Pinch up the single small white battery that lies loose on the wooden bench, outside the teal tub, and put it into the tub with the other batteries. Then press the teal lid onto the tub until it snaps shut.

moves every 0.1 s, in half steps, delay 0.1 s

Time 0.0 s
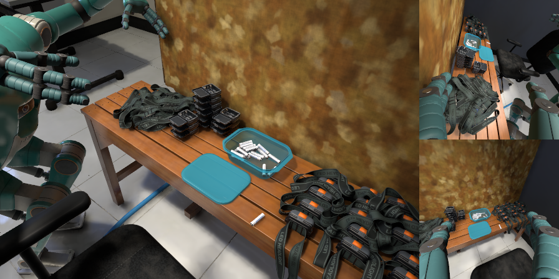C539 R447557357585539536544489411126t500425646i512574647m488574647e397599298 L448591501535552422428461442126t500575645i512426647m488426647e368597572

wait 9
R503502501t500501500i500499500m500499500 L499500498
R522512504495500503500t500509500i500491500m500491500 L493500493
R546526508488502508500t500512500i500488500m500488500 L488500486
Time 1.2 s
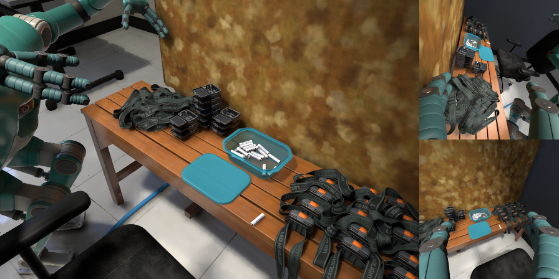C539 R448558358585539536544488411126t500426646i512573647m488573647e396599298 L448591501535552422428461442126t500575645i512426647m488426647e367597572

R572540510483504511500t500511500i500489500m500489500 L486500483
R588552513480504513500t500508499i500490499m500490499 L484500484
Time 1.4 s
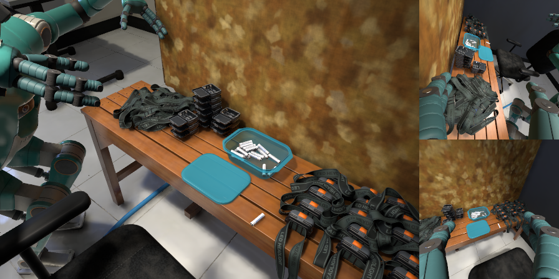C539 R454561358583544533543485411112t500435646i512564647m488564647e396596297 L446591499535552422429461442126t500575645i512426647m488426647e367597572

R597556515477502516500t500507500i500489500m500489500 L484500484
R598556516477502516500t500506500i500489500m500489500 L486500483
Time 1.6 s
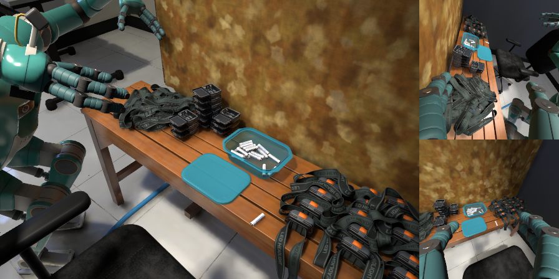C539 R464567360581551529543481412101t500440646i512558647m488558647e395590297 L445591497535552422429461442126t500575645i512426647m488426647e367598572

R587548514480502513500t500506500i500488500m500488500 L487500485
R574542513482502510500t500507499i500489496m500489496 L489500488
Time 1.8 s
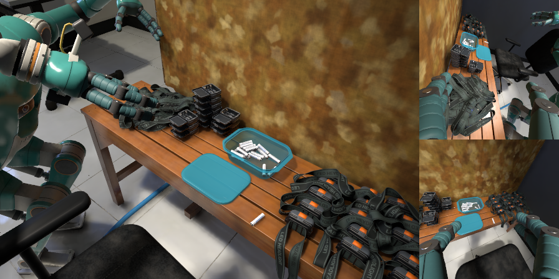C539 R475573361578559523544476413091t500443646i512551647m488551647e394579297 L443591495535552422429461442126t500575645i512426647m488426647e366598572

R568538507484502508500t500508500i500489492m500489492 L489500491
R569538506485504510500t500508500i500487485m500487485e482342556 L494500494
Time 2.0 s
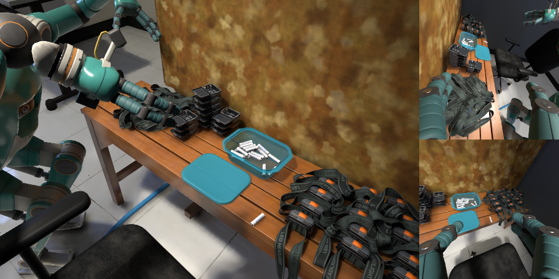C539 R482578362575563519544472415079t500448645i512543645m488543645e391563300 L442591494535552422428461442126t500575645i512426647m488426647e366598572

R570538511483502511500t500509497i500488487m500488487e509360578
R575542515483502511500t500509494i500489492m500489492 L500502500
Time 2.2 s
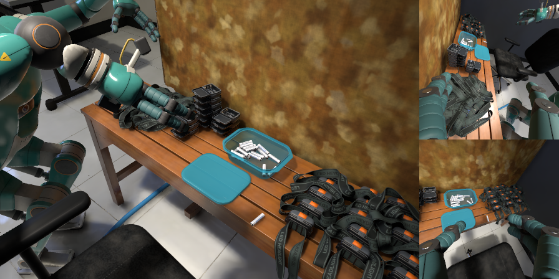C539 R490582363573567513544469416065t500452646i512534636m488534636e392547309 L441591494535552422429461442126t500575645i512426647m488426647e366598572

R585544515482502512500t500509490i500490497m500490497
R585546515482502512500t500512486i500494499m500494499
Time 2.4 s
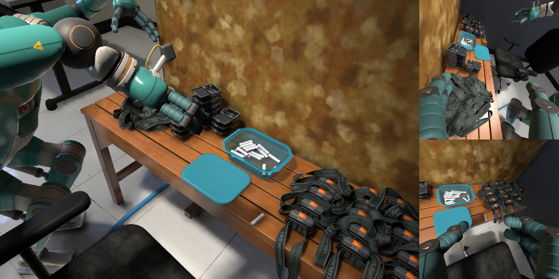C539 R498587364569572508545466417053t500459642i512528631m488528631e399538320 L441591494535552422429461442126t500575645i512426647m488426647e366598572

R571540515485502510500t500511490i500495500m500495500e569488574
R546528510490500507500t500508494e550510541
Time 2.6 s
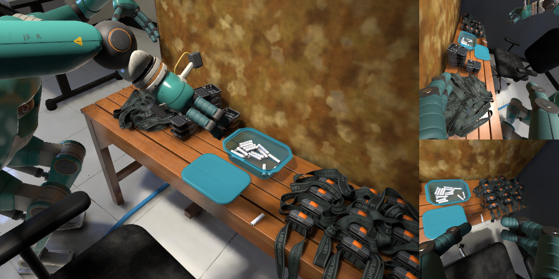C539 R507592365566575502546462419041t500466633i512524631m488524631e407536328 L442591494535552422429461442126t500575645i512426647m488426647e366598572

R522514507t500506498e524508518
R507502503t500505500e508502504
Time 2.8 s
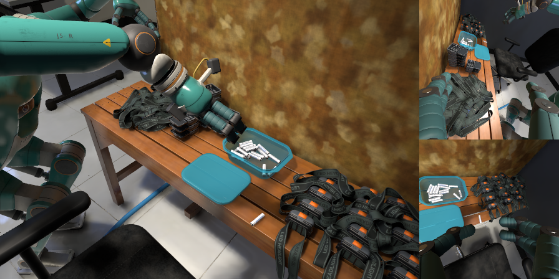C539 R511595366564577500547461421035t500471630i512523631m488523631e410538331 L441591494535552422429461442126t500575645i512426647m488426647e366599572

Rt500505500
R500500500
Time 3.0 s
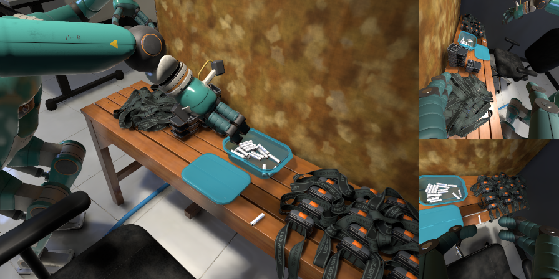C539 R512595366564577500547461421031t500474630i512522631m488522631e410537331 L441591494535552422428461442126t500575645i512426647m488426647e366598572

R500504500 L500504500
R500516500e505518497 L503514501e511528498
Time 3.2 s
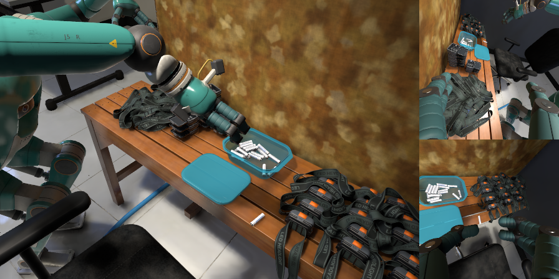C539 R512595366564577500547461421029t500476630i512522631m488522631e410537331 L441591494535552422428461442126t500575645i512426647m488426647e366599572

R503534501498500501500e509540492 L503530501e522558497
R504548499e511554488 L504544499e525576495
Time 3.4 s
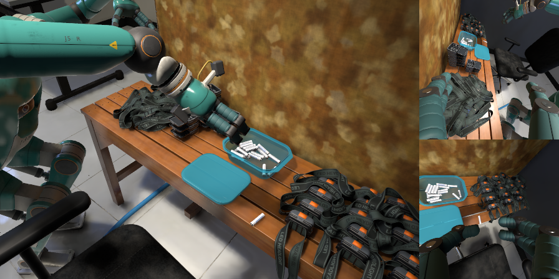C539 R512598366564577500547461421029t500477629i512522631m488522631e411542330 L442594494535552422428461442126t500575645i512426647m488426647e368605572

R501552502e508554487 L503552501e524582493
R498550501e507552488 L500550500500500500500e523578494
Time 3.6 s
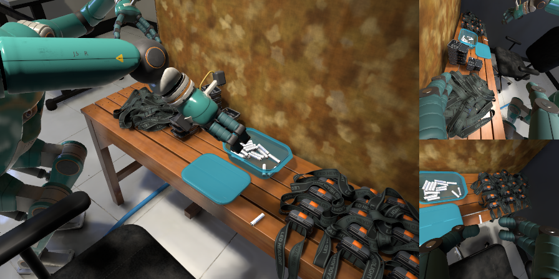C539 R512604366564577500547461421029t500477629i512522631m488522631e412548328 L442599493535552422428461442126t500575645i512426647m488426647e370614571

R500544500e505552487 L498544501e521570495
R500538500e505550487 L497540499e521564495
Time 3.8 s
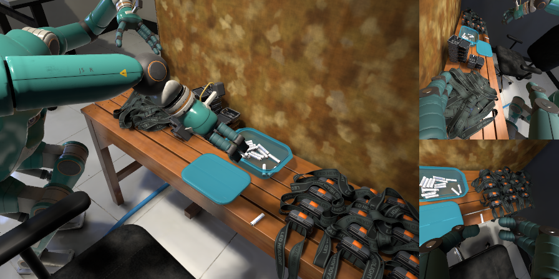C539 R512608366564577500547461421029t500477629i512522631m488522631e412551328 L442604494535552422428461442126t500575645i512426647m488426647e372618571

R498536501e504548488 L497538499e521562495
R497528499e501546487 L498530501e524556496
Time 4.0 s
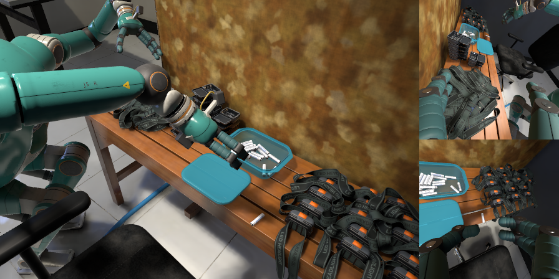C539 R512613366564577500547461421029t500477629i512522631m488522631e413559326 L442609494535552422429461442126t500575645i512426647m488426647e375629570

R497516499e501534490 L497518499e521542495
R498502501502500499500e499512496 Le512518497
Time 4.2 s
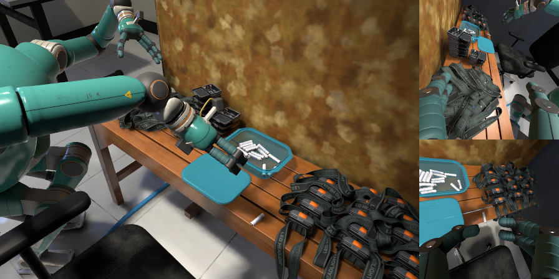C539 R512616366564577500547461421029t500477629i512522631m488522631e413563324 L442613494535552422429461442126t500575645i512426647m488426647e377634569

hold
L500500500
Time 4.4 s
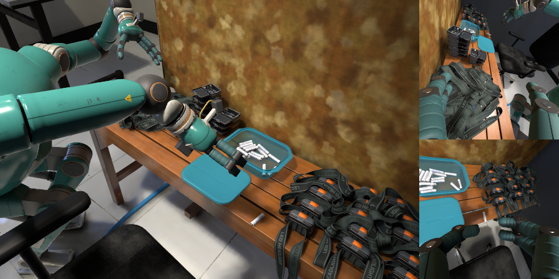C539 R512616366565576500547461421029t500477629i512522631m488522631e413563324 L441612493535552422428461442126t500575645i512426647m488426647e378634569

hold
hold
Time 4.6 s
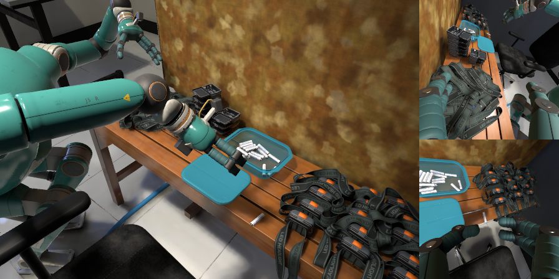C539 R512616366564577500547461421029t500477629i512522631m488522631e413563324 L441612493535552422428461442126t500575645i512426647m488426647e378634569

hold
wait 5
R476498482497502495500
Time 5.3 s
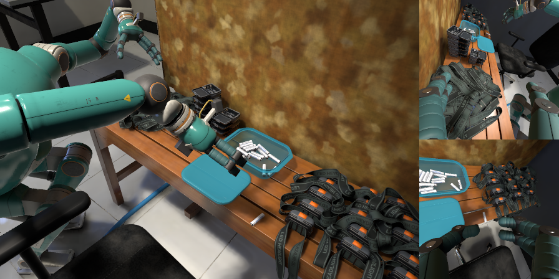C539 R512616366564577500547461421029t500477629i512522631m488522631e413563324 L441612493535552422428461442126t500575645i512426647m488426647e378634569

R452496465493506490500
R433496451493508486500
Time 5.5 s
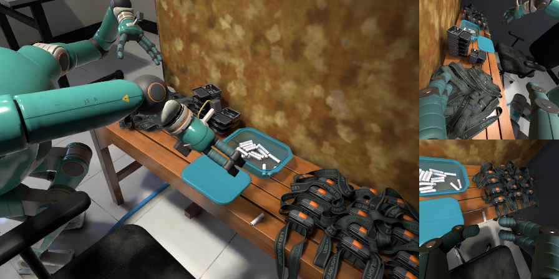C539 R510616365565576499546459421029t500477629i512522631m488522631e411564322 L442613494535552422428461442126t500575645i512426647m488426647e378634569

R428498443494506484500
R445506448503500486500
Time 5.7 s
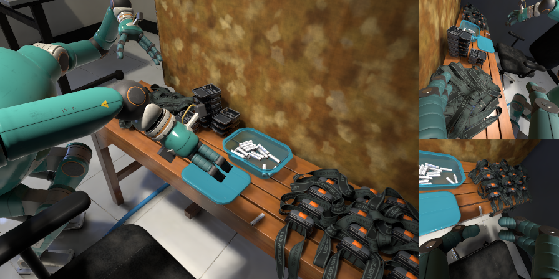C539 R501615358571571494540453421029t500477629i512522631m488522631e402574308 L441612494535552422428461442126t500575645i512426647m488426647e378634569

R470516460511492488500
R493522468517486489500
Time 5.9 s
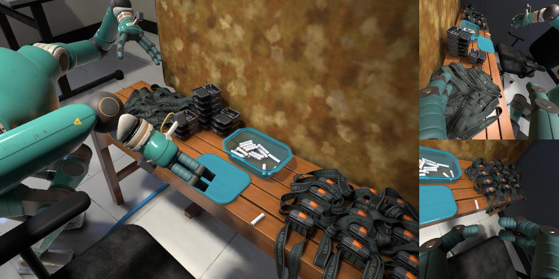C539 R496616353574567497539453420029t500477629i512522631m488522631e400592300 L441612493535552422428461442126t500575645i512426647m488426647e378634569

R517526479523482494500e494624473
R537530490525478498500e496564493
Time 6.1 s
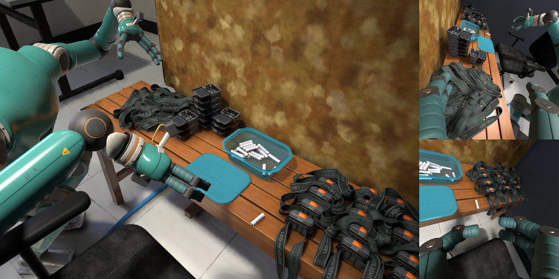C539 R496618350577564507542458420029t500477629i512522631m488522631e399607297 L441612493535552422428461442126t500575645i512426647m488426647e378634569

R548532499526476499500
R551536504524476503500
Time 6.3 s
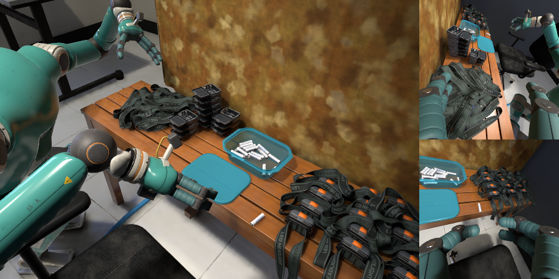C539 R501621350576562520549466420029t500477629i512522631m488522631e399611297 L441612494535552422428461442126t500575645i512426647m488426647e378634569

R554536509519482507500
R554536509514486507500e536496514
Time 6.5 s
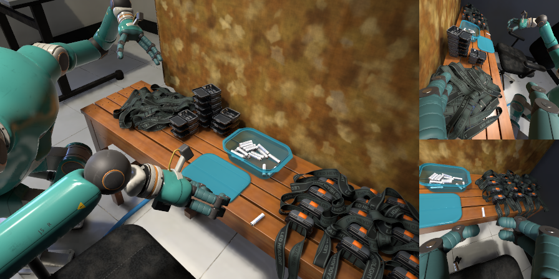C539 R506625351572561532557474422029t500477629i512522631m488522631e402609298 L441612493535552422428461442126t500575645i512426647m488426647e378634569

R550536510509492510500e553534522
R547540516498498516500e568558534
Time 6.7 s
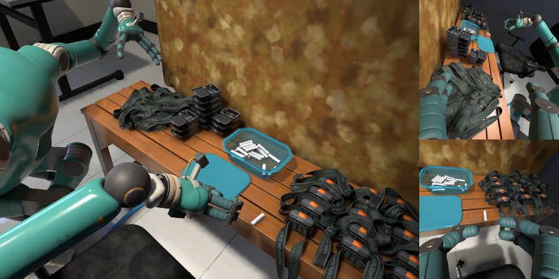C539 R512629352569562538561479423029t500477629i512522631m488522631e408612300 L441612493535552422428461442126t500575645i512426647m488426647e378634569

R543538521491502518500e576558545
R540536524486506519500
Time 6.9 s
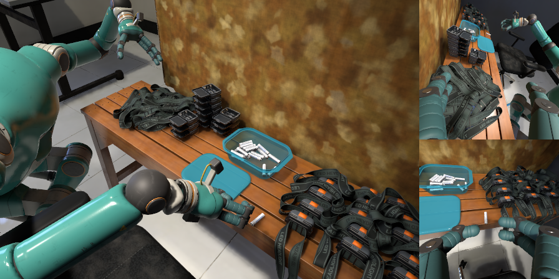C539 R517633354564567537562482424029t500477629i512522631m488522631e416619305 L441612493535552422428461442126t500575645i512426647m488426647e378634569

R538536525478510522500
R536534524474514522500
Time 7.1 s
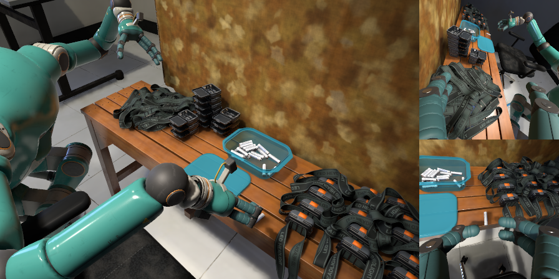C539 R521638356560574532562483423029t500477629i512522631m488522631e425621311 L441612493535552422428461442126t500575645i512426647m488426647e378634569

R533532524474514522500
R531530520476512521500 L500500500
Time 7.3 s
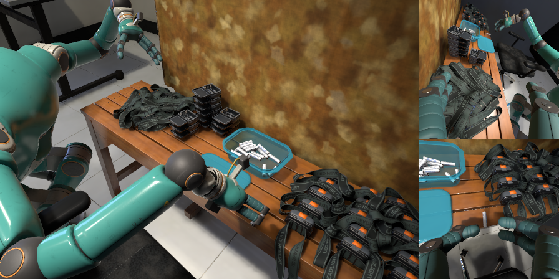C539 R525642359554581521560480422029t500477629i512522631m488522631e432621318 L441612493535552422429461442126t500575645i512426647m488426647e378634569

R524524518481510518500
R515516512488508511500
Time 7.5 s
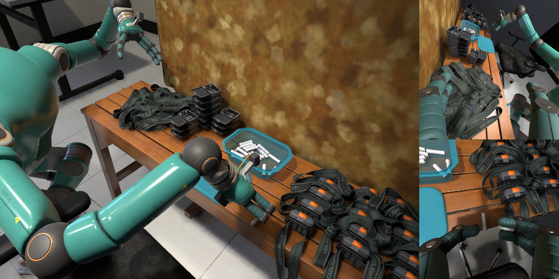C539 R528645360548587512558478421029t500477629i512522631m488522631e438621324 L441612493535552422428461442126t500575645i512426647m488426647e378634569

hold
hold
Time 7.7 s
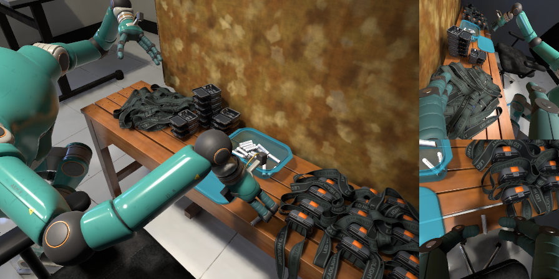C539 R529646361546589508557477421029t500477629i512522631m488522631e439620326 L441613494535552422428461442126t500575645i512426647m488426647e378634569

hold
R502512499496498515500
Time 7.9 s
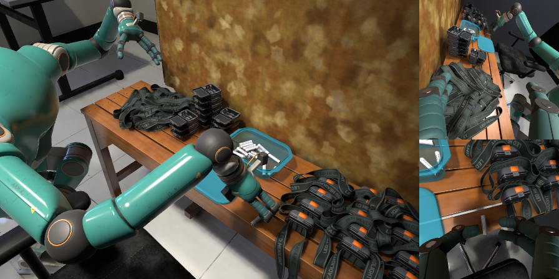C539 R529646361546589507557477421029t500477629i512522631m488522631e440620326 L441612494535552422428461442126t500575645i512426647m488426647e378634569

R503526498492496532500
R503534501494494538500
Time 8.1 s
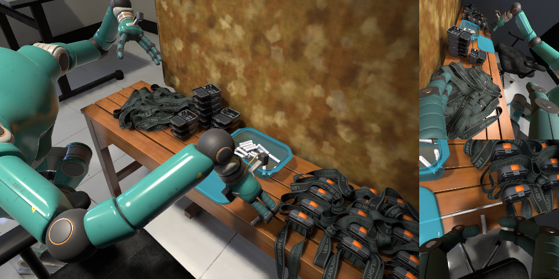C539 R530648361539592506559480422029t500477629i512522631m488522631e444619331 L441612493535552422428461442126t500575645i512426647m488426647e378634569

R500536500493494536500 L500500500
R500534500494496523500
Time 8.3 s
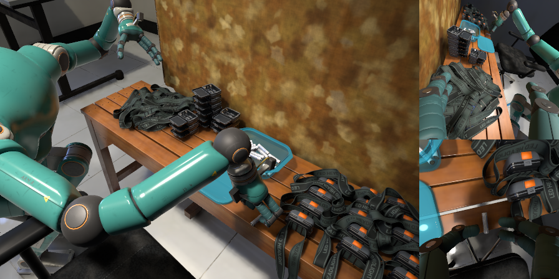C539 R529652361525597505563488424029t500477629i512522631m488522631e448617338 L441612493535552422428461442126t500575645i512426647m488426647e378634569

R500530500497498509500
R499528498
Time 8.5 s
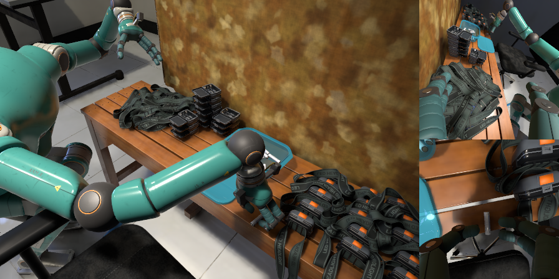C539 R529656361518598503565491425029t500477629i512522631m488522631e449618341 L441613494535552422428461442126t500575645i512426647m488426647e378634569

R500524500
R500514500
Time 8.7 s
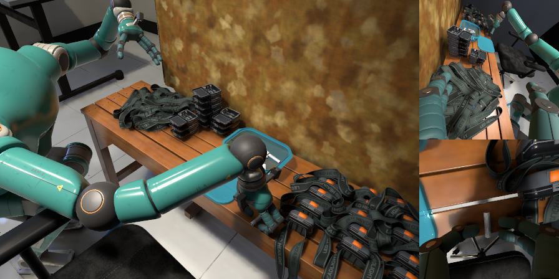C539 R529658361517598503565491425029t500477629i512522631m488522631e449618341 L441612494535552422428461442126t500575645i512426647m488426647e378634569

hold
hold
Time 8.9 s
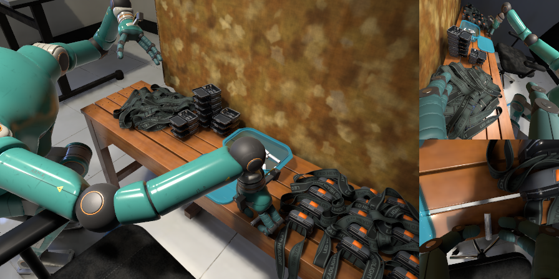C539 R529659361517598503565491425028t500477628i512522631m488522631e449619340 L441612494535552422428461442126t500575645i512426647m488426647e378634569

R502504499t500501502i500495500m500495500
R502502499t500502502
Rt500503501i500494500m500495500
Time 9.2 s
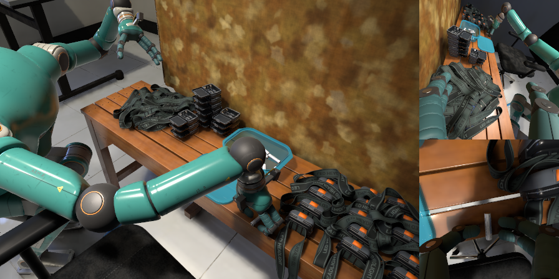C539 R529659361517598503565491425025t500478629i512520631m488520631e449619341 L441612494535552422428461442126t500575645i512426647m488426647e378634569

Rt500503501i500494500m500495500
Rt500503500i500494499m500495499
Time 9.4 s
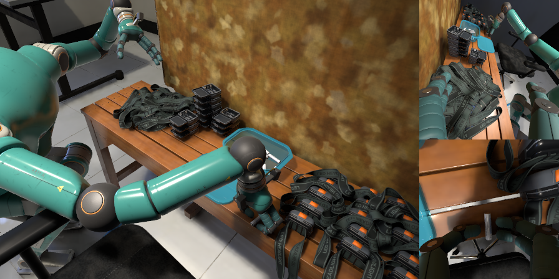C539 R529659361517598503565491425022t500479629i512518631m488518631e449619341 L441612494535552422428461442126t500575645i512426647m488426647e378634569

Rt500503500i500494499m500495499
Rt500504500i500495500m500495500
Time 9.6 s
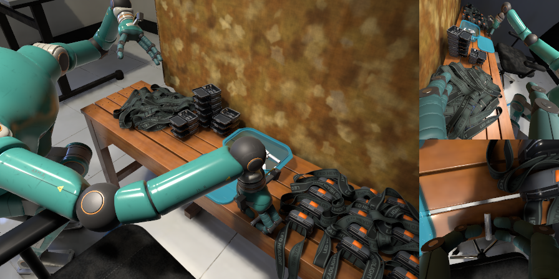C539 R529659361517598503565491425017t500481629i512514631m488515631e449619341 L441612494535552422428461442126t500575645i512426647m488426647e378634569

Rt500504500i500495500m500495500
Rt500504500i500495500m500495500
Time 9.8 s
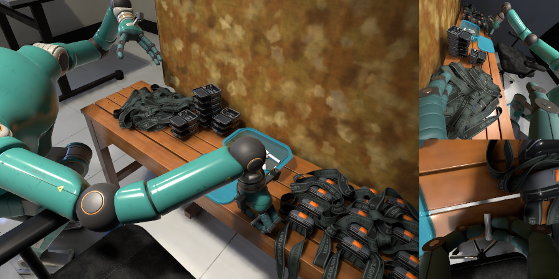C539 R529659361517598503565491425012t500483629i512511630m488512630e449619341 L441612494535552422428461442126t500575645i512426647m488426647e378634569

Rt500504500i500495500m500495500
Rt500499500i500499500m500495500
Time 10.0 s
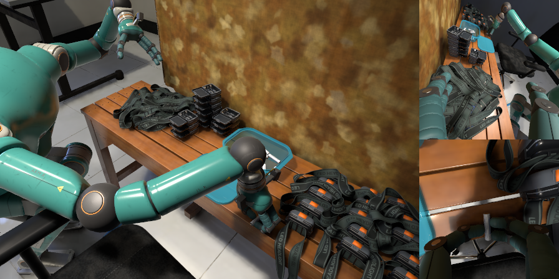C539 R529659361517598503565491425006t500485629i512508631m488509630e449619341 L441612494535552422428461442126t500575645i512426647m488426647e378634569

Rt500501499i500499499m500500499
Rt500503498i500498498m500499498
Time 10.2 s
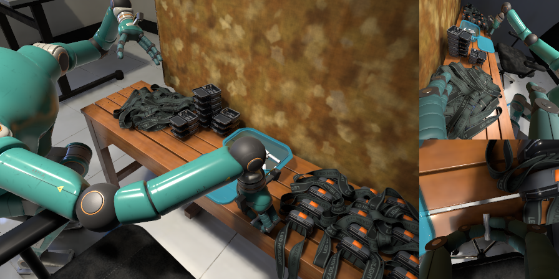C539 R529659361518598503565491425006t500485629i512508631m488508631e449619341 L441612494535552422428461442126t500575645i512426647m488426647e378634569

hold
Rt500504498i500497498m500498499
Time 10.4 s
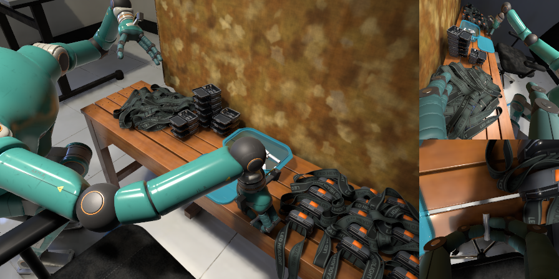C539 R529659361517598503565491425005t500486629i512508630m488508630e449619341 L441612494535552422428461442126t500575645i512426647m488426647e378634569

Rt500504499
hold
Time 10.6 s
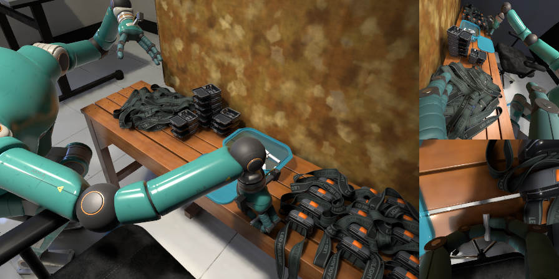C539 R529659361517598503565491425005t500486628i512508630m488509630e449619341 L441612494535552422428461442126t500575645i512426647m488426647e378634569

hold
R500492500
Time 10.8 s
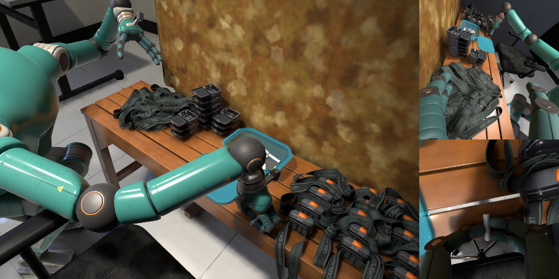C539 R529659361518598503565491425005t500486629i512508630m488509630e449619341 L441612494535552422428461442126t500575645i512426647m488426647e378634569

R500482500
R501472502
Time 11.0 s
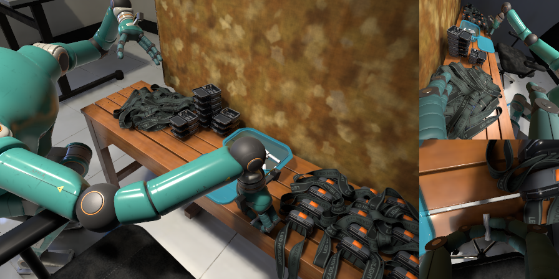C539 R529658361517598503565491425005t500486629i512508630m488509630e449618341 L441613494535552422428461442126t500575645i512426647m488426647e378634569

R502462506502498499500
R502442513502496499500
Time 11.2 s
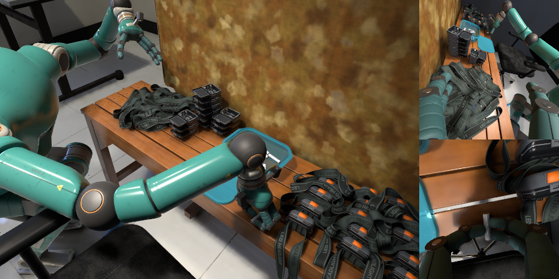C539 R529655361518598503565491425005t500486629i512508630m488509630e449616341 L441612494535552422428461442126t500575645i512426647m488426647e378634569

R502424521499494498500
R502418535498492497500
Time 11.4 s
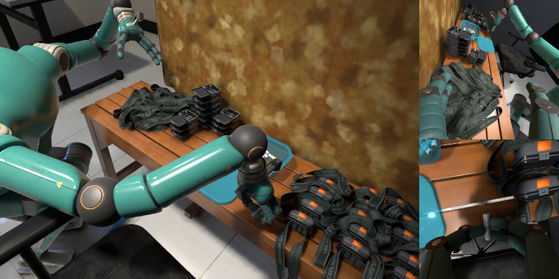C539 R530647363518598504567491426005t500486629i512508630m488509630e451612343 L441612493535552422428461442126t500575645i512426647m488426647e378634569

R501428552499490496500
R503456575499488496500e515472536
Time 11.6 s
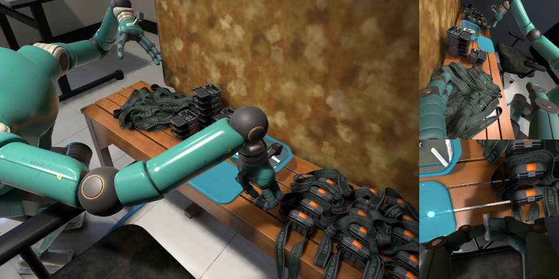C539 R530639367520598504569489428005t500486629i512508630m488509630e452608347 L441612494535552422428461442126t500575645i512426647m488426647e378634569

R504484596499486496500
R504502606498484494500
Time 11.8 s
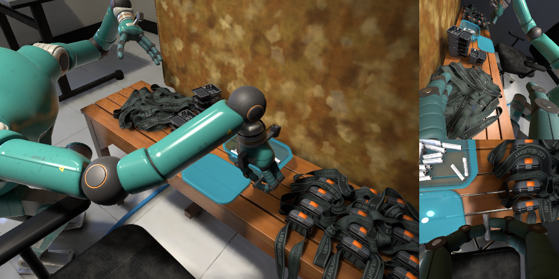C539 R530635374521598504571488431005t500486629i512508630m488509630e453607349 L441612493535552422428461442126t500575645i512426647m488426647e378634569

R503510609498484494500
R504512606500486493500
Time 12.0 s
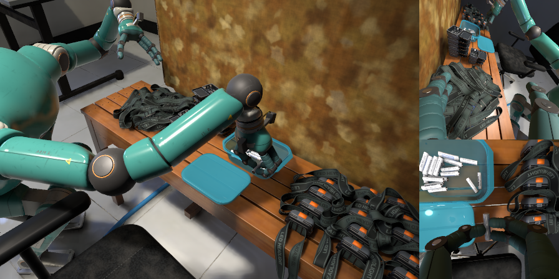C539 R531635388523597505576485437005t500486629i512508630m488509630e455608357 L441612493535552422428461442126t500575645i512426647m488426647e378634569

R503512601501486494500
R503508580499488496500
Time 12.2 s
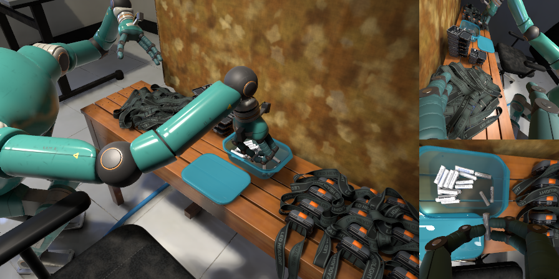C539 R531636397524597506578484440005t500486629i512508630m488509630e456608360 L441612493535552422428461442126t500575645i512426647m488426647e378634569

R504506555499492496500
R500504529
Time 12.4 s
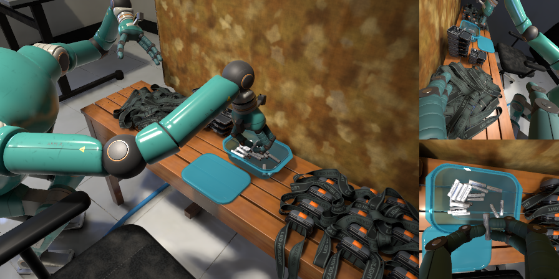C539 R531637406526596507581483443005t500486629i512508630m488509630e457608366 L441612494535552422428461442126t500575645i512426647m488426647e378634569

hold
R500500500
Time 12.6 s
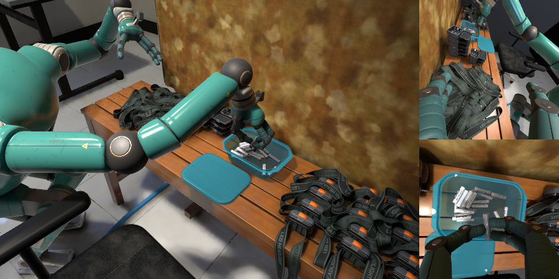C539 R532638410527596507581482445005t500486629i512508630m488509630e457608369 L441612494535552422428461442126t500575645i512426647m488426647e378634569

hold
R502502499
R506516494500498500500
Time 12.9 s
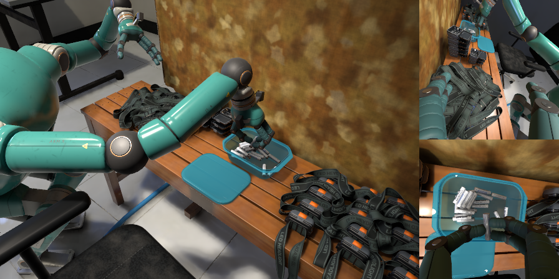C539 R532638410527596507581482445005t500486629i512508630m488509630e457608369 L441612494535552422428461442126t500575645i512426647m488426647e378634569

R509532489
R509544489
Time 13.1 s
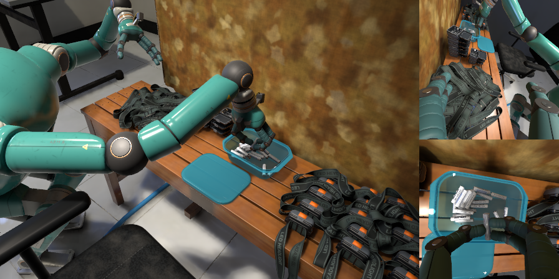C539 R533641409526596508582482445005t500486629i512508630m488509630e457610368 L441612494535552422428461442126t500575645i512426647m488426647e378634569

R506546491
R502548496
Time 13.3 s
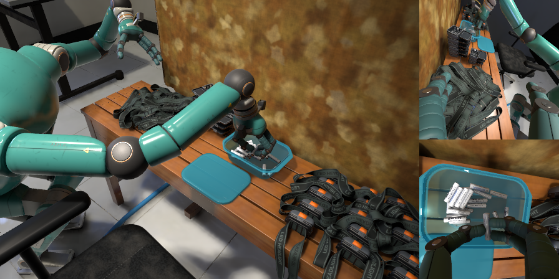C539 R533646408526596508582482445005t500486629i512508630m488509630e457613367 L441612494535552422428461442126t500575645i512426647m488426647e378634569

R500546500e499520491
R500542500
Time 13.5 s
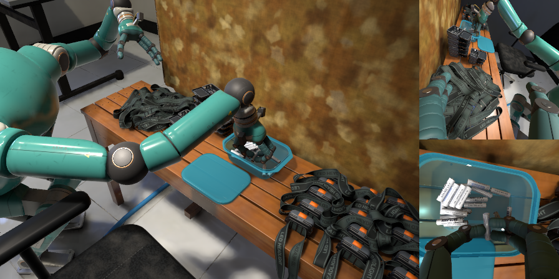C539 R534652408526596508582482445005t500486629i512508630m488509630e456616366 L441612494535552422428461442126t500575645i512426647m488426647e378634569

R500536500
R500522500
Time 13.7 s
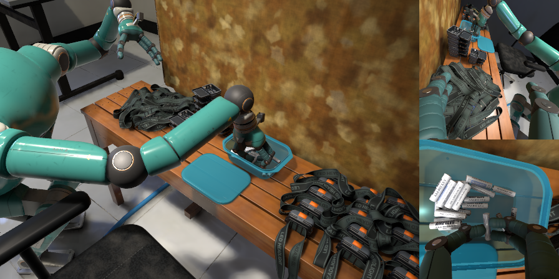C539 R534656408526596508582482445005t500486629i512508630m488509630e456618366 L441612494535552422428461442126t500575645i512426647m488426647e378634569

Ri500497500m500497499
hold
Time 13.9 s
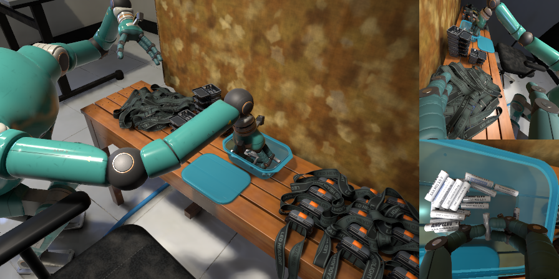C539 R534656408526596508582482445005t500487629i512508630m488509630e456618366 L441612494535552422428461442126t500575645i512426647m488426647e378634569

hold
Rt500502499i500498499m500498499
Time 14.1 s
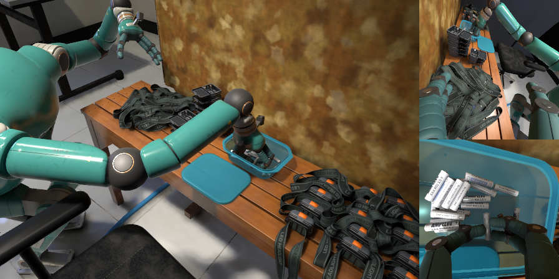C539 R534656408526596508582482445005t500487629i512508631m488509631e456618366 L441612494535552422428461442126t500575645i512426647m488426647e378634569

Rt500500499i500500499m500500499
Rt500498500i500502499m500502500
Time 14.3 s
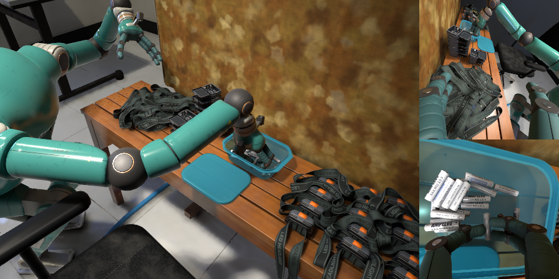C539 R534656408526596508582482445005t500487629i512508631m488509631e456618366 L441612494535552422428461442126t500575645i512426647m488426647e378634569

Rt500497500i500503499m500503500
Rt500495501i500505500m500505500
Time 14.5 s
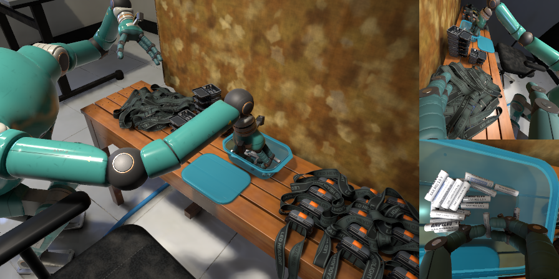C539 R534656408526596508582482445006t500486628i512509631m488510630e456618366 L441612494535552422428461442126t500575645i512426647m488426647e378634569

Rt500492501i500510500m500508500
Rt500492501i500508500
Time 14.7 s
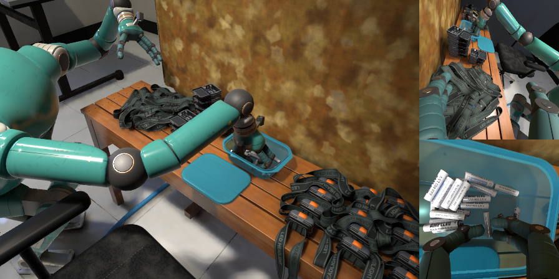C539 R534656408526596508582482445014t500482629i512513631m488514630e456618366 L441612494535552422428461442126t500575645i512426647m488426647e378634569

Rt500493501
R500500500t500497501
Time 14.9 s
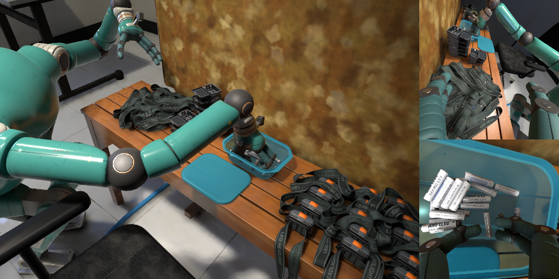C539 R534656408526596508582482445023t500477629i512518630m488518631e456618366 L441612494535552422428461442126t500575645i512426647m488426647e378634569

Rm500501500
R496486498498498501500
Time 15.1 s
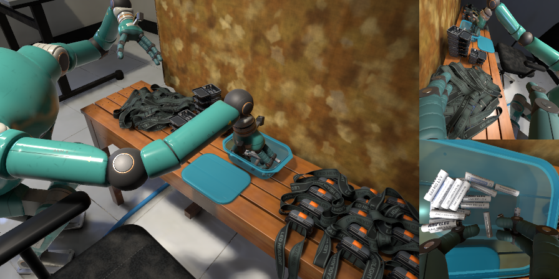C539 R533656408526596508582482445025t500476630i512518631m488518631e456618366 L441612494535552422428461442126t500575645i512426647m488426647e378634569

R491460497497492499500
R485434496496488498500t500503500
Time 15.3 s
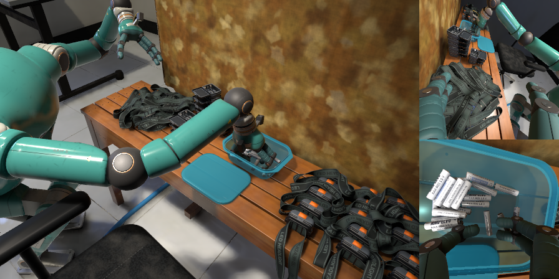C539 R532653407526596507583481448025t500476630i512518631m488518631e456617365 L442613494535552422428461442126t500575645i512426647m488426647e378634569

R481420493496484498500t500504499
R472422490492474498500
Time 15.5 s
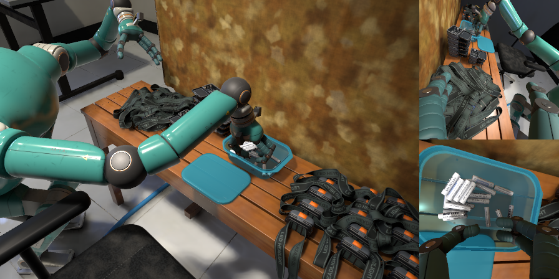C539 R530644407527596507586480453023t500479630i512518631m488518631e456613363 L441612494535552422428461442126t500575645i512426647m488426647e378634569

R456430484488458496500
R442450479482442495500e487486441
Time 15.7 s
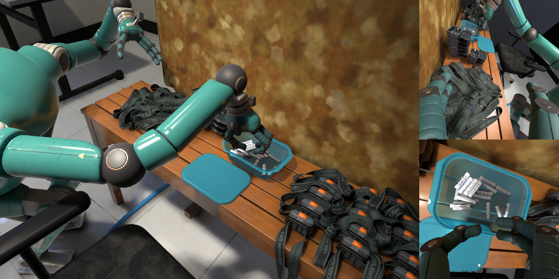C539 R526636405527596507592476468021t500480629i512518631m488518631e456610359 L441612494535552422428461442126t500575645i512426647m488426647e378634569

R433474473479430495500e482496430
R428490472477424494500e477504426
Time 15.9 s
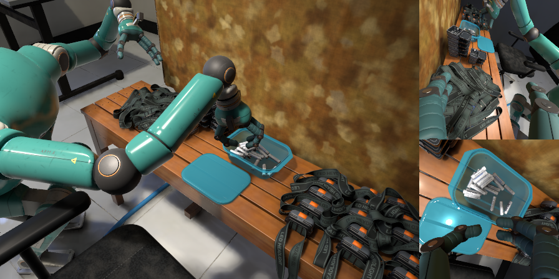C539 R518633402528596506596472495021t500480629i512518631m488518631e454610351 L441612494535552422428461442126t500575645i512426647m488426647e378634569

R425496471477424494500e473494424
R425498471477424494500e467484423
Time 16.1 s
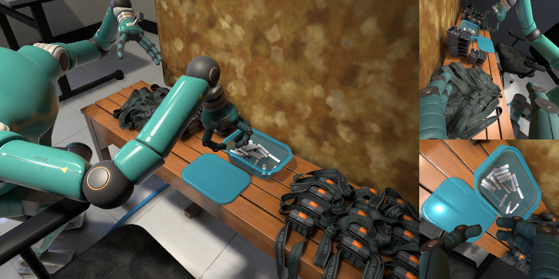C539 R510632399530595506592470525021t500480629i512518631m488518631e451609343 L441613494535552422428461442126t500575645i512426647m488426647e378635569

R425498471478424493500e465486430
R434498474481432496500
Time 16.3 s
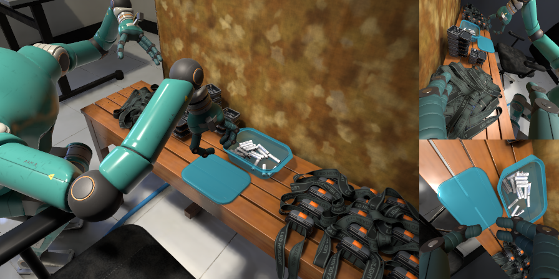C539 R502632396531595506580471552021t500480629i512518631m488518631e447608335 L441612494535552422428461442126t500575645i512426647m488426647e378634569

R451500480484448498500
R469502487490468499500
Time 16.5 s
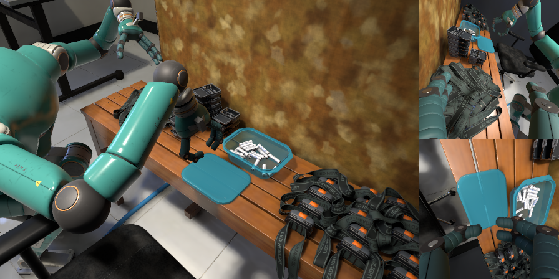C539 R496632393531595507567474569021t500480629i512518631m488518631e444607331 L441612494535552422428461442126t500575645i512426647m488426647e378634569

R487500495497486499500
R497500499500496500500
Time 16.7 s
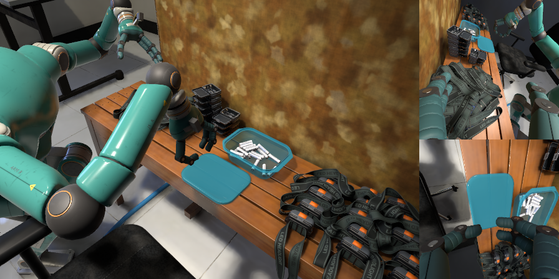C539 R494632393531595507563475574021t500480629i512518631m488518631e443607330 L441612493535552422428461442126t500575645i512426647m488426647e378634569

hold
hold
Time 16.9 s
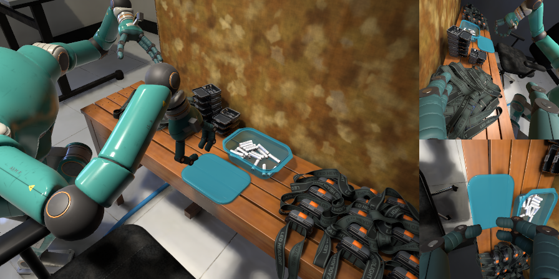C539 R494632393530595507562474574021t500480629i512518631m488518631e443607329 L441612493535552422428461442126t500575645i512426647m488426647e378634569

Rt500497503i500504503m500504503
Rt500478511i500522512m500522512
Rt500447511i500554512m500554512
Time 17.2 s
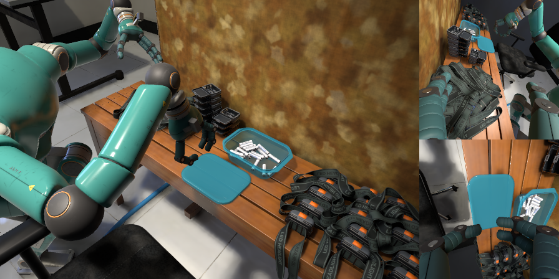C539 R494632393530595507562475574032t500475633i512524635m488524635e443607329 L441612494535552422428461442126t500575645i512426647m488426647e378634569

Rt500429497i500572498m500572498
Rt500439485i500562486m500562486
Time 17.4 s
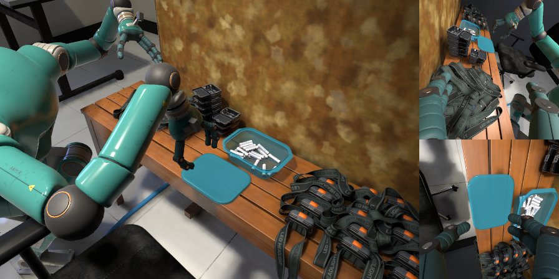C539 R494632393530595507562475574116t500434642i512566645m488566645e443607329 L441612494535552422428461442126t500575645i512426647m488426647e378634569

hold
Ri500515490
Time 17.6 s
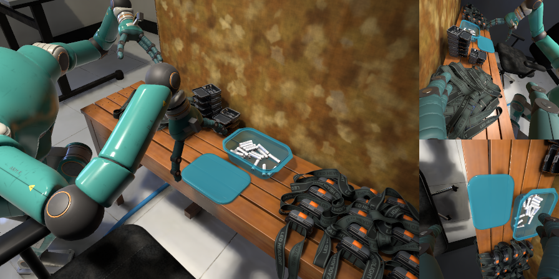C539 R494632393530595507562474574126t500402629i512597632m488597632e443607329 L441612494535552422428461442126t500575645i512426647m488426647e378634569

Rm500505496
hold
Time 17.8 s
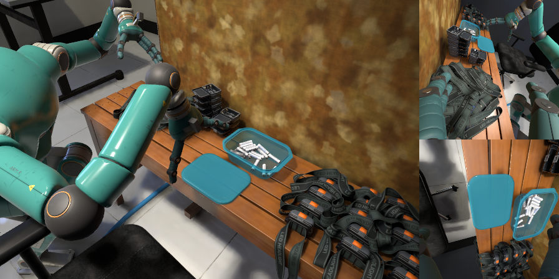C539 R494632393530595507562474574126t500399626i512602629m488601629e443607329 L441612494535552422428461442126t500575645i512426647m488426647e378634569

R502510492500500507500t500508508i500490506m500491506
R504530481502498518500t500502502i500498502m500498502
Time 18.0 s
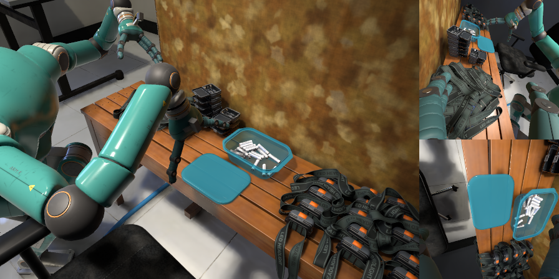C539 R494633392529596507563476574126t500400627i512600630m488601630e443607329 L441612494535552422428461442126t500575645i512426647m488426647e378634569

R504548473503498527500t500510507i500492506m500492506
R503560469503498529500t500507505i500495502m500496501
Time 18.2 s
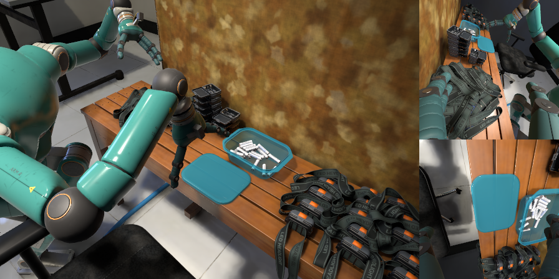C539 R494638389519598509564481574126t500403630i512597632m488598632e443609329 L441612494535552422428461442126t500575645i512426647m488426647e378634569

R502566477502498521500t500505504i500497501m500497501
R501566490501500509500t500502502i500498500m500498500
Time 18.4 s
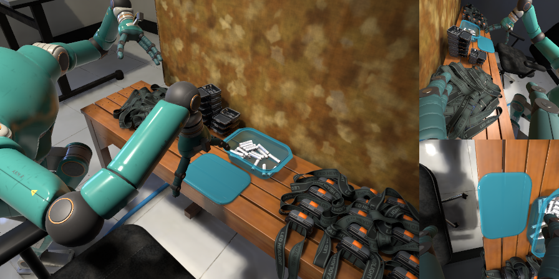C539 R494645387510599510565486575126t500408634i512592635m488593634e442613328 L441612494535552422428461442126t500575645i512426647m488426647e378634569

R499560498t500501501i500499501m500498501
R500558500t500512507i500490506m500490506
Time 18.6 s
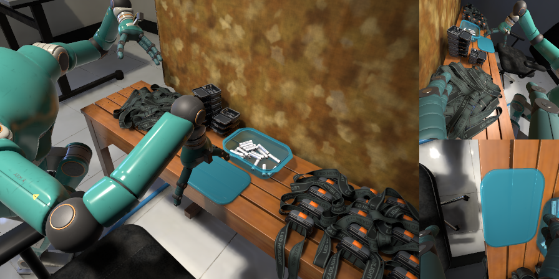C539 R494652386509599510565486575126t500409635i512592635m488593634e441616327 L441612494535552422428461442126t500575645i512426647m488426647e378634569

R501550502t500501501i500497502m500497502e497512495
R501542502t500506503i500494503m500494503e498510497
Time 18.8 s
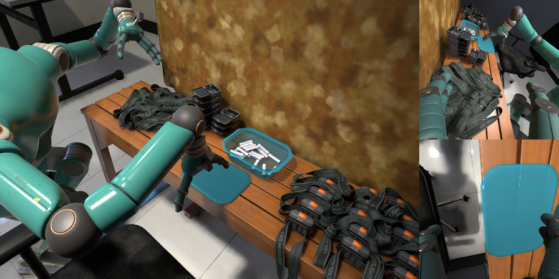C539 R494658387509599510565486575126t500415638i512587638m488588637e441617327 L441613493535552422428461442126t500575645i512426647m488426647e378634569

R503528501500500500500t500495497i500502499m500502499
Ri500502499
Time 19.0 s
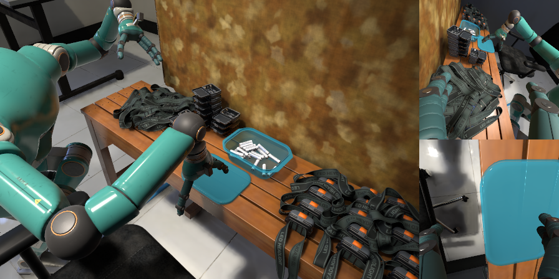C539 R495660387510599511565485575126t500414638i512588637m488588637e440618326 L441612493535552422428461442126t500575645i512426647m488426647e378634569

R494512492
R482508481
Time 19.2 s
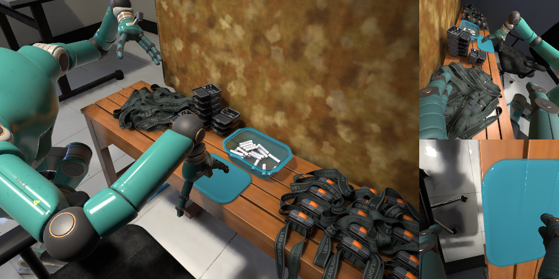C539 R494661386510599512565484575126t500410636i512592635m488592635e440618325 L441612494535552422428461442126t500575645i512426647m488426647e378634569

R474506469
R473504467i500496503
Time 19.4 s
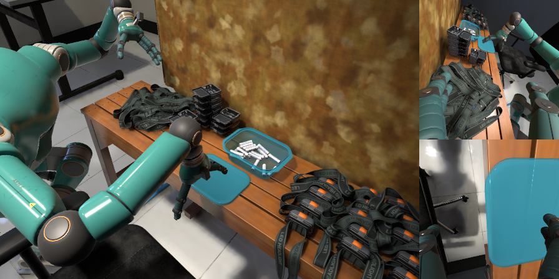C539 R492661383510599511565485575126t500410636i512593634m488593634e437618322 L441612494535552422428461442126t500575645i512426647m488426647e378634569

R478504474i500495503m500495503
Ri500494504m500494504
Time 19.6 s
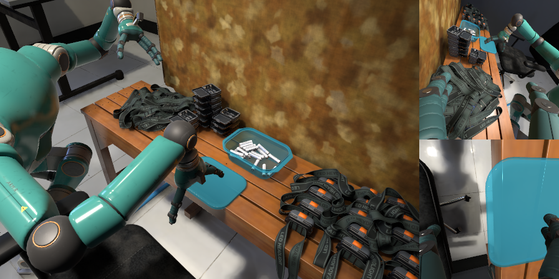C539 R489661381510599511565485575126t500410635i512594634m488593634e435617319 L441612494535552422428461442126t500575645i512426647m488426647e378634569

Ri500493504
Ri500493504m500493504
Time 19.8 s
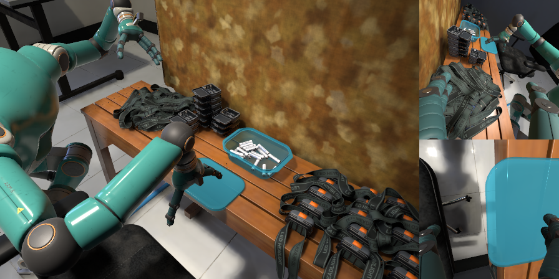C539 R489661380510599511565485574126t500410635i512593635m488593635e435617319 L441612494535552422428461442126t500575645i512426647m488426647e378634569

Ri500492505m500493505
R498498497t500502501i500495503m500495503
R498490497t500502502m500496503
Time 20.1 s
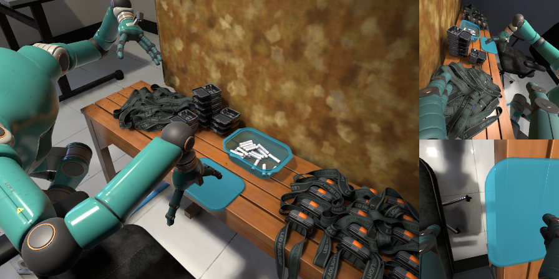C539 R489660380510599511565485574126t500410636i512591635m488591636e435617319 L441612494535552422428461442126t500575645i512426647m488426647e378634569

R503488508i500496503m500496503
R510492529t500502501i500496502m500495503
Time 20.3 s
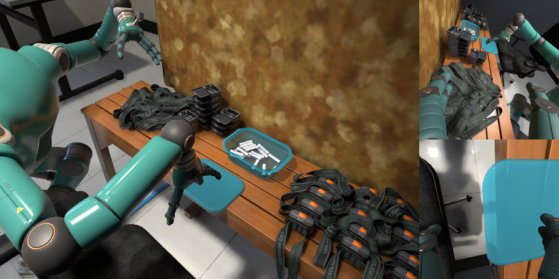C539 R489659381509599511565486575126t500411637i512588637m488589637e435617320 L441612494535552422428461442126t500575645i512426647m488426647e378634569

R516496545498502501500t500501500i500499501m500499501
R519498553t500499500
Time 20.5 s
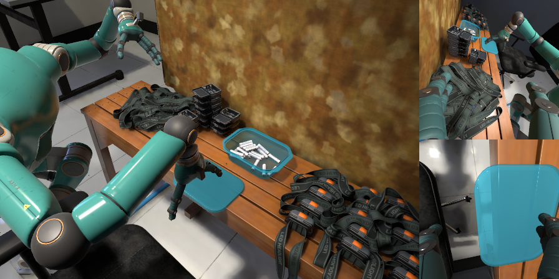C539 R491659386509599510566487574126t500413637i512587638m488587639e439618324 L441612494535552422428461442126t500575645i512426647m488426647e378634569

R517500554500502500500t500499500
R516500549
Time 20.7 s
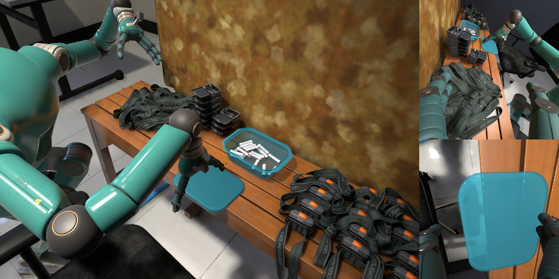C539 R493659392509599510566487574126t500411637i512588638m488588638e443619329 L441612493535552422428461442126t500575645i512426647m488426647e378634569

R511504534500502500500
R505512514
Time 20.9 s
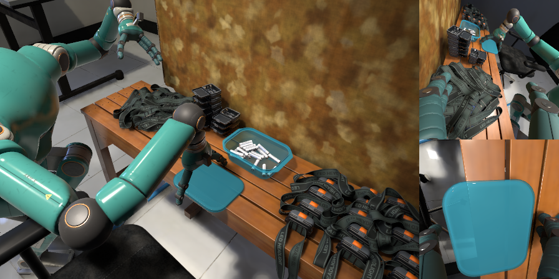C539 R494659396509599510567487573126t500411637i512588638m488588638e445619333 L441612494535552422428461442126t500575645i512426647m488426647e378634569

R502514503
R500508500
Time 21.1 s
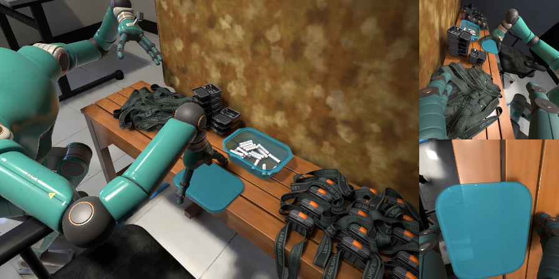C539 R495660396509599510567487573126t500411637i512588638m488588638e445620333 L441612494535552422428461442126t500575645i512426647m488426647e378634569

hold
hold
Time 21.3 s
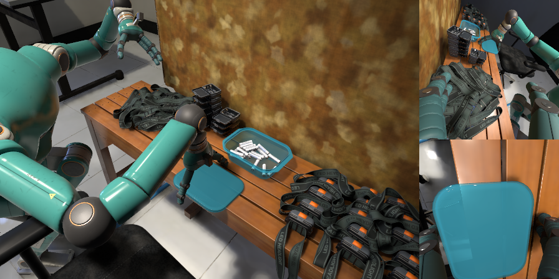C539 R495661396509599510567487573126t500411637i512588638m488588638e445620333 L441612494535552422428461442126t500575645i512426647m488426647e378634569

hold
Rt500506504i500495504m500492505
hold
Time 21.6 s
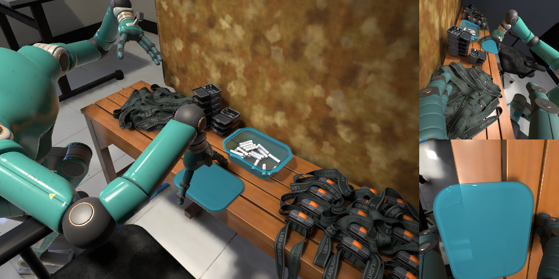C539 R495661396509599510567487573126t500412638i512587639m488587639e445620333 L441612494535552422428461442126t500575645i512426647m488426647e378634569

Rt500506504i500494504
Rt500505503i500492504m500492504
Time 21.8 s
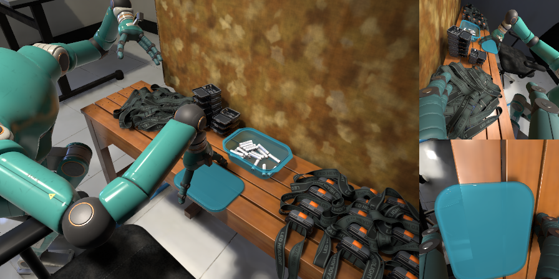C539 R495660396509599510567486573126t500417641i512585641m488584641e445620333 L441612494535552422428461442126t500575645i512426647m488426647e378634569

Rt500504502i500492504m500492504
Rt500504502i500493504
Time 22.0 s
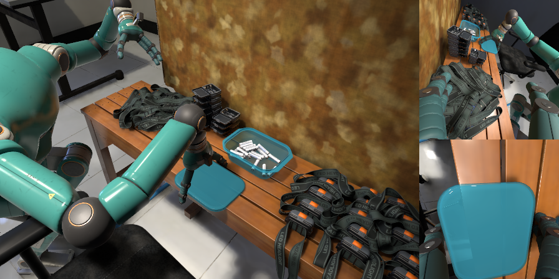C539 R495660396510599510567486573126t500419642i512582642m488582642e445620333 L441612494535552422428461442126t500575645i512426647m488426647e378634569

Rt500503502m500493504
Rt500499500i500493504
Rt500498499i500497501m500498501
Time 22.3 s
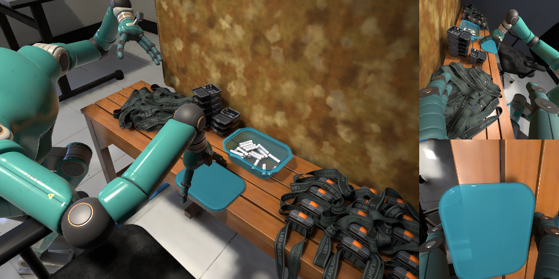C539 R495660396510599511567485573126t500419642i512581643m488581643e445620333 L441612494535552422428461442126t500575645i512426647m488426647e378634569

Rt500503501i500494503m500495502
Rt500506502i500493502m500494502
Rt500506503i500492504m500493503
R498500497t500504502m500493503
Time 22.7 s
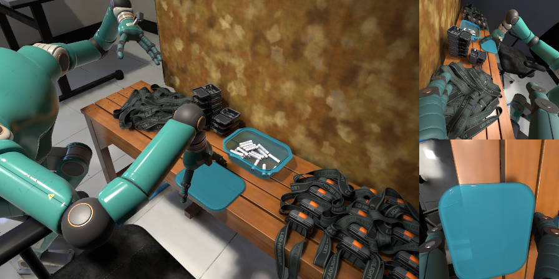C539 R495660396510599511567485573126t500422643i512581643m488581643e444620333 L441612494535552422428461442126t500575645i512426647m488426647e378634569

R497490495m500493503
R495476496i500492503
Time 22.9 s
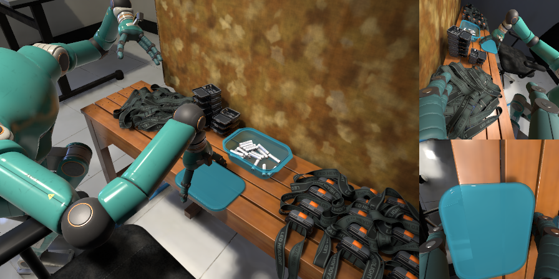C539 R494659396510599510567486573126t500422644i512580644m488580644e444620333 L441612494535552422428461442126t500575645i512426647m488426647e378634569

R496460498i500494502
R498446497t500506502e504470502
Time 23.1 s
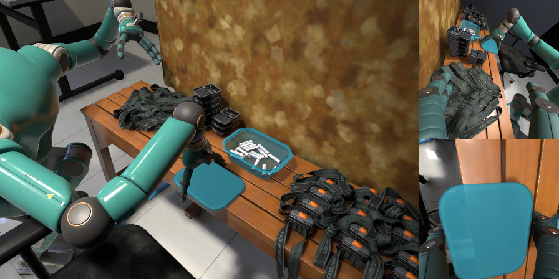C539 R494656396509599510567487573126t500421643i512578644m488578644e445618333 L441612494535552422428461442126t500575645i512426647m488426647e378634569

R498434497e505464504
R506430501t500509504i500492503m500493503e511462512
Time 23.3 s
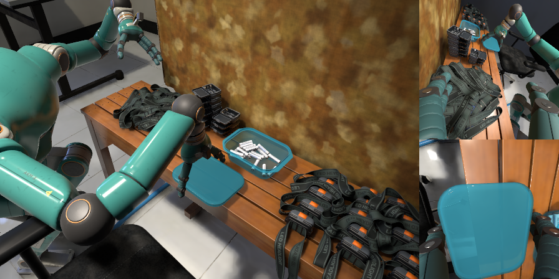C539 R494650395509599510567487573126t500422643i512579644m488578644e445614333 L441612494535552422428461442126t500575645i512426647m488426647e378634569

R518434512e516454523
R540452526t500509504i500490504m500491504e522460543
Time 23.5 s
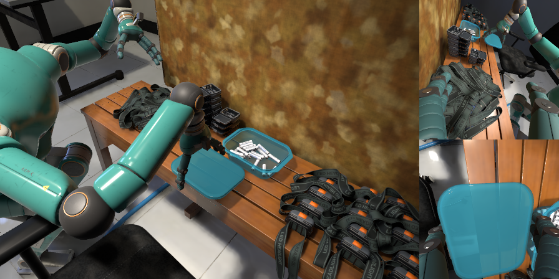C539 R495642395509599510567487573126t500423644i512578644m488578644e447609335 L441613493535552422428461442126t500575645i512426647m488426647e378635569

R564480541e530476566
R578502551
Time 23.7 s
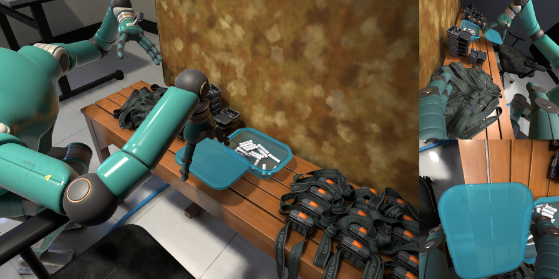C539 R498638398509599510567487573126t500423644i512579644m488578644e448607338 L441612494535552422428461442126t500575645i512426647m488426647e378634569

R581508556499502498500
R580506555
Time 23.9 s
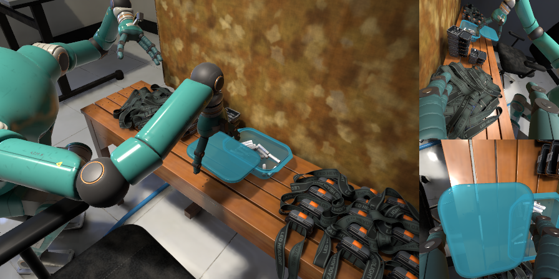C539 R509638405508599510567487573126t500423644i512578644m488578645e454605353 L442613493535552422429461442126t500575645i512426647m488426647e378634569

R575506551
R569506545
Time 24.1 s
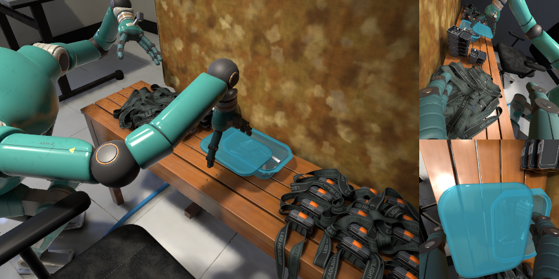C539 R515638409509599510567487573126t500423644i512578644m488578645e455604359 L441612493535552422428461442126t500575645i512426647m488426647e378634569

R556506537
R540504526499502498500
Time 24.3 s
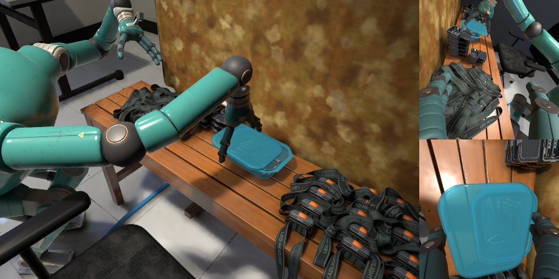C539 R524639415508599510567487573126t500423644i512579644m488578645e457600377 L441612494535552422428461442126t500575645i512426647m488426647e378634569

R521502513
hold
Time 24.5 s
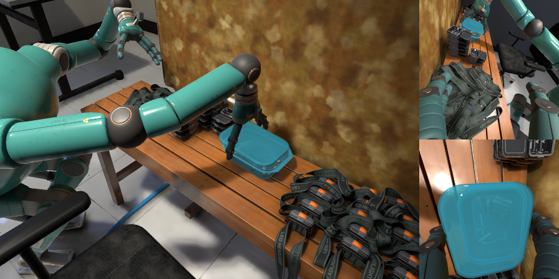C539 R528639418508599510568487572126t500423644i512579644m488578645e456598384 L441613494535552422428461442126t500575645i512426647m488426647e378634569

hold
hold
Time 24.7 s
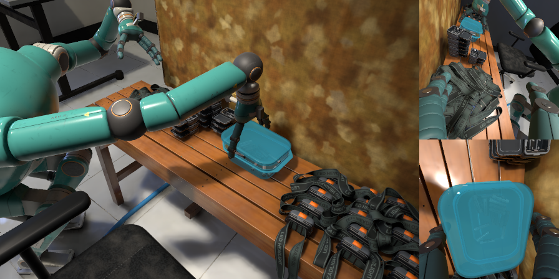C539 R528639418509599510568487572126t500423644i512579644m488578645e456598384 L441612494535552422428461442126t500575645i512426647m488426647e378634569

R504512502500498493500t500510504
R508524502499496488500
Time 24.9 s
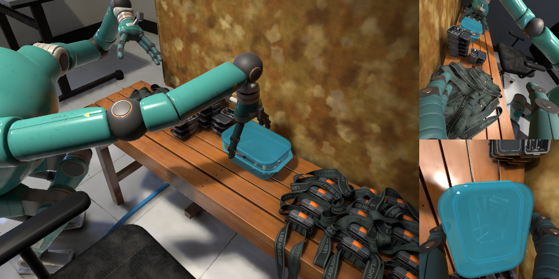C539 R528639418510599509568486572126t500423644i512579644m488578645e456599381 L441612494535552422428461442126t500575645i512426647m488426647e378634569

R507526500
R504520502501498497500
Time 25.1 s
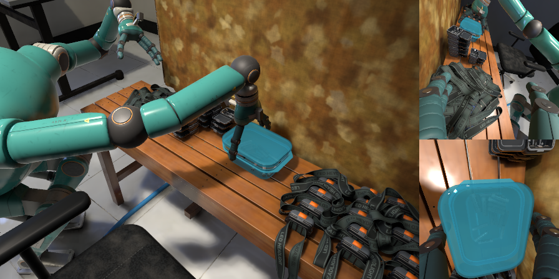C539 R529643418514599509566484573126t500423644i512579644m488578645e457602379 L442612493535552422428461442126t500575645i512426647m488426647e378634569

R499518503
R500518500
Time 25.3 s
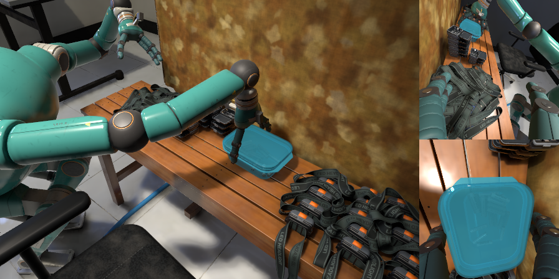C539 R530645418515598510565483574126t500423644i512579644m488578645e457603378 L441612494535552422428461442126t500575645i512426647m488426647e378634569

R500510500
hold
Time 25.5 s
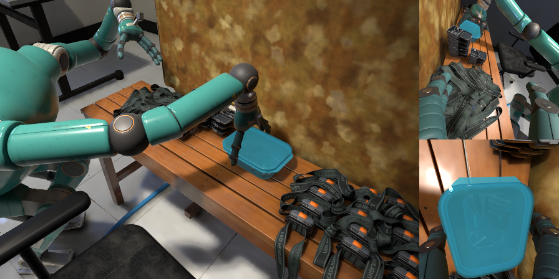C539 R530646418515598510565483574126t500423644i512579644m488578645e457604378 L441612493535552422428461442126t500575645i512426647m488426647e378634569

hold
hold
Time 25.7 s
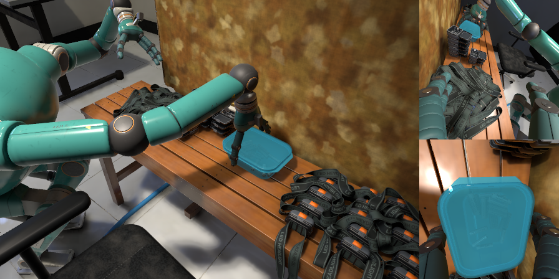C539 R530646418515598510565483574126t500423644i512579644m488578645e457604378 L441612494535552422428461442126t500575645i512426647m488426647e378634569

R500514500t500513505i500487505m500489504
R500522500t500522507i500480507m500482506
R503528501t500525507i500477507m500479506
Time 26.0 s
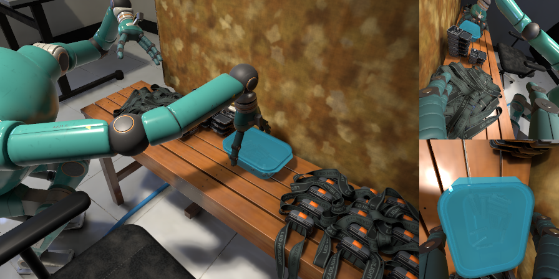C539 R530646418515598510565483574126t500423644i512579644m488579644e457605377 L441612494535552422428461442126t500575645i512426647m488426647e378634569

R503536501
R503542501i500476508m500477507
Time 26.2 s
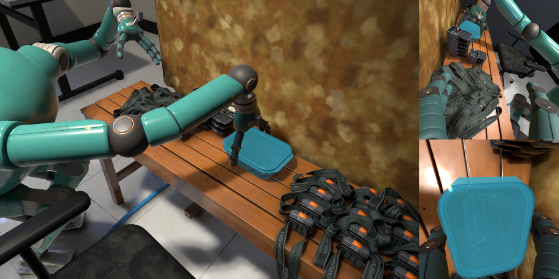C539 R530647418515598510565483574126t500425645i512579644m488579644e457605377 L441612494535552422428461442126t500575645i512426647m488426647e378634569

R504548502
R504548502
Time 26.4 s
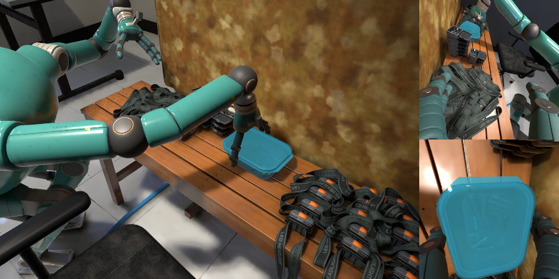C539 R530647418516598510565482574126t500425644i512579644m488579644e457605377 L441612493535552422428461442126t500575645i512426647m488426647e378634569

hold
hold
R503534501t500520507i500479507m500480507
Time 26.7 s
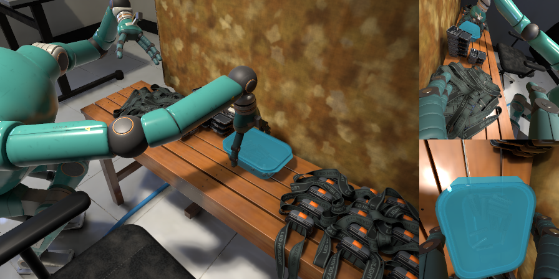C539 R530647418516598510565482574126t500425644i512579644m488579644e457605377 L441612493535552422428461442126t500575645i512426647m488426647e378634569

R503522501t500517506i500481507m500482506
R502512499t500515505i500482506m500483506
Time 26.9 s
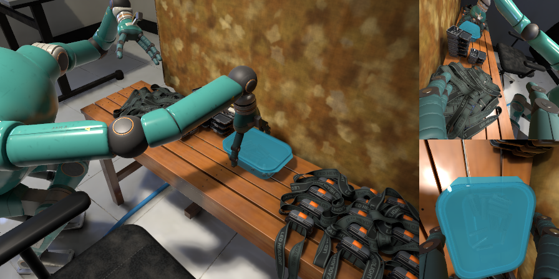C539 R530647418515598510565482574126t500425644i512579644m488579644e457605377 L441612494535552422428461442126t500575645i512426647m488426647e378634569

R500502500t500514505i500483506m500485505
R500496500t500513505i500484506
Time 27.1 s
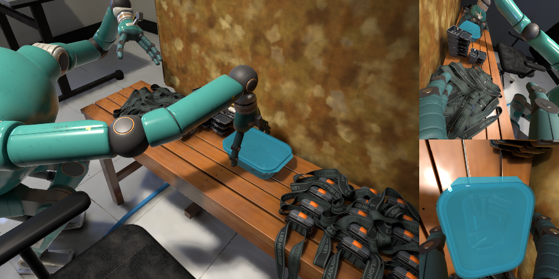C539 R530647418515598510565483574126t500425644i512579644m488578644e457605377 L441612494535552422428461442126t500575645i512426647m488426647e378634569

R500490500t500512505i500485505m500486505
R500490500i500486505m500487505
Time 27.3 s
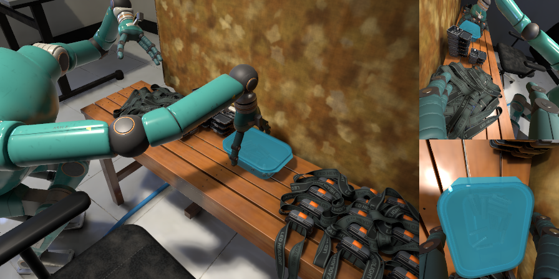C539 R530646418515598510565483574126t500425644i512578645m488578644e457604378 L441613494535552422428461442126t500575645i512426647m488426647e378634569

R500492500t500512505i500487505m500488505
Rm500489504
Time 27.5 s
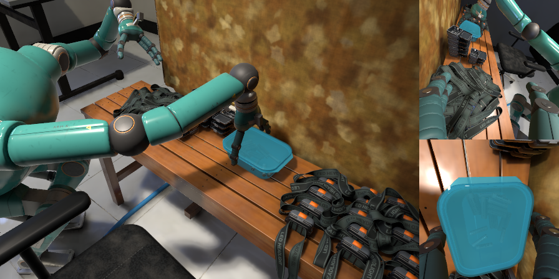C539 R530645418515598510565483574126t500424644i512578645m488577645e457604378 L441612494535552422428461442126t500575645i512426647m488426647e378634569

hold
Rt500512504
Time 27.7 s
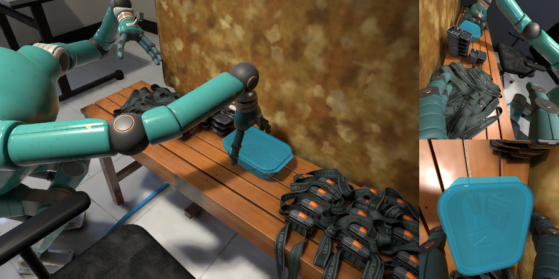C539 R530645418514598510565483574126t500424644i512578645m488578645e457604378 L441612494535552422428461442126t500575645i512426647m488426647e378634569

hold
hold
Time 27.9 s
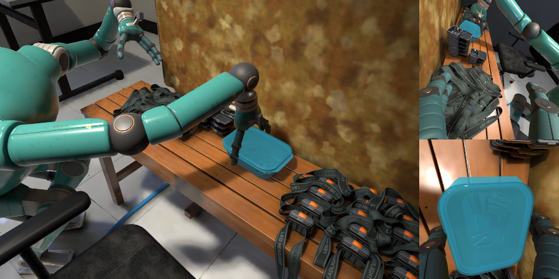C539 R530645418514598510565483574126t500424644i512578645m488578645e457604378 L441612494535552422428461442126t500575645i512426647m488426647e378634569

hold
hold
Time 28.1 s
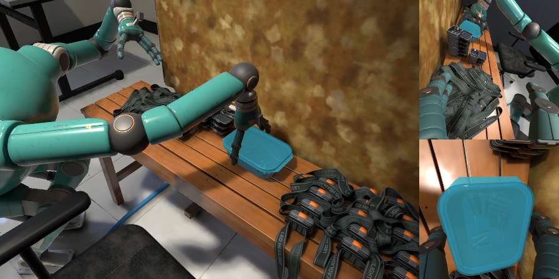C539 R530645418514598510565483574126t500425644i512578645m488578645e457604378 L441612494535552422428461442126t500575645i512426647m488426647e378634569

hold
hold
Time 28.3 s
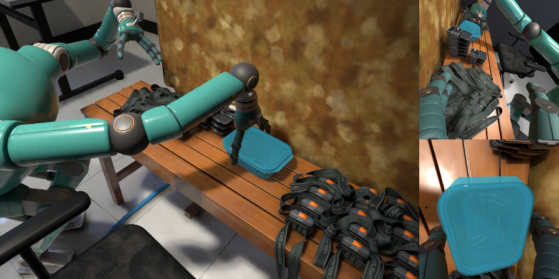C539 R530645418514598510565483574126t500425644i512578645m488578645e457604378 L441612494535552422428461442126t500575645i512426647m488426647e378634569

hold
hold
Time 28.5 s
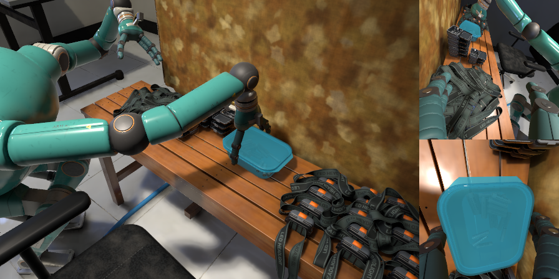C539 R530645418514598510565483574126t500425644i512578645m488578645e457604378 L441612494535552422428461442126t500575645i512426647m488426647e378634569

hold
hold
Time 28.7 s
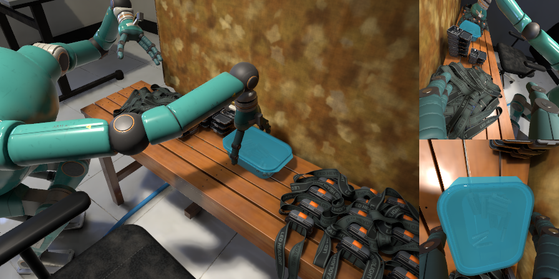C539 R530645418514598510565483574126t500425644i512578645m488578645e457604378 L441612494535552422428461442126t500575645i512426647m488426647e378634569

hold
hold
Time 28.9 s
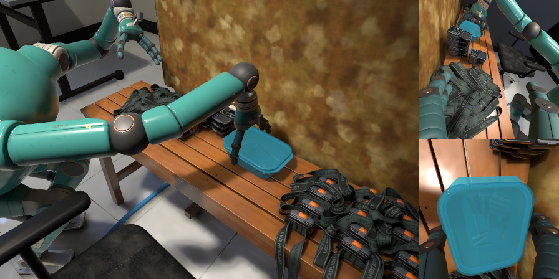C539 R530645418514598510565483574126t500425644i512578645m488578645e457604378 L441612494535552422428461442126t500575645i512426647m488426647e378634569

hold
R500504500
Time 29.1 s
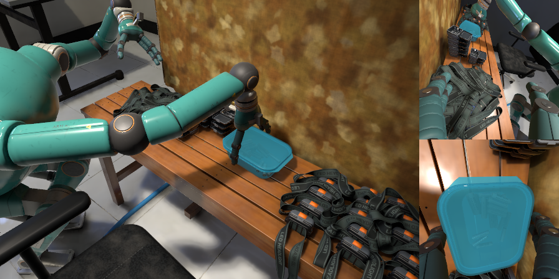C539 R530645418514598510565483574126t500425644i512578645m488578645e457604378 L441612494535552422428461442126t500575645i512426647m488426647e378634569

R500510500
R500508500
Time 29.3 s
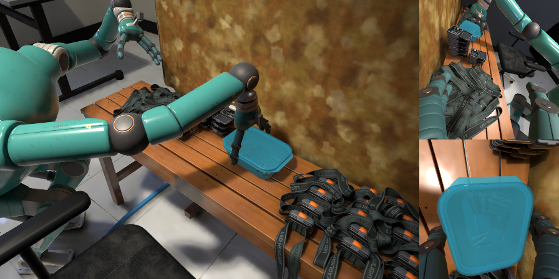C539 R530646418515598510565483574126t500425644i512578645m488578645e457604378 L441612494535552422428461442126t500575645i512426647m488426647e378634569

R500504500
hold
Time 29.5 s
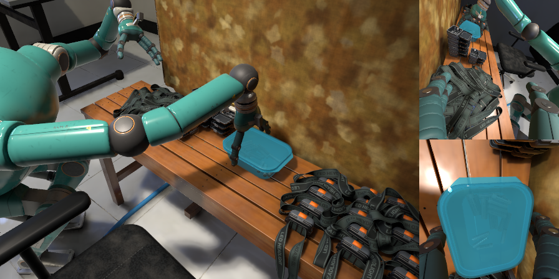C539 R530646418515598510565483574126t500425644i512578645m488578645e457605378 L441612494535552422428461442126t500575645i512426647m488426647e378634569

hold
hold
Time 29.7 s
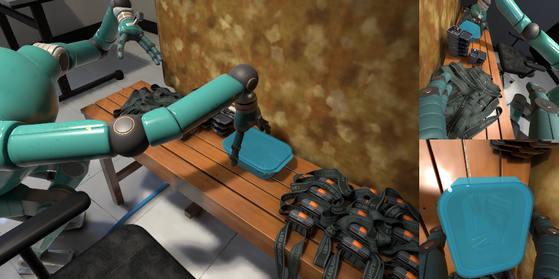C539 R530646418515598510565483574126t500424644i512578645m488578645e457605377 L441612494535552422428461442126t500575645i512426647m488426647e378634569

hold
Rt500508503i500491503m500492503
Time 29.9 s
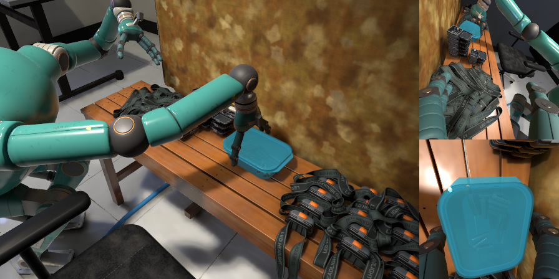C539 R530646418515598510565483574126t500424644i512578645m488578645e457605377 L441612494535552422428461442126t500575645i512426647m488426647e378634569

Rt500503501i500497501m500497501
Rt500499500i500501500m500501500
Rt500498500i500502499m500502499
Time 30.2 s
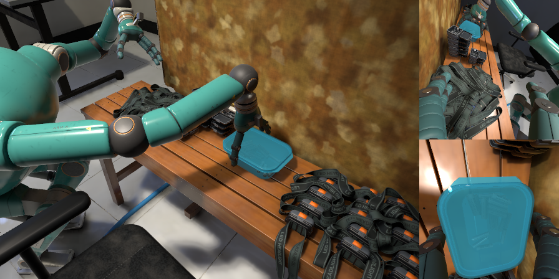C539 R530646418515598510565483574126t500423643i512580644m488579644e457605377 L441612494535552422428461442126t500575645i512426647m488426647e378634569

Rt500497499i500503498m500503498
Rt500497498i500503497m500504497
Rt500492495i500506495m500507495
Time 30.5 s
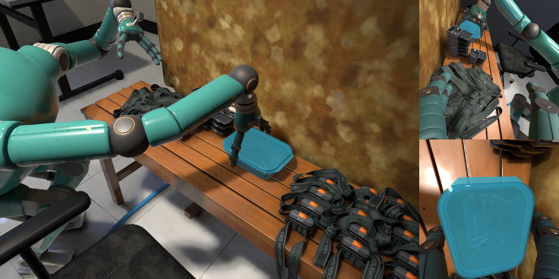C539 R530647418515598510565483574126t500420643i512582643m488581643e457605378 L441612494535552422428461442126t500575645i512426647m488426647e378634569

Rt500492495i500503498m500504497
Rt500495497m500501499
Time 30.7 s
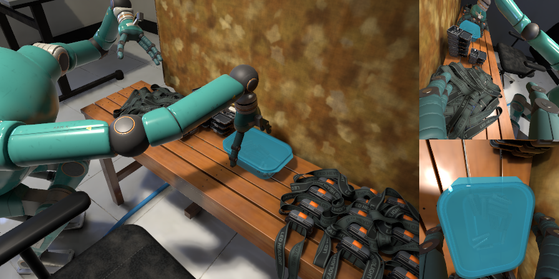C539 R530647418515598510565483574126t500416640i512584640m488585640e457605378 L441612494535552422428461442126t500575645i512426647m488426647e378634569

Rt500499500
R500496500t500501501
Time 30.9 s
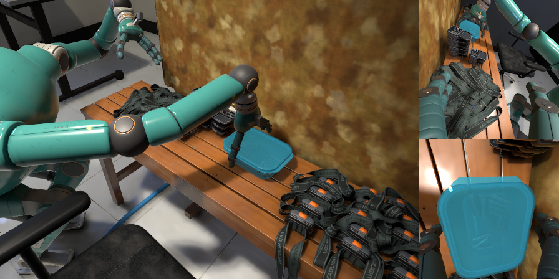C539 R530647418515598510565483574126t500413638i512585640m488585640e457605378 L441612494535552422428461442126t500575645i512426647m488426647e378634569

R499478498i500499500
R495456496
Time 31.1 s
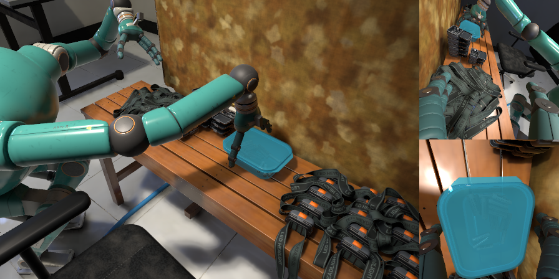C539 R530646418515598510565483574126t500414639i512585640m488585640e457604378 L441612494535552422428461442126t500575645i512426647m488426647e378634569

R485440488501502497500t500501500e498472468
R475434481502502492500e497478435
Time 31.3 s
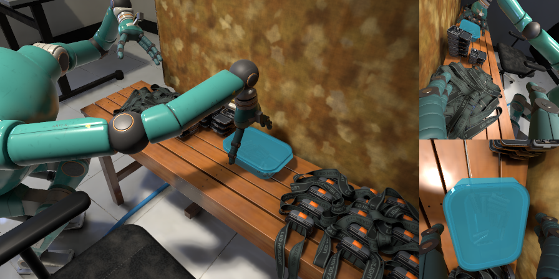C539 R529640418515598510565483574126t500414639i512584640m488585640e457600375 L441613494535552422428461442126t500575645i512426647m488426647e378634569

R463446470501500487500e495492410
R453458466502500484500
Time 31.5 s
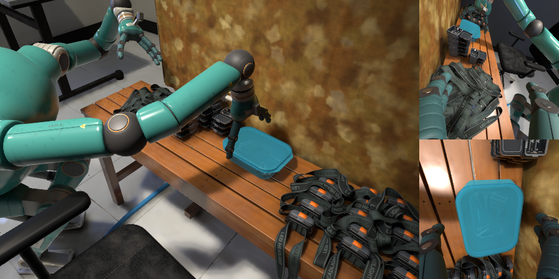C539 R526633415519598510565480573126t500415639i512584640m488585640e456599365 L441612494535552422428461442126t500575645i512426647m488426647e378635569

R446462459502502482500
R437454453503502479500
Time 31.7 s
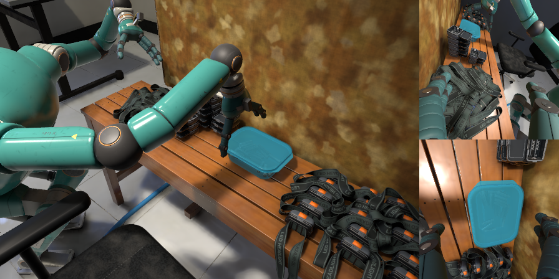C539 R522630412524597510564477573126t500415639i512584640m488585640e455600360 L441613494535552422428461442126t500575645i512426647m488426647e378635569

R429450449503502479500
R427450448502500477500
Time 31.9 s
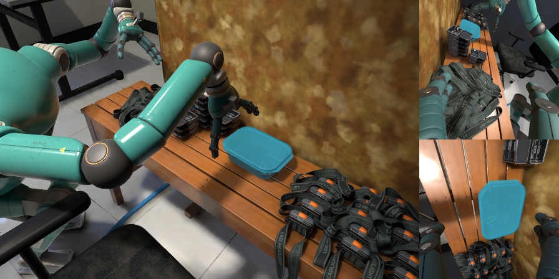C539 R515625407532594510563471572126t500415639i512584640m488585640e452600348 L441612494535552422428461442126t500575645i512426647m488426647e378635569

R432452452503500479500
R447462461502500484500
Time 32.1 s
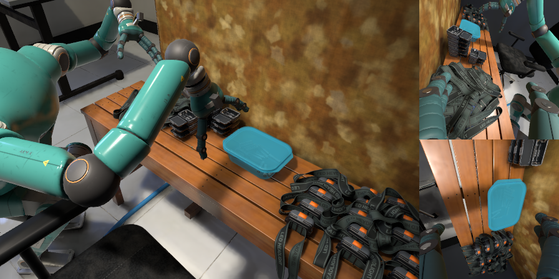C539 R505618400543590511559463572126t500415639i512584640m488585640e445599334 L441612494535552422428461442126t500575645i512426647m488426647e378635569

R464476476501500490500e473488460
R483488490e486488483
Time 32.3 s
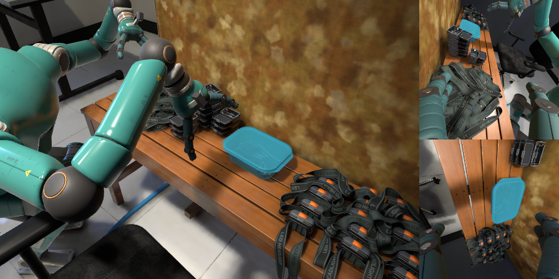C539 R500615396548587511557460571126t500415639i512584640m488585640e442598329 L441612494535552422428461442126t500575645i512426647m488426647e378635569

hold
R500500500500500500500
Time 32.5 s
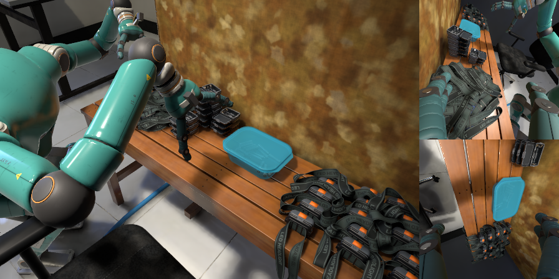C539 R499613395549587511557459571126t500415639i512584640m488585640e442597328 L441612494535552422428461442126t500575645i512426647m488426647e378634569

hold
hold
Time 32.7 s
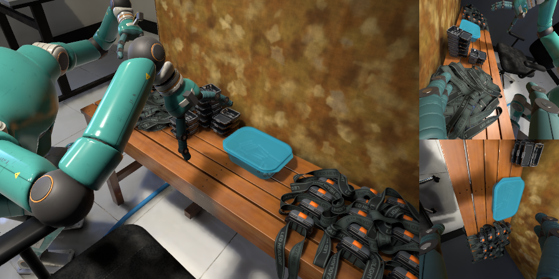C539 R499614395549587511557459571126t500415639i512584640m488585640e441597328 L442613493535552422428461442126t500575645i512426647m488426647e378634569

hold
hold
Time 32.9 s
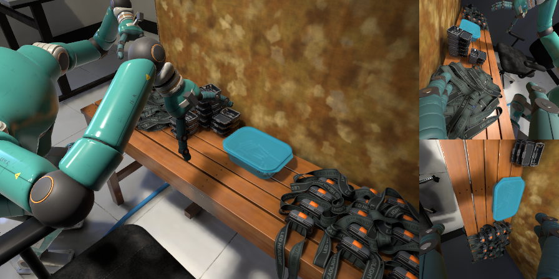C539 R499614395549586511557459571126t500415639i512584640m488585640e441597328 L441613493535552422428461442126t500575645i512426647m488426647e378634569

hold
hold
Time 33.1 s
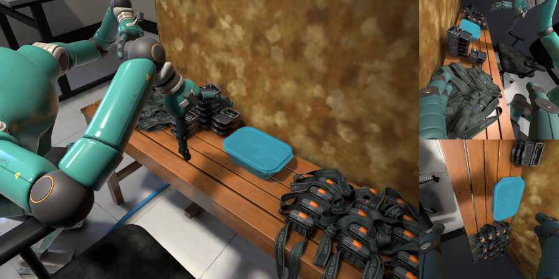C539 R499614395549587511557459571126t500415639i512584640m488585640e441597328 L441612493535552422428461442126t500575645i512426647m488426647e378634569

hold
hold
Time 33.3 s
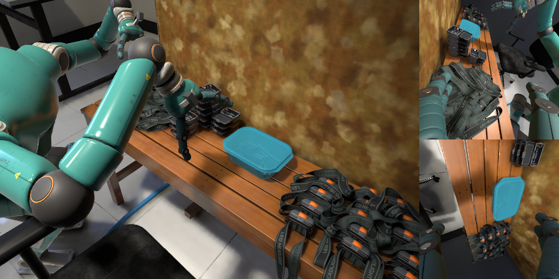C539 R499614395549587511557459571126t500415639i512584640m488585640e442597328 L441612493535552422428461442126t500575645i512426647m488426647e378634569

hold
hold
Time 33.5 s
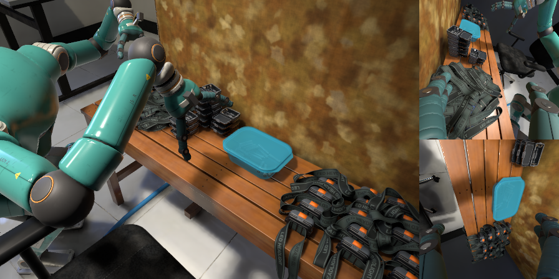C539 R499614395549587511557459571126t500415639i512584640m488585640e442597328 L441612493535552422428461442126t500575645i512426647m488426647e378634569

done
